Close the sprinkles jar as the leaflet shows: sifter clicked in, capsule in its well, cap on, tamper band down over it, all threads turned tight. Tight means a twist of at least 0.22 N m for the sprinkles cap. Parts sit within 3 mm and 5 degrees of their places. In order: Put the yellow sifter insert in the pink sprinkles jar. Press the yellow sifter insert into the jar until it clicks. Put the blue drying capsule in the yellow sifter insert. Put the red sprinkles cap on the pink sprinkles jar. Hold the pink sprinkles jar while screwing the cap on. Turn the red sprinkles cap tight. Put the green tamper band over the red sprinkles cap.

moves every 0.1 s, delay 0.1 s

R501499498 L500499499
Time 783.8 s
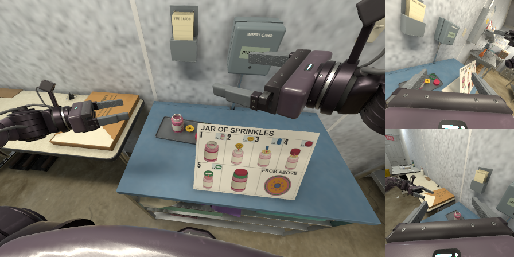C550 R518541318429523567566488574110e623570254 L446581336587517546549470418110e385600234

R501502498 L501502499
R500508499e500509500 L501508498e500508501
R500516499e499517501 L500515498e500516501
R501522499e500522499 L500521499e500520500
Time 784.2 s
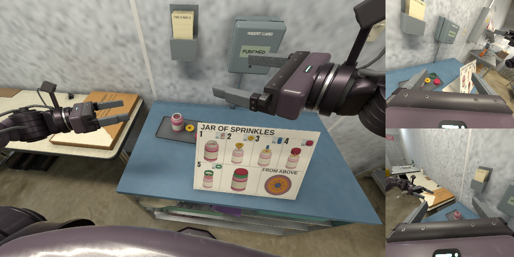C550 R518542318429523567566488574110e623569254 L446582336587517546549470418110e386599234

R501523499e501523497 L501523499e500520500
R500521498e500522498 L501522499e500520500
R500518498e500520500 L500519499e499518501
R500518498e500520500 L500518499e499518501
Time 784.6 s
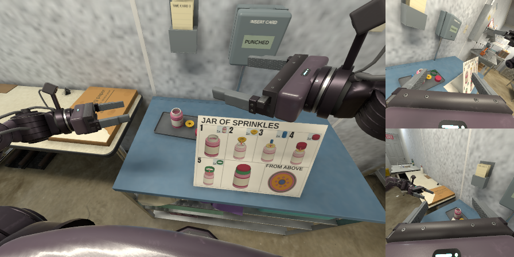C550 R518543318429523567566489574110e623570253 L446583336587517546549470418110e386600233

R501518499e500519501 L500516499e499518501
R501518499e500520501 L500517498e499519501
R501517499e499519502 L501517498e499520502
R500512498e499516505 L501513499e499519504
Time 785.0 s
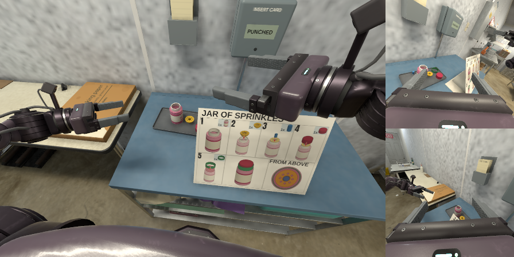C550 R518543318429523567566488574110e623570253 L446583336587517546549470418110e386599233

R500505498e499508504 Le498510503
hold
hold
hold
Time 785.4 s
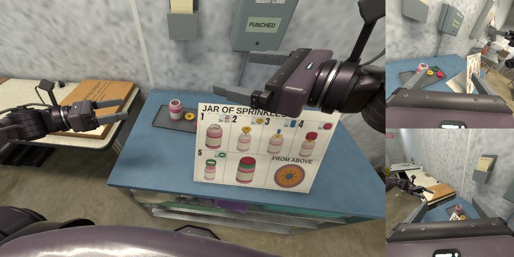C550 R518541318429523567566489574110e623570255 L446581336587517546549470418110e385600234

R501500499
B500501499
B498506492
B495516480
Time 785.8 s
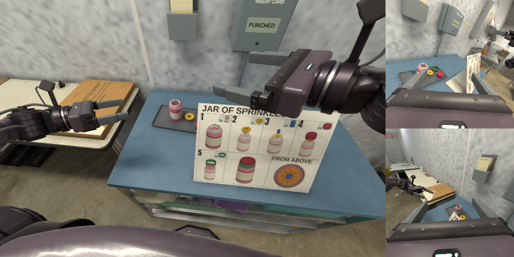C550 R518541318429523567566489574110e622570255 L446581336587517546549470418110e385600234

B492528466
B490538453
B488547442
B487553435
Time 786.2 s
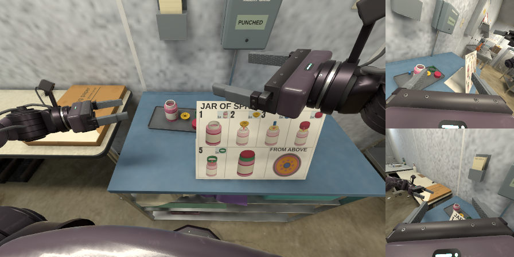C550 R517541318429523567566489574110e621570255 L446581336587517546549470418110e384600234

B486556431
B486557429
B487557430
L500500499 B488553435
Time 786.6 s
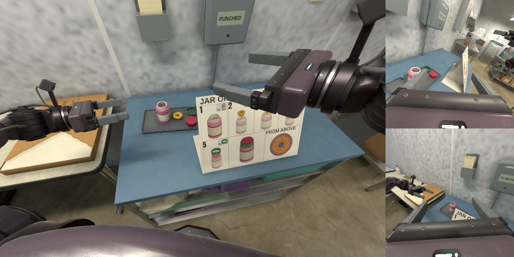C550 R518541318429523567566488574110e625570259 L446581336587517546549470418110e388600232

B489546442
B490538452
B492528464
B495517478
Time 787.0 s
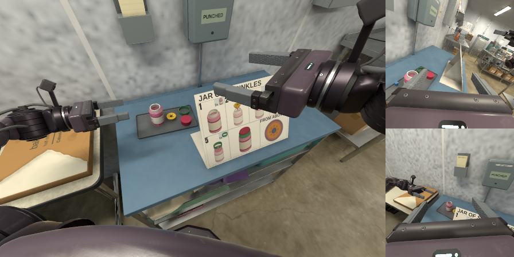C550 R518541318429523567566488574110e625570256 L447581336587517546549470418110e388600233

hold
hold
hold
hold
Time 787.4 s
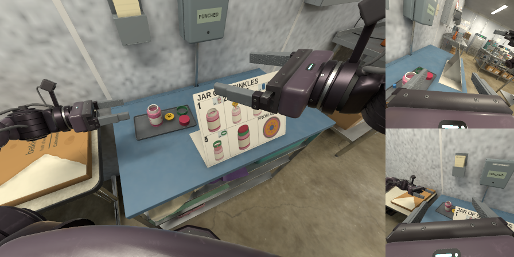C550 R518541318429523567566488574110e623570254 L447581336587517546549470418110e386600234

hold
hold
hold
hold
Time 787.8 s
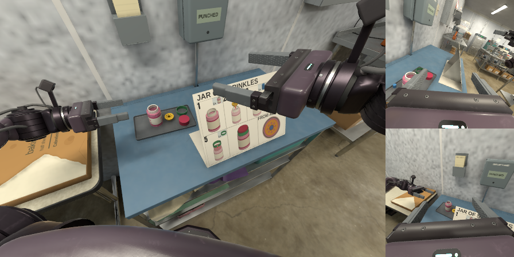C550 R518541318429523567566488574110e623570255 L446581336587517546549470418110e386600234

L502499500500500500483
L504501505
L507503512500501500466
L514506523
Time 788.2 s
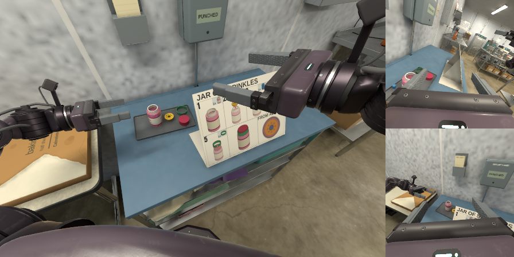C550 R518541318429523567566488574110e623570255 L447582338587517546549470418110e385600235

L520508533501502500460
L524510539501503500468
L525512542500502501500
L522514538499502504500
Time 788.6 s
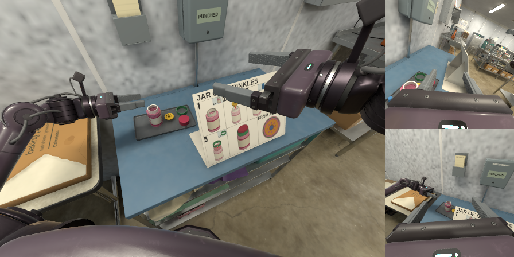C550 R518541318429523567566488574110e623570254 L455585351589516543546470416065e381595248

L518515530498503507500e499482541
L513516521498503511500
L508518514497503515500
L505520509496503517500
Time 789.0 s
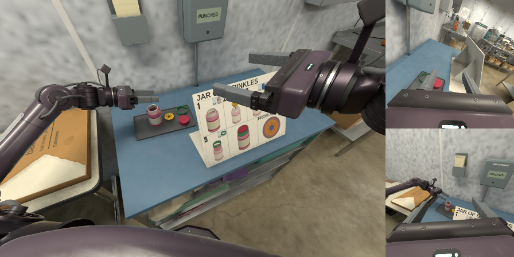C550 R518541318429523567566488574110e623570254 L463594366588530537545474415062e379586266

L503519507495503518500
L503519507495504519500
L504519507496504519500
L504519507496504518500
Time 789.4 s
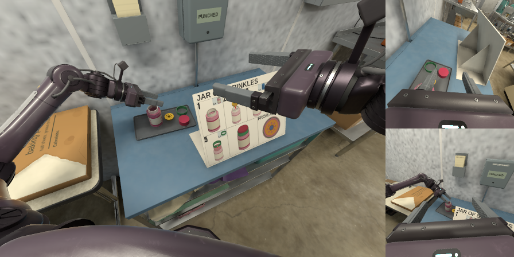C550 R518541318429523567566488574110e623570254 L465603370578555529546480414062e383581280

L503519506495504518500e519488532
L503519506495504518500e519481532
L502518507496504519500e521479531
L502517507496504518500e523478530
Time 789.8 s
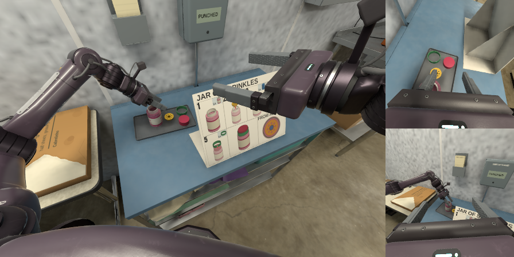C550 R518541318429523567566488574110e623570254 L466612373562576520545486412062e390575293

L502517507496504518500e526478529
L502518507496504518500e529477528
L502518507496504518500e533475528
L501517506495504519500e538475525
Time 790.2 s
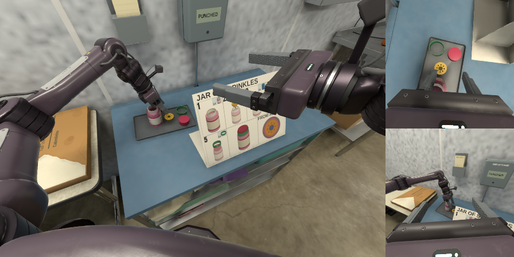C550 R518541318429523567566488574110e623570254 L467620377540591511542492410062e401565305

L501517506495504519500e543476523
Re499501501 L501516507496503518500e547476521
L500516507496503518500e552480518
L500516506496504517500e560483514
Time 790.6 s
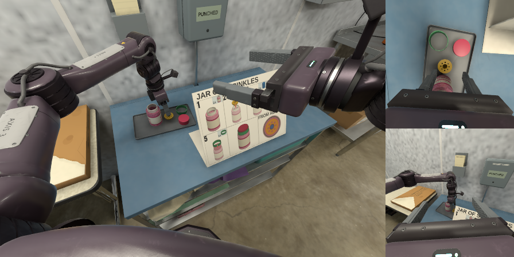C551 R518540317429523567566489574110e622570255 L467627380513599502539497408062e418555315

L499515505496504516500e562493510
L500509505498503513500e554498505
L500506502499502509500e541503501
L499502501e524503499
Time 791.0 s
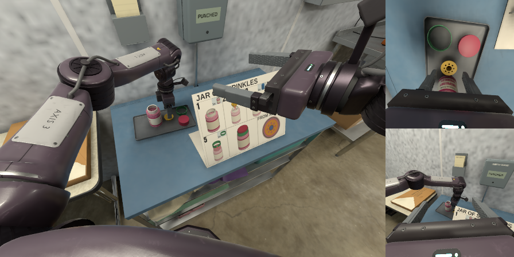C551 R518541317429523567566489574110e622570254 L467634383491600496534500406062e441550319

L499500498
hold
hold
hold
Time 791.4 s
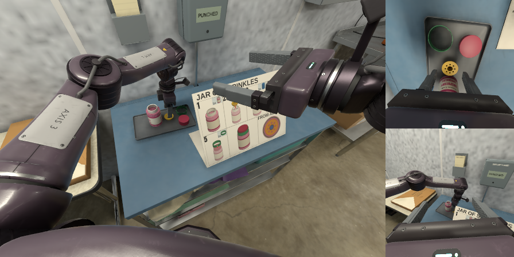C551 R518540317429523567566488574110e622569254 L467633384490599496534500406062e446549319

hold
L499500497
L498500496
hold
hold
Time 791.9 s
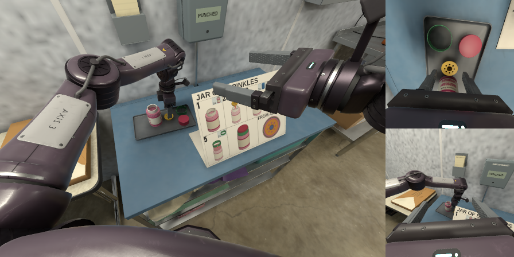C551 R518540317429523567566489574110e622569254 L467633383490599496534500406062e445549319

hold
L499505497
L499511497
L498515498e508507499
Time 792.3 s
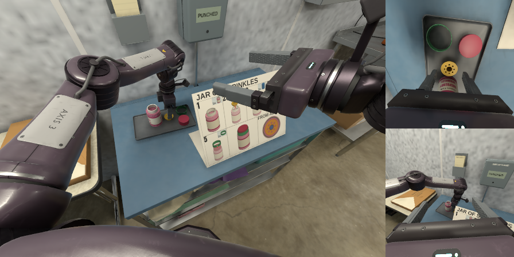C550 R518540317429523567566489574110e622569254 L467635383490599496534500406062e445549319

Re500500499 L498515498500500501500e510505500
L499512497e508504501
L500506498
L499500499
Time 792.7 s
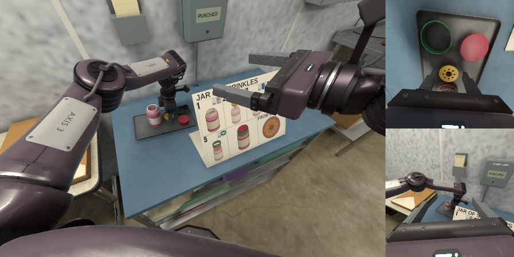C551 R518541317429523567566489574110e622570254 L466641383489599496534500406062e446552319

hold
hold
L499500498500500499477
hold
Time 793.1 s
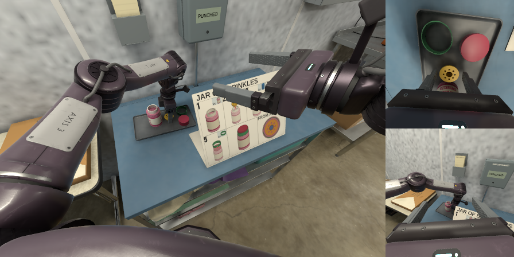C550 R518541317429523567566489574110e622570254 L466642383489599496534500406062e447552320

L499499498500500500500
hold
hold
hold
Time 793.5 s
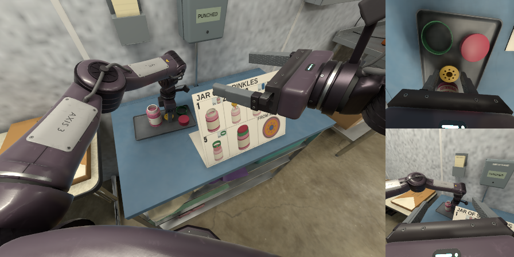C551 R518541317429523567566489574110e622570254 L466642383489599496534500406047e446552319

hold
hold
L499500498500500500493
L499500498500500500504
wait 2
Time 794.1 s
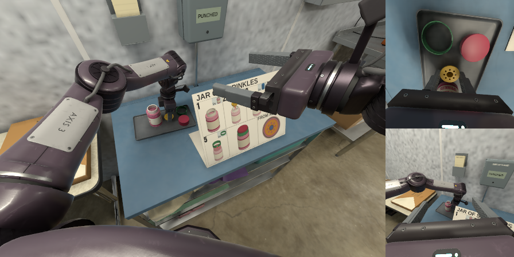C550 R518541317429523567566489574110e622570254 L466642383489599496534500406046e447552320

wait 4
L499493497500499500500
L500484497500498500500
L499470498500496500500e501481499
R499499498 L499459498500494500500e502474497
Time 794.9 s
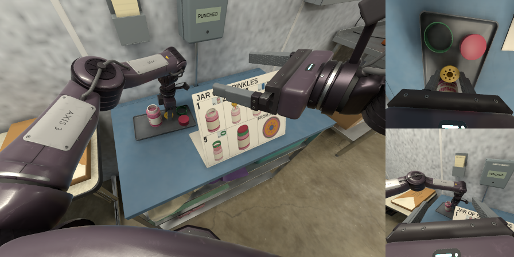C551 R518541317429523567566489574110e622570254 L466637383489599496536500407046e446550319

L496453496500493500500e502469495
L492453494500493500500e499466493
L481461490500493500500e487469492
L471474486499493500500e474478491
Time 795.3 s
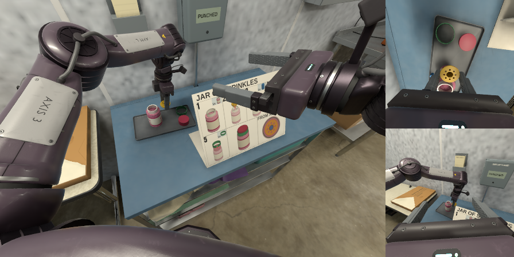C550 R517541317429523567566489574110e622570254 L464617382490599495545501411046e444535317

L464489483499493500500
L463499483500494500500
L471504487500495500500
L482503491500497500500
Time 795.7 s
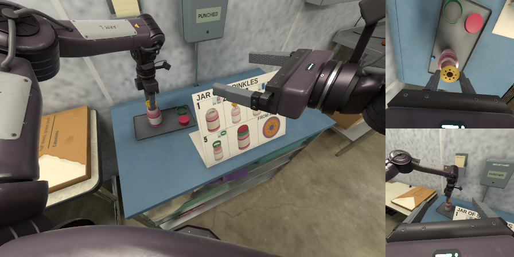C550 R518541317429523567566489574110e622570254 L449613375490599494554500416046e429527313

L493502495
hold
L500499499
hold
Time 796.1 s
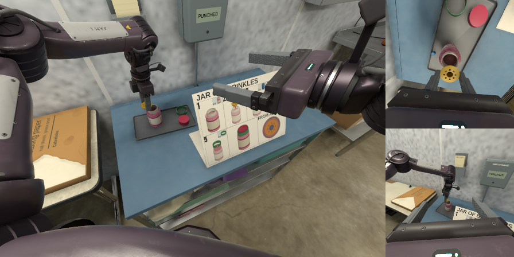C550 R518541317429523567566489574110e622570254 L446614374490599494555500417046e423527312

hold
hold
L500499499
L500498500
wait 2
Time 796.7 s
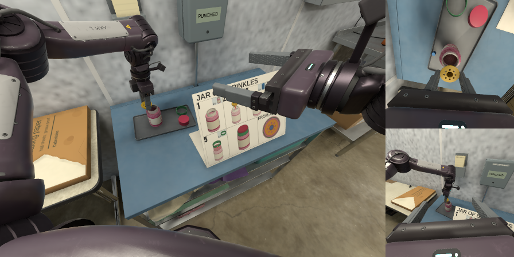C550 R518541317429523567566489574110e622570254 L446614374490599494555500417046e424527312

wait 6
L502501500
L505502503
L509503505
L510504505
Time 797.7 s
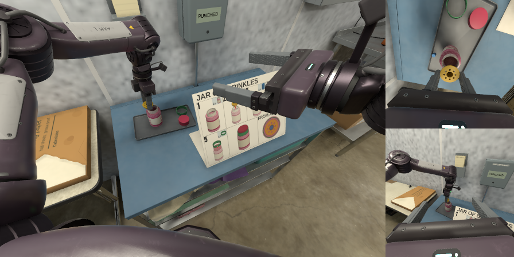C550 R518541317429523567566488574110e622570254 L448614376490599494556500417046e426528312

L507505503
L503505501
L500506499
L499506499
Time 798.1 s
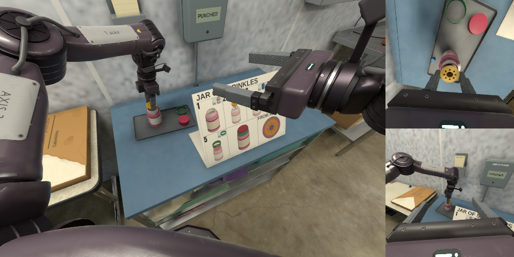C551 R518541317429523567566489574110e622570254 L451617377490599494555500417046e429530314

L499505499
L500503499
L500502498
hold
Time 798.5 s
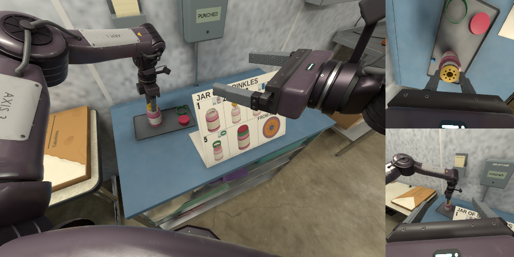C551 R518541317429523567566489574110e622570254 L451619377490599494555500417046e429531314

hold
hold
L500499499500500500510
L500499499500500500509
hold
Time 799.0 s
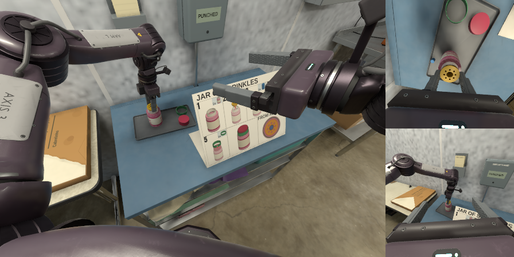C550 R518541317429523567566489574110e622570254 L451619377490599494555500417046e429531314

hold
hold
hold
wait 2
L497496497
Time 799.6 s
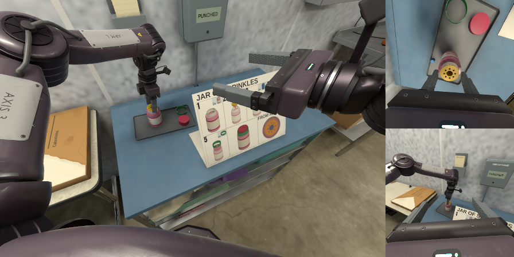C550 R518541317429523567566489574110e622570254 L451619377490599494555500417055e429531314

L495493496500499500470
L496494496
hold
hold
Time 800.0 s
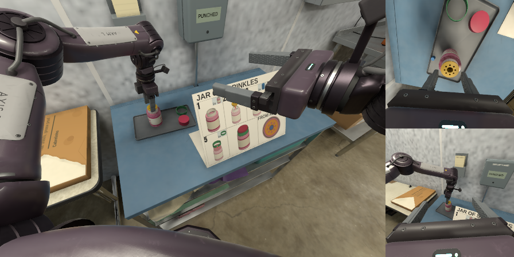C550 R518541317429523567566488574110e622570254 L449617376490599494556500417051e428530314

L500499499
hold
hold
L499501499
L499503499
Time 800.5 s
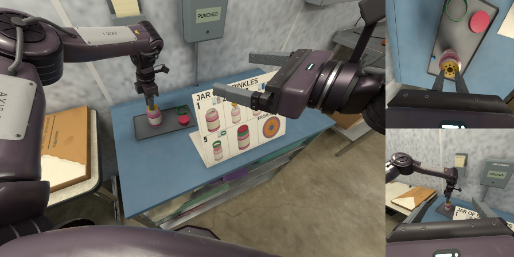C551 R518541317429523567566489574110e622570254 L449617376490599493556500417025e428530314

L500506499
L500507498
L500509498
L499513498
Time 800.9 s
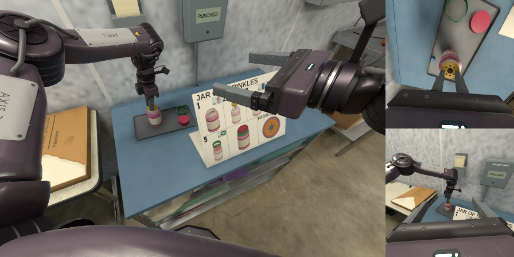C550 R518541317429523567566488574110e622570254 L449619377490599494556500417025e428531314

L499515498
L499515499
L499515499499501500500
hold
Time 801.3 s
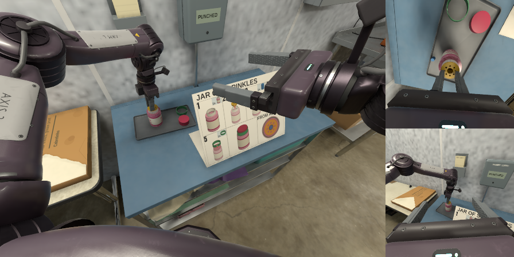C550 R518541318429523567566488574110e622570255 L449619378491599495556501417025e428532316

hold
L499505498
L499496498499500500497
L499492499501500498500
L499490500503500496500
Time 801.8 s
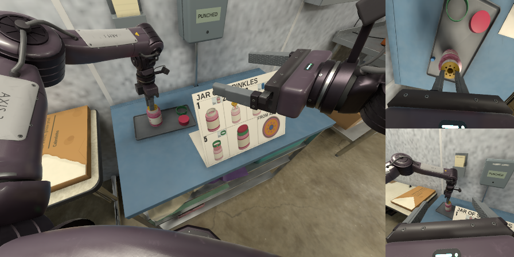C550 R518541318429523567566489574110e622570254 L449618377491599494556500417025e428531314

L495489503506500492500
L491491508508500488500
L486494515510499486500
L484497519510499485500
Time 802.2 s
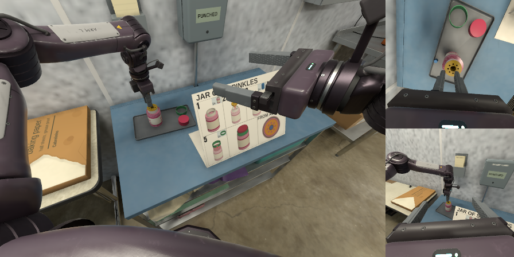C550 R518540317429523567566488574110e622569254 L447614379502600502556500417022e417529310

L484501518511500484500
L487505516511500484500e465522485
L491511511511499484500
L496517507511499484500
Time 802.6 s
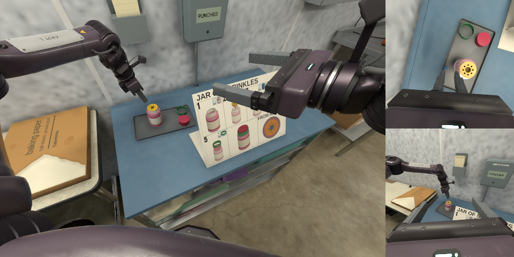C551 R518541317429523567566489574110e623570254 L441615387525595518557500418022e401536303

L501522504511499484500
L503525502511499484500
L504524501510499485500
L503520501509500487500
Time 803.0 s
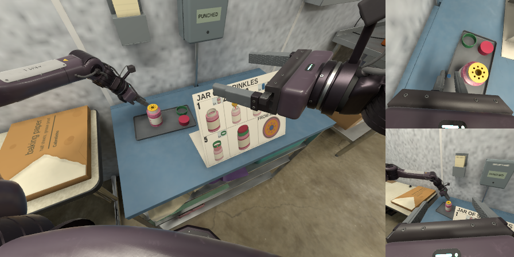C550 R518541317429523567566488574110e623570254 L441625390546582533558500419022e389547295

L503515500507500490500
L502510498505500494500
L502504498
L502500499501500499500
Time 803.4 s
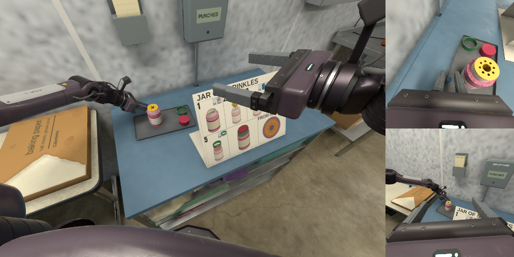C550 R518541318429523567566488574110e623570254 L441632391558570542558500419022e385554291

hold
hold
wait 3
L502499498
hold
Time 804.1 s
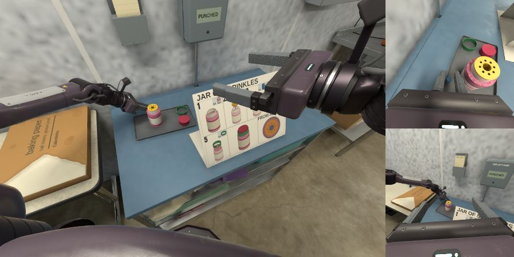C550 R518541318429523567566488574110e623570254 L442632391558569542558500419022e385555291

L501499499
hold
hold
L500505499
L501511499
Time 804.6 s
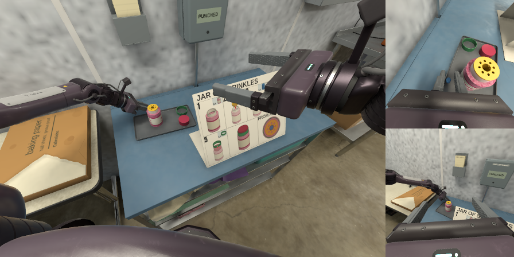C550 R518541318429523567566488574110e623570254 L442632391558569542558500419022e385555291

L501515499
L501516499
L501512499
L500505499
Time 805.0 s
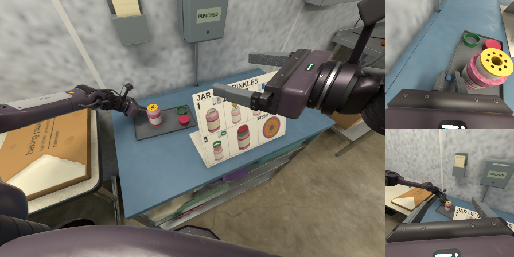C550 R518541318429523567566489574110e623570254 L442639391558570542558500419022e386557293

L500501499
hold
L501499499
L501499499500500500485
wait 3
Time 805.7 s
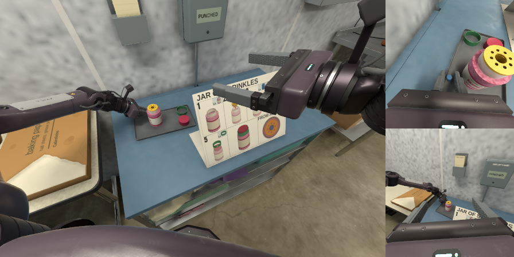C550 R518541318429523567566488574110e623570254 L442641391558569542558500419022e387558293

hold
hold
hold
hold
L500493499500498500500
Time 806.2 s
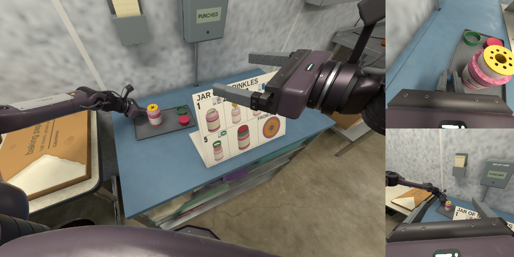C550 R518541318429523567566488574110e623570254 L442641391558570542558500419012e387558293

L500485499500497500500
L500474499500496500500
L501466498500494500500
L503458496500492500500
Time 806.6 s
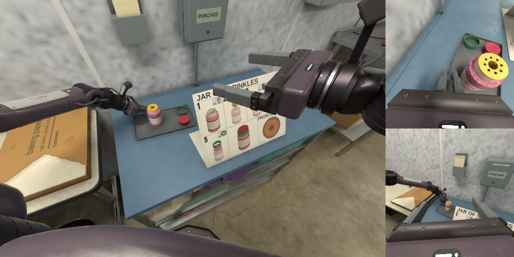C550 R518541317429523567566489574110e623570254 L442634391557569544562500421012e385556291

L504455491500492500500
L508459484500493500500
L512468479500494500500
L514481476500495500500
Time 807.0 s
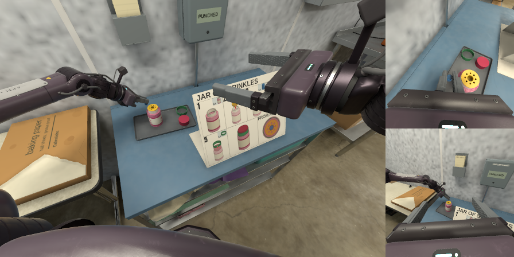C550 R518541318429523567566488574110e623570254 L444616387551569551571500429012e379552283

L514492476
L511499480500499500500
L508502486
L504502493
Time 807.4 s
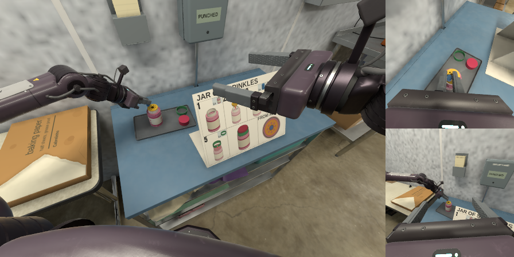C550 R518541318429523567566488574110e623570254 L449611378548569554574500433012e376552277

L501501497
hold
hold
hold
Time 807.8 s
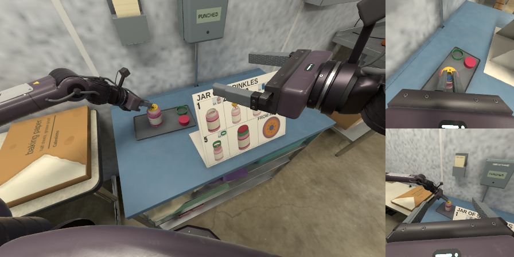C550 R518541318429523567566489574110e623570254 L450612376548569554574500433012e376552276

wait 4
L503499502
L505500504
L507502506
L507504506e508494512
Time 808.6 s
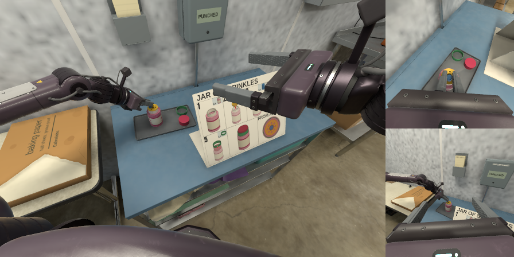C550 R518541318429523567566488574110e623570254 L452613378548569553574500433012e376552278

L504504504e505496509
L501503501
L500506498
L500506499
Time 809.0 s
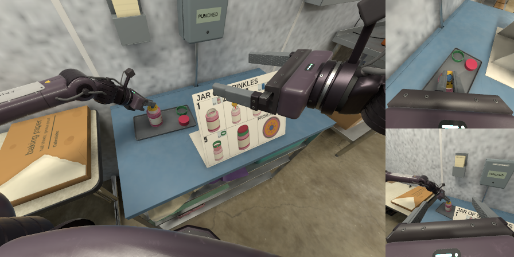C550 R518541318429523567566489574110e623570254 L453615379548569553574500433012e378551281

L500505499
L500503499
L500501499
hold
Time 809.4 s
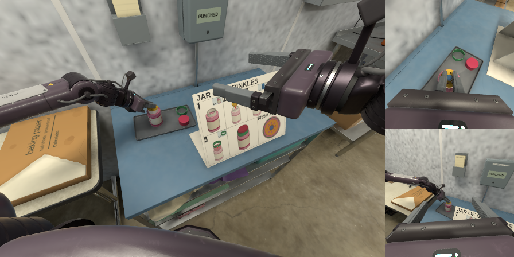C550 R518541318429523567566488574110e623570254 L453617379548569554574500433012e378552281

hold
L501499499500500500512
hold
hold
L500499499
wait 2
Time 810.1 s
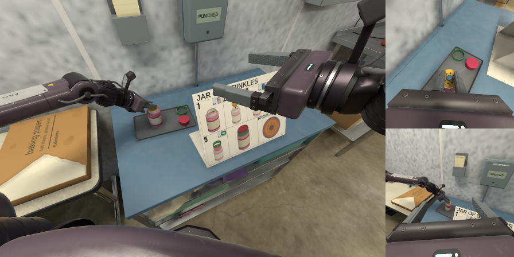C550 R518541318429523567566488574110e623570254 L453617380548569554574500433024e378552281

hold
hold
R495504500499498499495 L500496499
R488511502498496498491 L501492499499500501540
R478519505495493498500 L502492499498499502540
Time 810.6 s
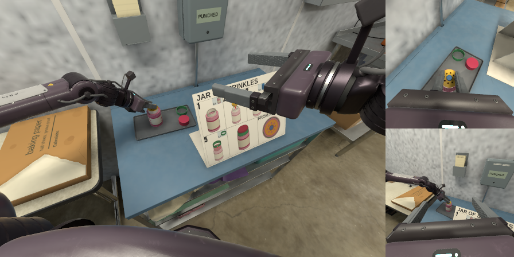C550 R517542318428524566565489575110e622570255 L453617380548569554574500433024e378552281

R470527507493490497487 L504493499497499502540
R464533508493488495500 L509494499493498505540
R461536508492487495500 L516494499490497507531
R462537506492488495500 L524496499489497509500
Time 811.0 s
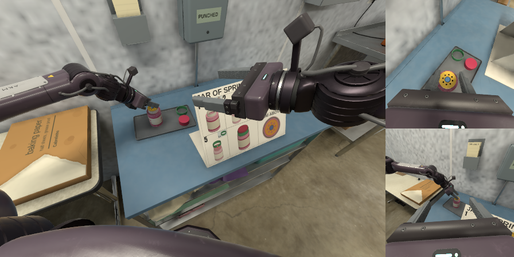C550 R504553321422534552553493584096e615574267 L455614380544575550576499435053e381550285

R463538503493491496500 L528502499487496510500
R465539499495496497500 L530507499486496511500
R468540494497501498500 L530513498486496511500
R470541489499506499500 L527518498487496510500e553491535
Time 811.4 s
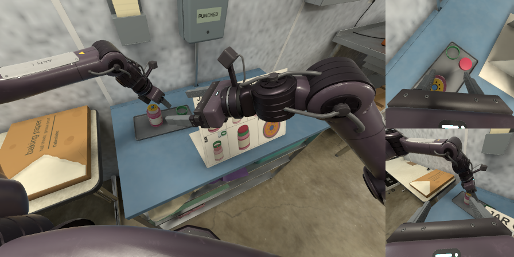C551 R487571323418544537541499591096e603579277 L466615380530588536579498439069e395543300

R471541486500508500500 L525522498487496510500
R472540485500509501500 L524523498486495511500
R474538487500509501500 L524524498486496511500
R480530489500507500500 L523522498488497509500
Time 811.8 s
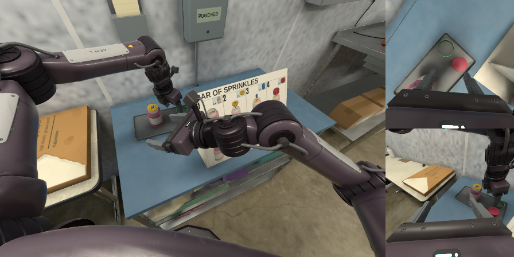C551 R473589318422545545550500587096e594590278 L477625379513598517584498445069e419541314

R486521492500505500500 L519518497490497508500
R493511495 L513512498493497506500
R498503497 L509507498496498503500
L504502498
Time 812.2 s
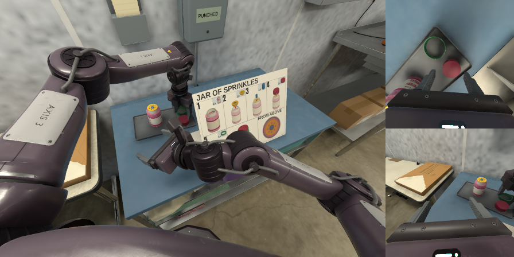C551 R466599315426545550556500583096e589598276 L486633379501600501586500450069e443546319

L501500499500500501500
L499499499
hold
hold
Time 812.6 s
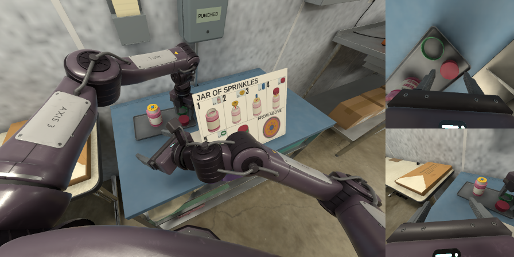C551 R466599315426545550556500583096e589598276 L487634379500600500587500450069e447547319

hold
hold
R500499498 L499499498
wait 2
R500499499
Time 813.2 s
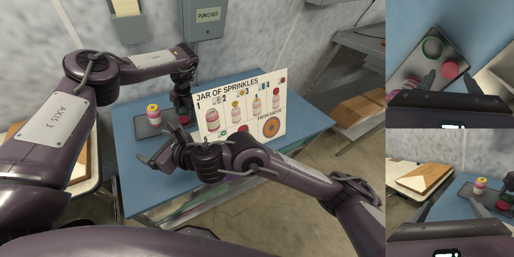C551 R466599315426545550556500583096e589598276 L487634379500600500587500450069e446546319

hold
L500503498
L499508497
L499513497
L499516498
L500514499
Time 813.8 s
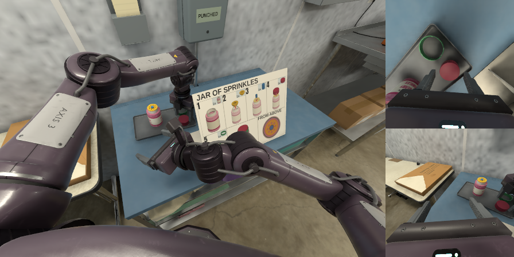C551 R466599315426545550556500583096e589598276 L486637379500600500587500450069e446548319

L500509498
L500503498
hold
hold
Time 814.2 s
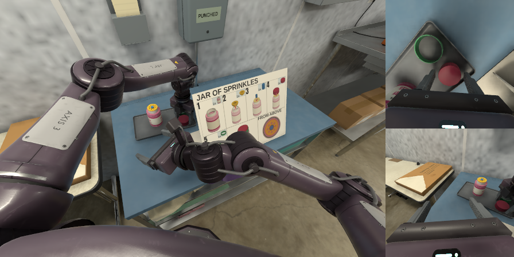C551 R466599315426545550556500583096e589598276 L486642379500600500587500450069e447551319

L499499499500500500475
hold
hold
hold
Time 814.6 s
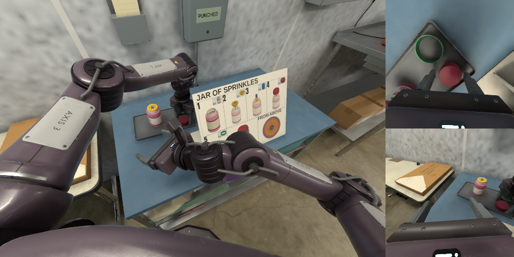C551 R466599315426545550556500583096e589598276 L486642379500600500587500450069e447551319

L500499498
hold
hold
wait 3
R499502505501502500500 L497494498
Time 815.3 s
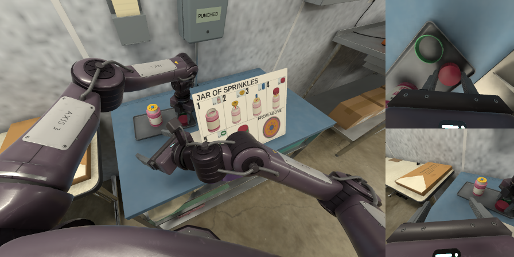C551 R466599315426545550556500583096e589598276 L486642379500600500587500450053e447551319

R498506512501504501500 L494487498e496490500
R496512521502506502500 L490476498500499500500
R494517530503508502500 L486467498500498500500
R493521538503511503500 L483459498500498499500e487474496
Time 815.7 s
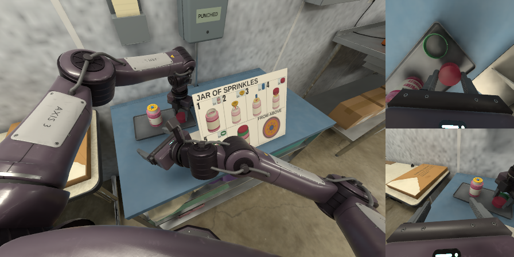C551 R465603322429542556562500578096e588600275 L483635379500600500587500451053e444546319

R494524543504512503500 L480456498500497500500e488468493
R494525544504512503500 L477458498500497500500e491470493
R494524545504513503500 L474464498499497500500e490475492
R493524545504513503500 L468476497499497500500e486481492
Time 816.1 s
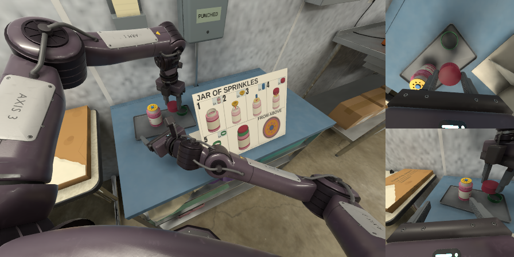C551 R461614342439537570575499566096e582602276 L474616379500600500589500455053e436533316

R494524543504513504500 L463487497500498501500
R494522539504511503500 L462497498500498501500
R495518534504510502500 L464503498500498500500
R497512524503507502500 L473504497500498500500
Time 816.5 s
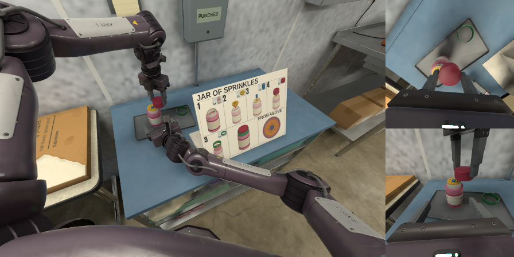C551 R459625360451530582586499552096e570603280 L458612378500600500591500458053e427527312

R499507514501505502500 L484502498
R501503506 L494500498
L499499498
R501499499501500500500
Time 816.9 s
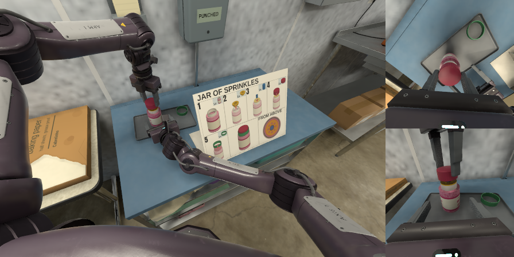C551 R458628366456528585589500546096e563604281 L452613378500600500591500459053e421528311

hold
hold
R497503506500500500486 L500499499500480500500
R493508514 L501499499500459500500
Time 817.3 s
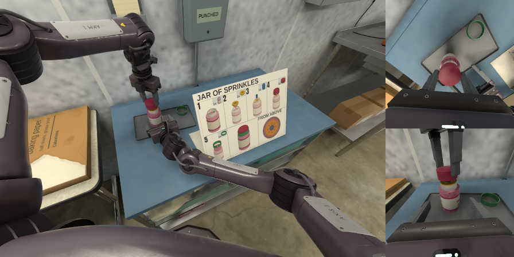C551 R457628366456527585589500546096e563604281 L451613378500600500593500463053e421528311

R488511522 L501500499500453500500e501508503
R486512526 L501499498500454500500e503502502
R489508522 L501498498500453501500
R493504514 L501498498500453501500e504501501
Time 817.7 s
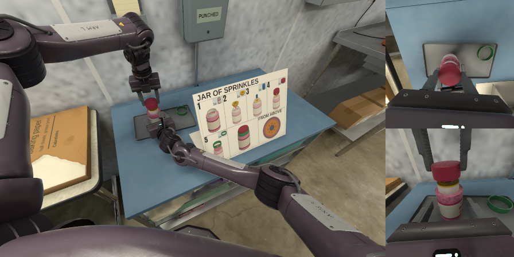C551 R452634377456528585589500546082e553603283 L452613378500600500594500533053e420530311

R497501507 L501499498500453500500e504500501
L501499498500453500500e504500501
L500499498500453500500
L501499499500453500500e504501502
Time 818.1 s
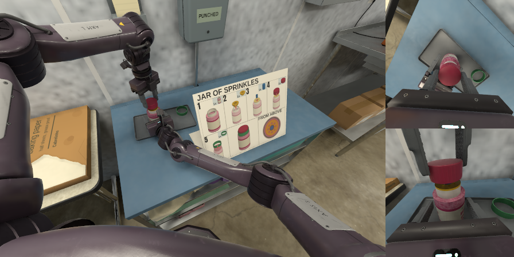C551 R450634380456528585589500546082e548601283 L452613378500600500556500583053e420530311

L500500498500453500500
L501499498500453501500e504500501
L501499498500452500500
L501498498500456500500e504500501
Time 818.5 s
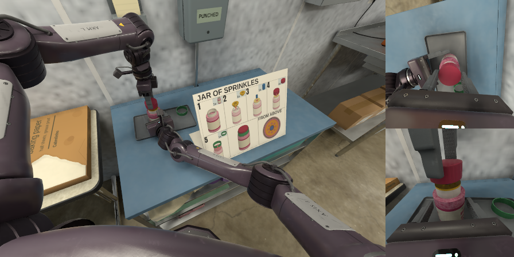C551 R450635380456528585589500546082e548601283 L452614378500600500478500598053e420530311

L500500498500473500500
L501499499500491500500
hold
R501499499500500500473
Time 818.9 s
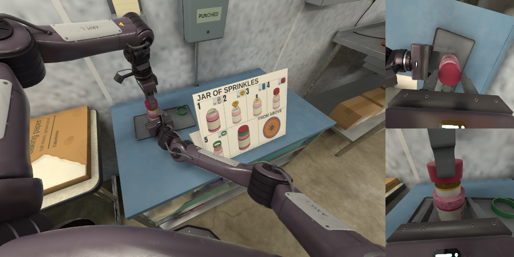C551 R450635380456528585589500546082e548601283 L452613378500600500447500585053e420530311

hold
hold
hold
hold
hold
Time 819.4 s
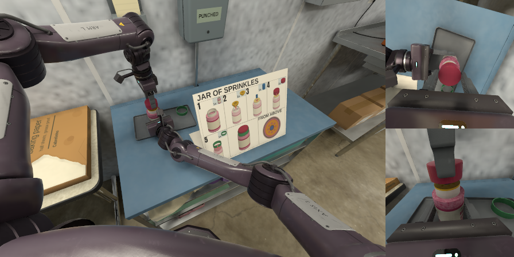C551 R450635380456528585589500546063e548601283 L452613378500600500448500585053e420530311

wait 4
R501498498 L501498498
hold
R501498499 L501499498
hold
R501498499
hold
L501502498
L501505497
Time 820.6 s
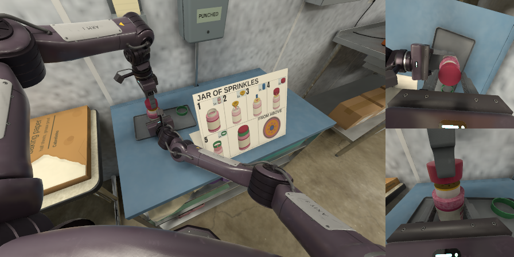C551 R451634380456528585589500546062e548601283 L452613377500600500448500585053e420530311

L501506497
L501506498
L501504498
L501502498
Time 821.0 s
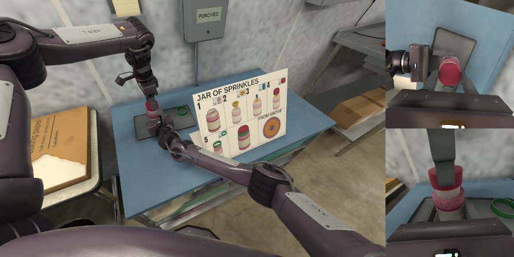C551 R451634380456528585589500546062e548601283 L452616377500600500448500585053e420531311

hold
hold
hold
L500501499
L500504499
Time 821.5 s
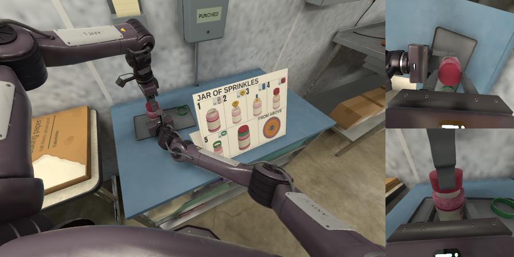C551 R451634380456528585589500546062e548601283 L452617377500600500448500585053e420531311

L501505498
L501504498500503500500
L501502498500521500500
L501502498500540500500e508493500
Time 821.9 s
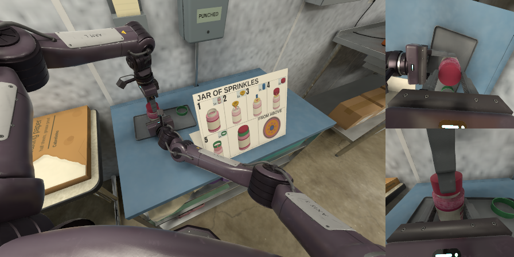C551 R451635380456528585589500546062e548601283 L452619377500600500449500586053e420532312

L501502498500548500500
L501502498500550500500
L500502498500550500500e504499501
L500502498500550500500e502503502
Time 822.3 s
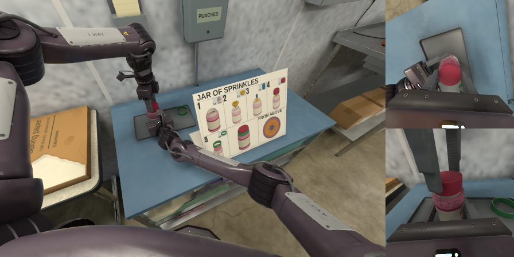C551 R451634380456528585589500546062e548601284 L452619377500600500513500599053e422528311

L500502498500550500500e502504502
L500502497500550500500e502504502
L500502497500550500500e502504502
L500502498500550500500
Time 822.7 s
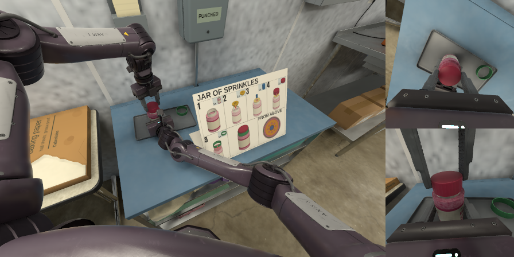C551 R451634380456528585589500546062e548601283 L452619377500600500578500563053e421528311

L500502498500551500500e502504502
L501502498500551500500
L500502498500550500500e502504502
L500502498500550500500e500506502
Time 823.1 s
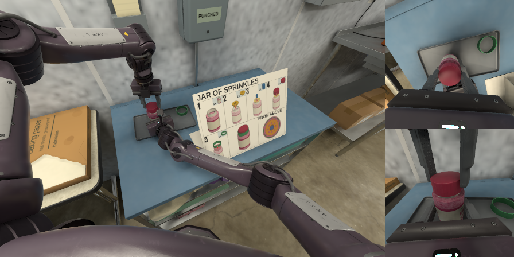C551 R451634380456528585589500546062e548601283 L452619377500600500600500491053e422528311

L500502498500550500500
L500502498500550500500e502503502
L500502497500550500500
L500502498500550500500e502504502
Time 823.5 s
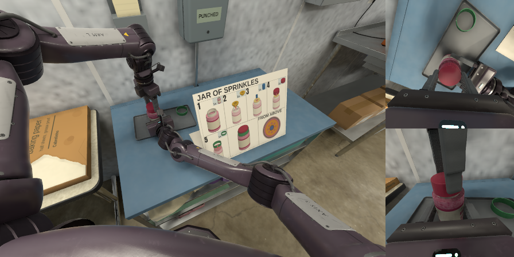C551 R451635380456528585589500546062e548601283 L452619377500600500573500431053e421528311

L500502498500551500500e502506503
L500502498500550500500
L500502498500550500500e505499501
L500502498500547501511
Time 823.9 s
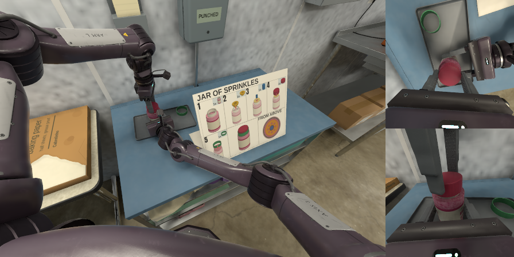C551 R451635380456528585589500546062e548601283 L452619377500600500496500400053e421528311

L500502498500529501500
L500502498500510500500
hold
hold
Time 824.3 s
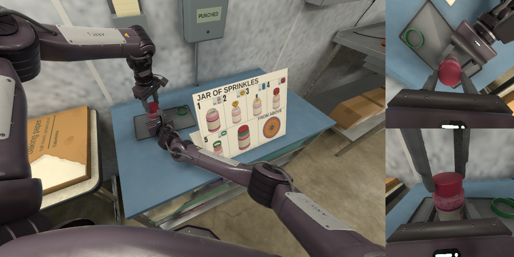C551 R450634380456528585589500546062e548601283 L452619377500600500454500411053e422526310

hold
hold
hold
L501499498
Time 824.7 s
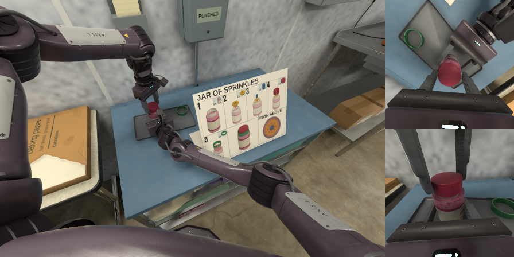C551 R450634380456528585589500546062e548601283 L452620377500600500453500412064e422527310

hold
hold
hold
hold
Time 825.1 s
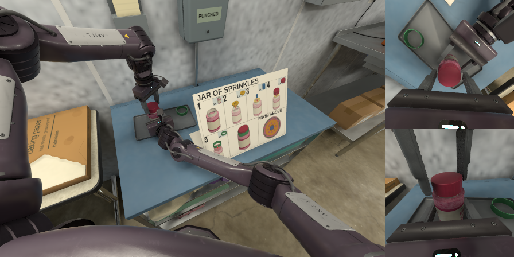C551 R451634380456528585589500546062e548601283 L452620377500600500453500412064e422526310

L500499499500478500500
L500499498500456500500
L501499498500449500500
L501499499500449500500
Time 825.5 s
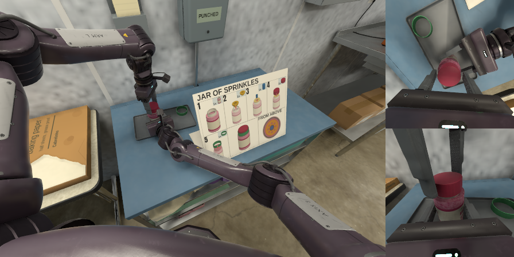C551 R451634380456528585589500546062e548601283 L452620377500600500485500401064e421529311

L501499499500449500500
L501499498500449500500
L501498498500448500500
L501499498500448500500e503503502
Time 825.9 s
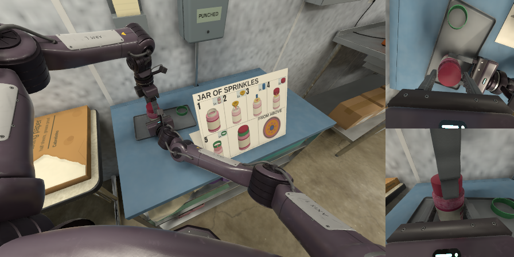C551 R451634380456528585589500546062e548601283 L452620377500600500567500426064e419533312

L501499498500448501500
L501498499500449501500e506498501
L501499499500449500500
L501498499501449500500e503500501
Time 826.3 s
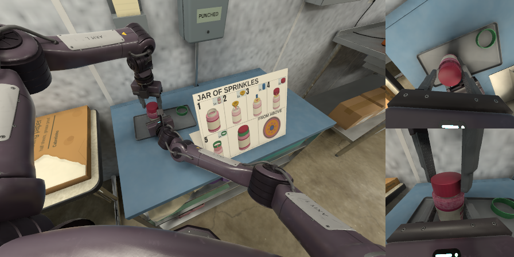C551 R451634380456528585589500546062e548601283 L452620377500600500599500486064e419534312

L500499498500448500500
L500499498500448500500e504502502
L500500498500448500500e505499502
L501498499500449500500
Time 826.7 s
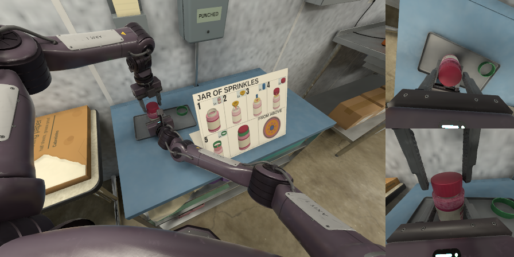C551 R451634380456528585589500546062e548601283 L452620377500600500573500569064e419534312

L501498498500449500500e504502502
L500499498500448501500
L501498499500448501500e505502502
L501499498500448500500e504501502
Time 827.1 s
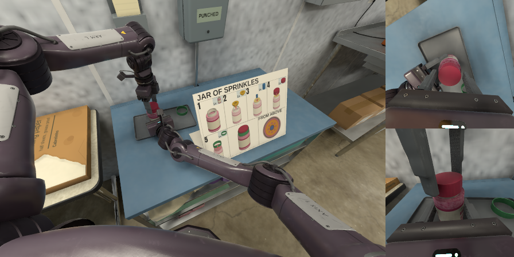C551 R451634380456528585589500546062e548601283 L452619377500600500502500600064e419534312

L501499498500449500500e504499501
L500499498500449500500
L501498499501448500500e503500501
L500499498500448500500
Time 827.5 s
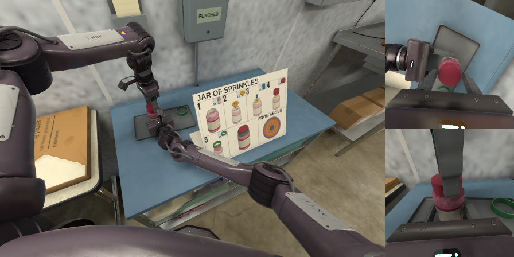C551 R451634380456528585589500546062e548601283 L452619377500600500430500571064e419534312

L501498498500449500500e504502502
L500500498500449500500e503501501
L501499498500448500500e504500501
L501499498500452500500
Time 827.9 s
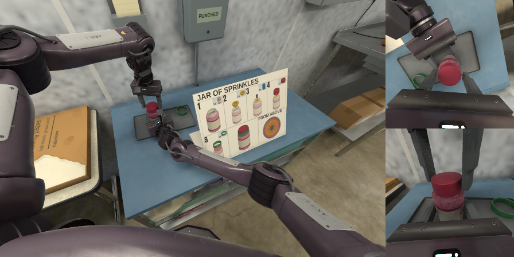C551 R451634380456528585589500546062e548601283 L452619377500600500400500500064e419534312

L501498499500471500500
L500499498500490500500
hold
L501499498500500500481
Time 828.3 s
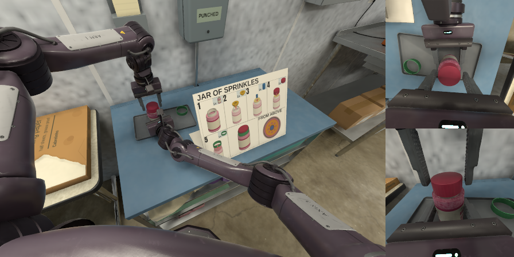C551 R451634380456528585589500546062e549601283 L452619377500600500407500464064e419535312

hold
hold
hold
hold
hold
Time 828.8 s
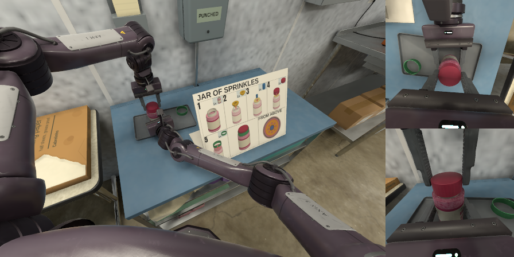C551 R451634380456528585589500546062e548601283 L452619377500600500407500464053e419535312

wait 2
L500499499501522500500e505495501
L500499499501543500500
R501498498500500501500 L501499498500549500500
L501499498500550500500e509492500
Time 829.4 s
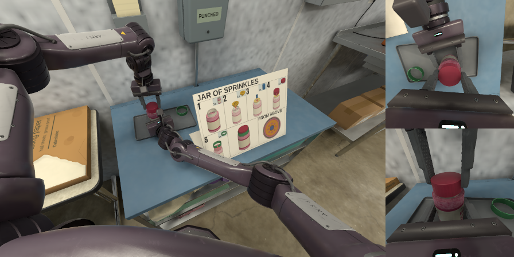C551 R451635380456528585589499546062e548601283 L452620377500600500400500496053e419533312

L501499499501551500500
L501499499501551500500
L501499498500550500500
L501499498500550500500e503502502
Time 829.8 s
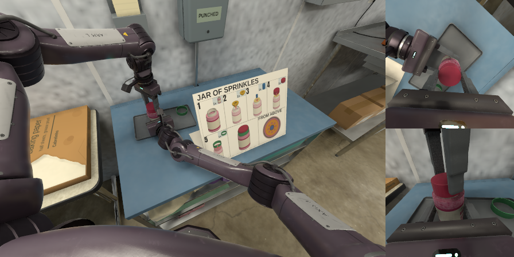C551 R451634380456528585589500546062e548601283 L452619377500600500426500567053e421529311

L501499498500550500500
L501500498500550500500e503503502
L501499498500551500500
L501499498500551500500e503503502
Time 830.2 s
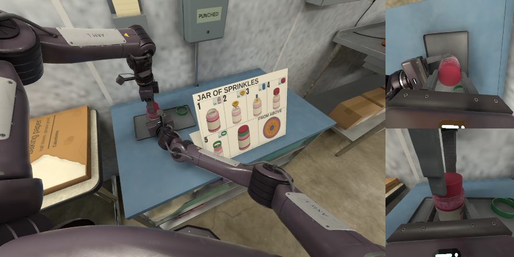C551 R451634380456528585589500546062e549601283 L452620377500600500494500600053e421528311

L501499498500550500500e502505503
L501500498500550500500
L501500498500551500500e503502502
L501499498500551500500e502506503
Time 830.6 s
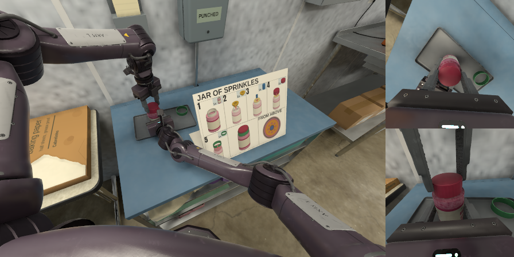C551 R451634380456528585589500546062e549601283 L452620377500600500558500582053e422528311

L501499498499550500500
L500500498500550500500e503502502
L500499497500550500500e501504502
L500500497500550500500e502503502
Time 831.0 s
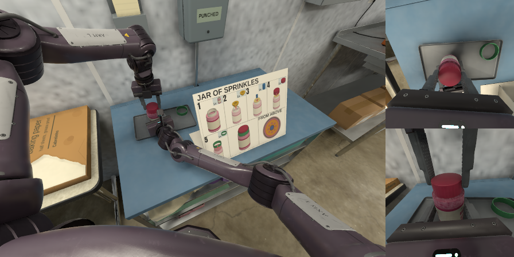C551 R451634380456528585589500546062e549601283 L452620377500600500598500518053e421528311

L500500498500551500500e503503502
L500500498500551500500
L500500498500550500500e503503503
L500499498500550501500e503504503
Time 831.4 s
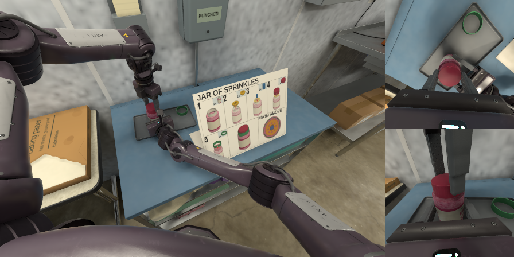C551 R450634380455528585589500546062e549601283 L452620377500600500583500444053e421528311

L500500498500551500500e504504503
L500500498500549500500e503503502
L500499498500537500500
L500499498500526500500e504502502
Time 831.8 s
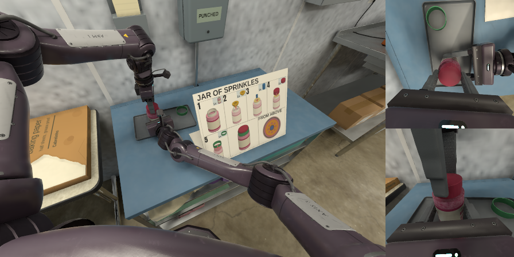C551 R450634380456528585589500546062e548601283 L452620377500600500511500401053e421529311

L500499498500522500500
L500500498500520500500
L500499498500513501500
L501499498
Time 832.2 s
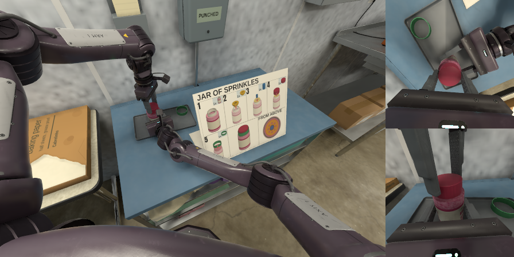C551 R450634380457528586589500545063e548601283 L452620377500600500480500402053e421528311

L501499498500502500500
hold
L501499498500502500500
L501499498500507500490
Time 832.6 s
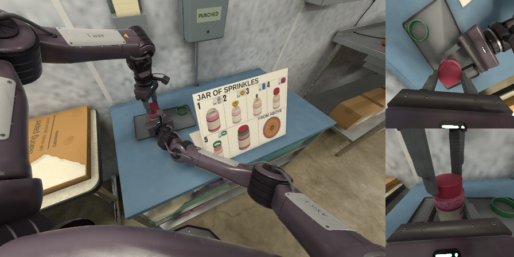C551 R451634380456528586589500545062e548601283 L452620377500600500473500404053e421528311

L501499498500511500500
L501499498500509500500
hold
R500499499500498500490
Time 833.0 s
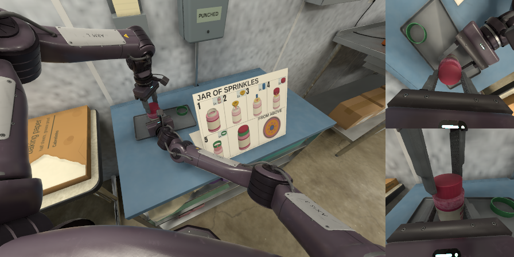C551 R451634380457527586590500545063e548601283 L451620377500600500465500406053e422527310

hold
hold
L502499497
hold
hold
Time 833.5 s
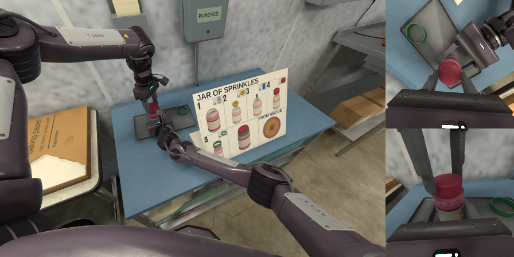C551 R451634380457527586590500544062e548601283 L451620377500600500464500407053e422527310

hold
R500498499500497500520 L502499498500502500520
hold
hold
hold
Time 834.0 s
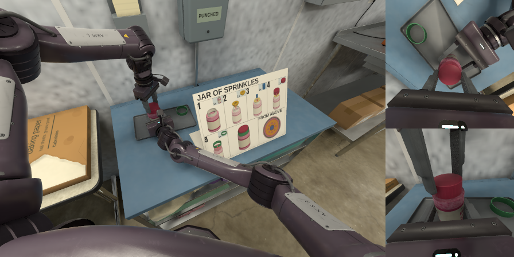C551 R451634380457527586589500545062e548601283 L452620377500600501465501406053e422527310

R500499499 L501499498
hold
hold
hold
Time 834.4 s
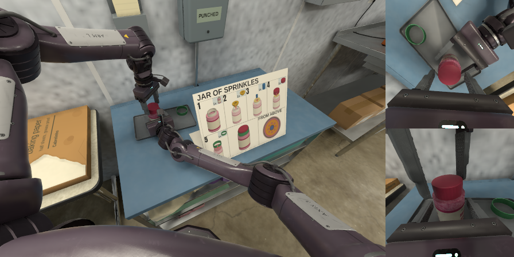C551 R451634380455527585589500546082e549601283 L452620377500600500463500407073e422527311

hold
hold
R503497494 L501496498
R506495488 L501492498500496500503
R510491480 L502489499502477499500
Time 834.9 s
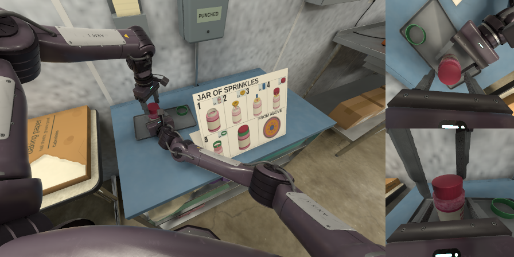C551 R451634379455527585588500547082e550601283 L452620377500600500463500407073e422527310

R513487472 L504488501504457497500
R515483465499498500500e531506492 L509487505508448494500
R514481462498495499500 L517487510511447491500
R511480464498494499500 L526492515513448487500
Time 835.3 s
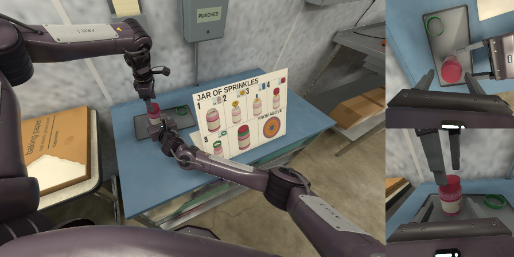C551 R456629368454528584588500548082e561604281 L454615379503600508516507402076e416528309

R508482469498493499500 L531500519513450484500
R505487477499494499500 L532510520513451480500
R503492486499497499500 L531518519513454479500
R501496493 L528524518515470483500
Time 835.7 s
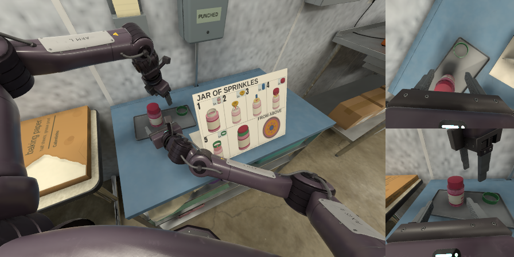C550 R460622355447531579583500556082e573604279 L466615387511594533582510444076e410536309

R500497497500499500500 L527526517517488489500
L525526515517495492500e505521506
L524524513516497494500e508517505
L519518510512499496500e509516506
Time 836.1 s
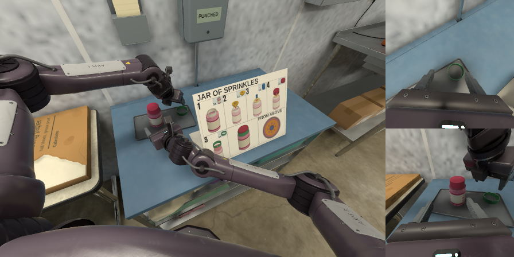C551 R460621353446532578582500557082e574603279 L478626395516581557596501472076e411546311

L512512506508499498500
L506505502505500499500
hold
hold
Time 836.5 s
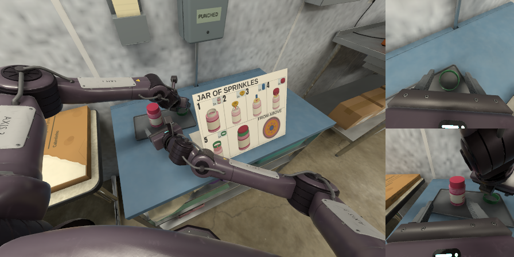C551 R460621353446532578582500557082e574604279 L483633399518572567597500474076e413551313

hold
L501505499
L501511500
L501515500
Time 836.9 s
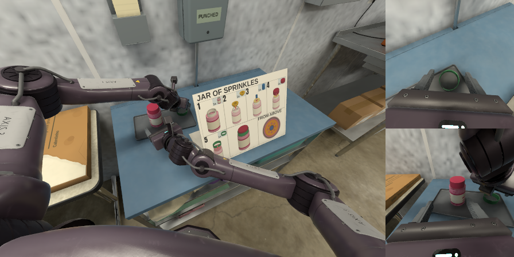C551 R460621353446532578582500557082e574604279 L483634399518572568597500474076e413551313

L501516499
L501512499
L501506499
L501501498
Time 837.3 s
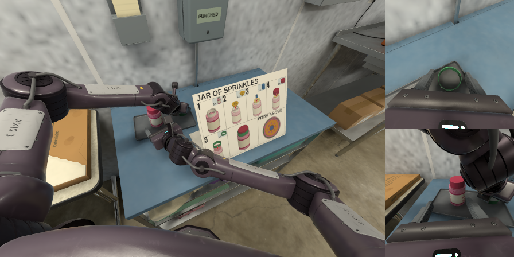C551 R460621353446532578582500557082e574604279 L483640399518572567597500474076e415555313

hold
hold
L501499499500500500476
hold
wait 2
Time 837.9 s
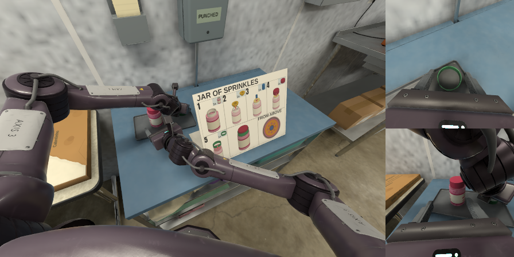C551 R460621353446532578582500557082e574604279 L483641399518572567597500474076e415555314

hold
hold
hold
hold
L500499499501500500492
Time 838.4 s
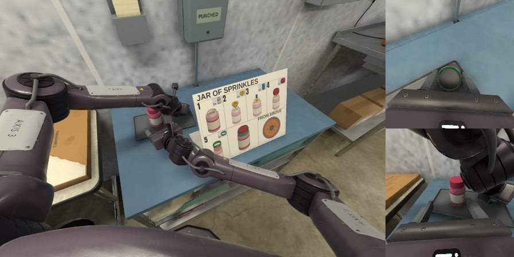C551 R460621353446532578582500557082e574604279 L483641399518572567597500474058e415555314

hold
L500499499500500500500
hold
hold
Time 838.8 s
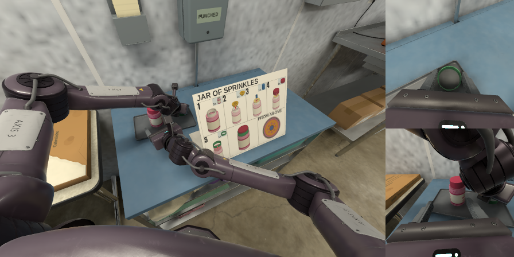C551 R460621353446532578582500557082e574604279 L483641399518571568597500474058e415555313

L500493498
L498485497
L494474494500499500500
L489465492500498500500
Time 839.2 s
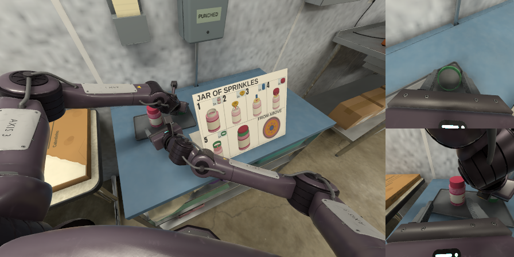C551 R460621353446532578582500557082e574604279 L482637398518571568597500474058e413554313

L485458490500498500500
L482455487500497500500e481479487
L479457486
L476464484499498501500
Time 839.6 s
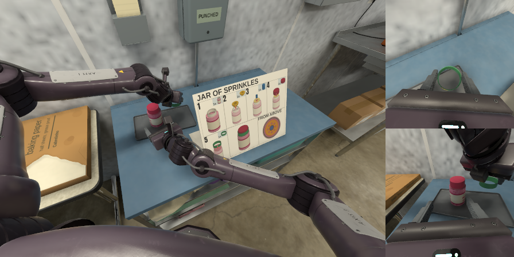C551 R460621353446532578582500557082e574603279 L475618394516571569597500478058e405546308

L471476481499497500500
L467487478500497500500
L465497477
L468503479500498501500
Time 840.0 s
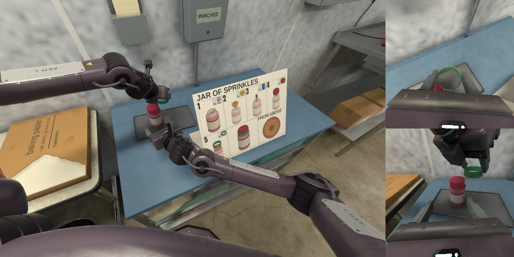C551 R460621353446532578582500557082e574604279 L462609385513571569598500481058e393543298

L477504484
L486502490500499500500
L494500495
hold
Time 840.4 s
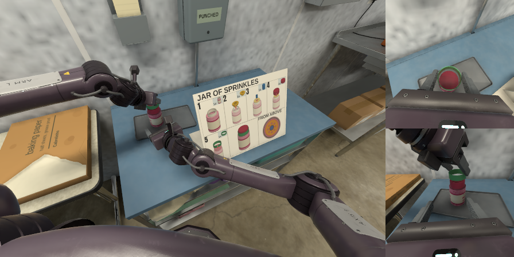C550 R460621353446532578582500557082e575604279 L452611380512571569599500483058e384546289

L500499499
hold
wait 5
L502501499
L503503498
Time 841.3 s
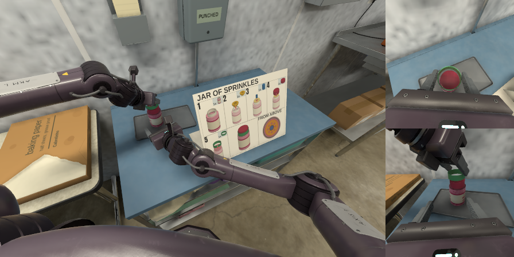C550 R460621353446532578582500557082e575604279 L452611379512571569599500483058e384546288

L502504498
L501504499
L501503499
L501502499
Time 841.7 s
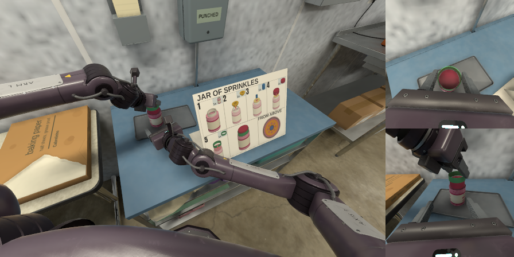C551 R460621353446532578582500557082e574604279 L453613379512571569599500483058e384546289

hold
hold
hold
L501503498
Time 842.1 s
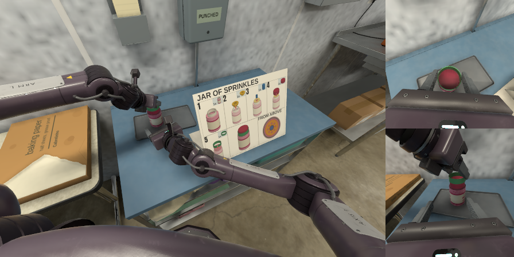C550 R460621353446532578582500557082e575604279 L453614379512571569599500483058e384547289

L501507498
L500510499
L500510499e502501503
L501508499e503499504
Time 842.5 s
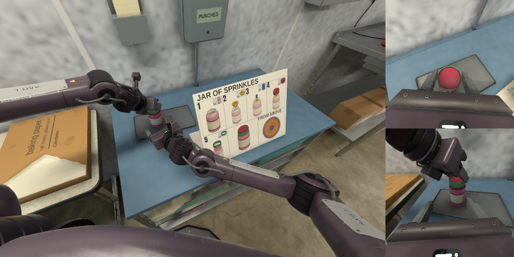C550 R460621353446532578582500557082e575604279 L453618379512571569599500483058e384547289

L502504499
hold
hold
hold
L500500499500500500518
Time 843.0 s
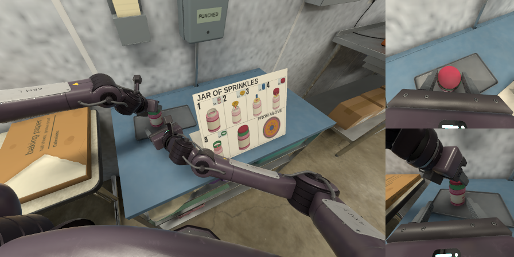C550 R460621353446532578582500557082e575604279 L453620379512571569599500483058e385547290

hold
hold
hold
hold
hold
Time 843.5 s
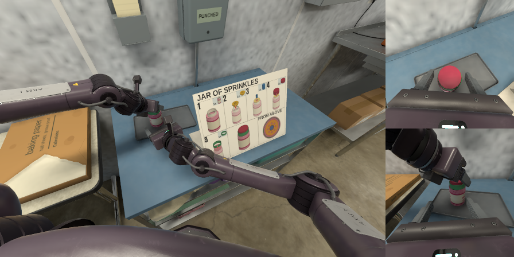C551 R460621353446532578582500557082e575604279 L453620379512571569599500483076e385547289

L501497498
L500494495
L500489492
L499482486
L497474480
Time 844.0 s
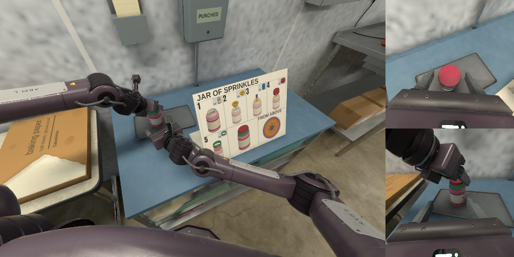C551 R460621353446532578582500557082e575604279 L452618378512571569599500483076e383547288

L496468475
L496464472
L496467474
L497472478
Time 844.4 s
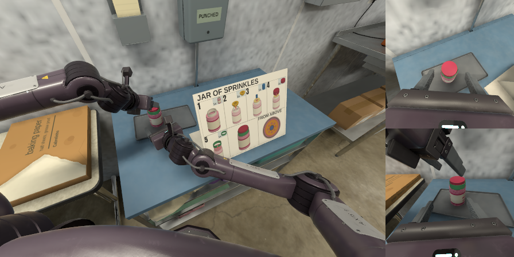C550 R460621353446532578582500557082e575604279 L451604368512571569599500483076e379546280

L498480484
L499488490
L500494495
hold
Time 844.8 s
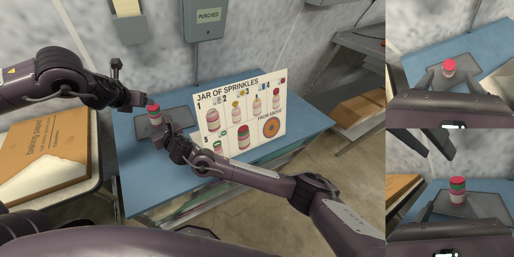C550 R460621353446532578582500557082e575604279 L449596361512571569599500483076e377546276

L501499499
hold
hold
hold
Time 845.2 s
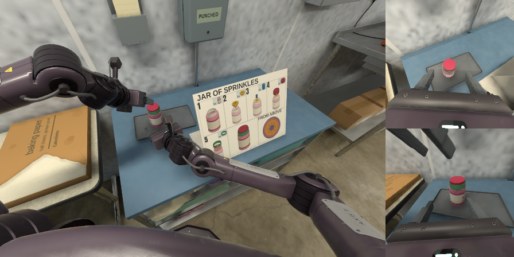C550 R460621353446532578582500557082e575604279 L449595360512571569599500483076e377546276

hold
hold
hold
hold
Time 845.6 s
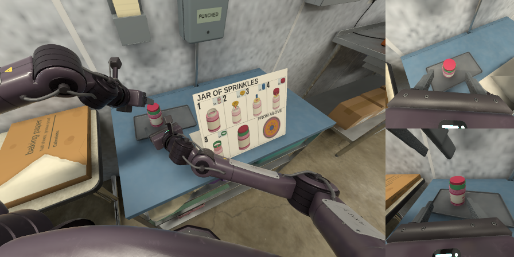C550 R460621353446532578582500557082e575604279 L449595360512571569599500483076e377546276

done
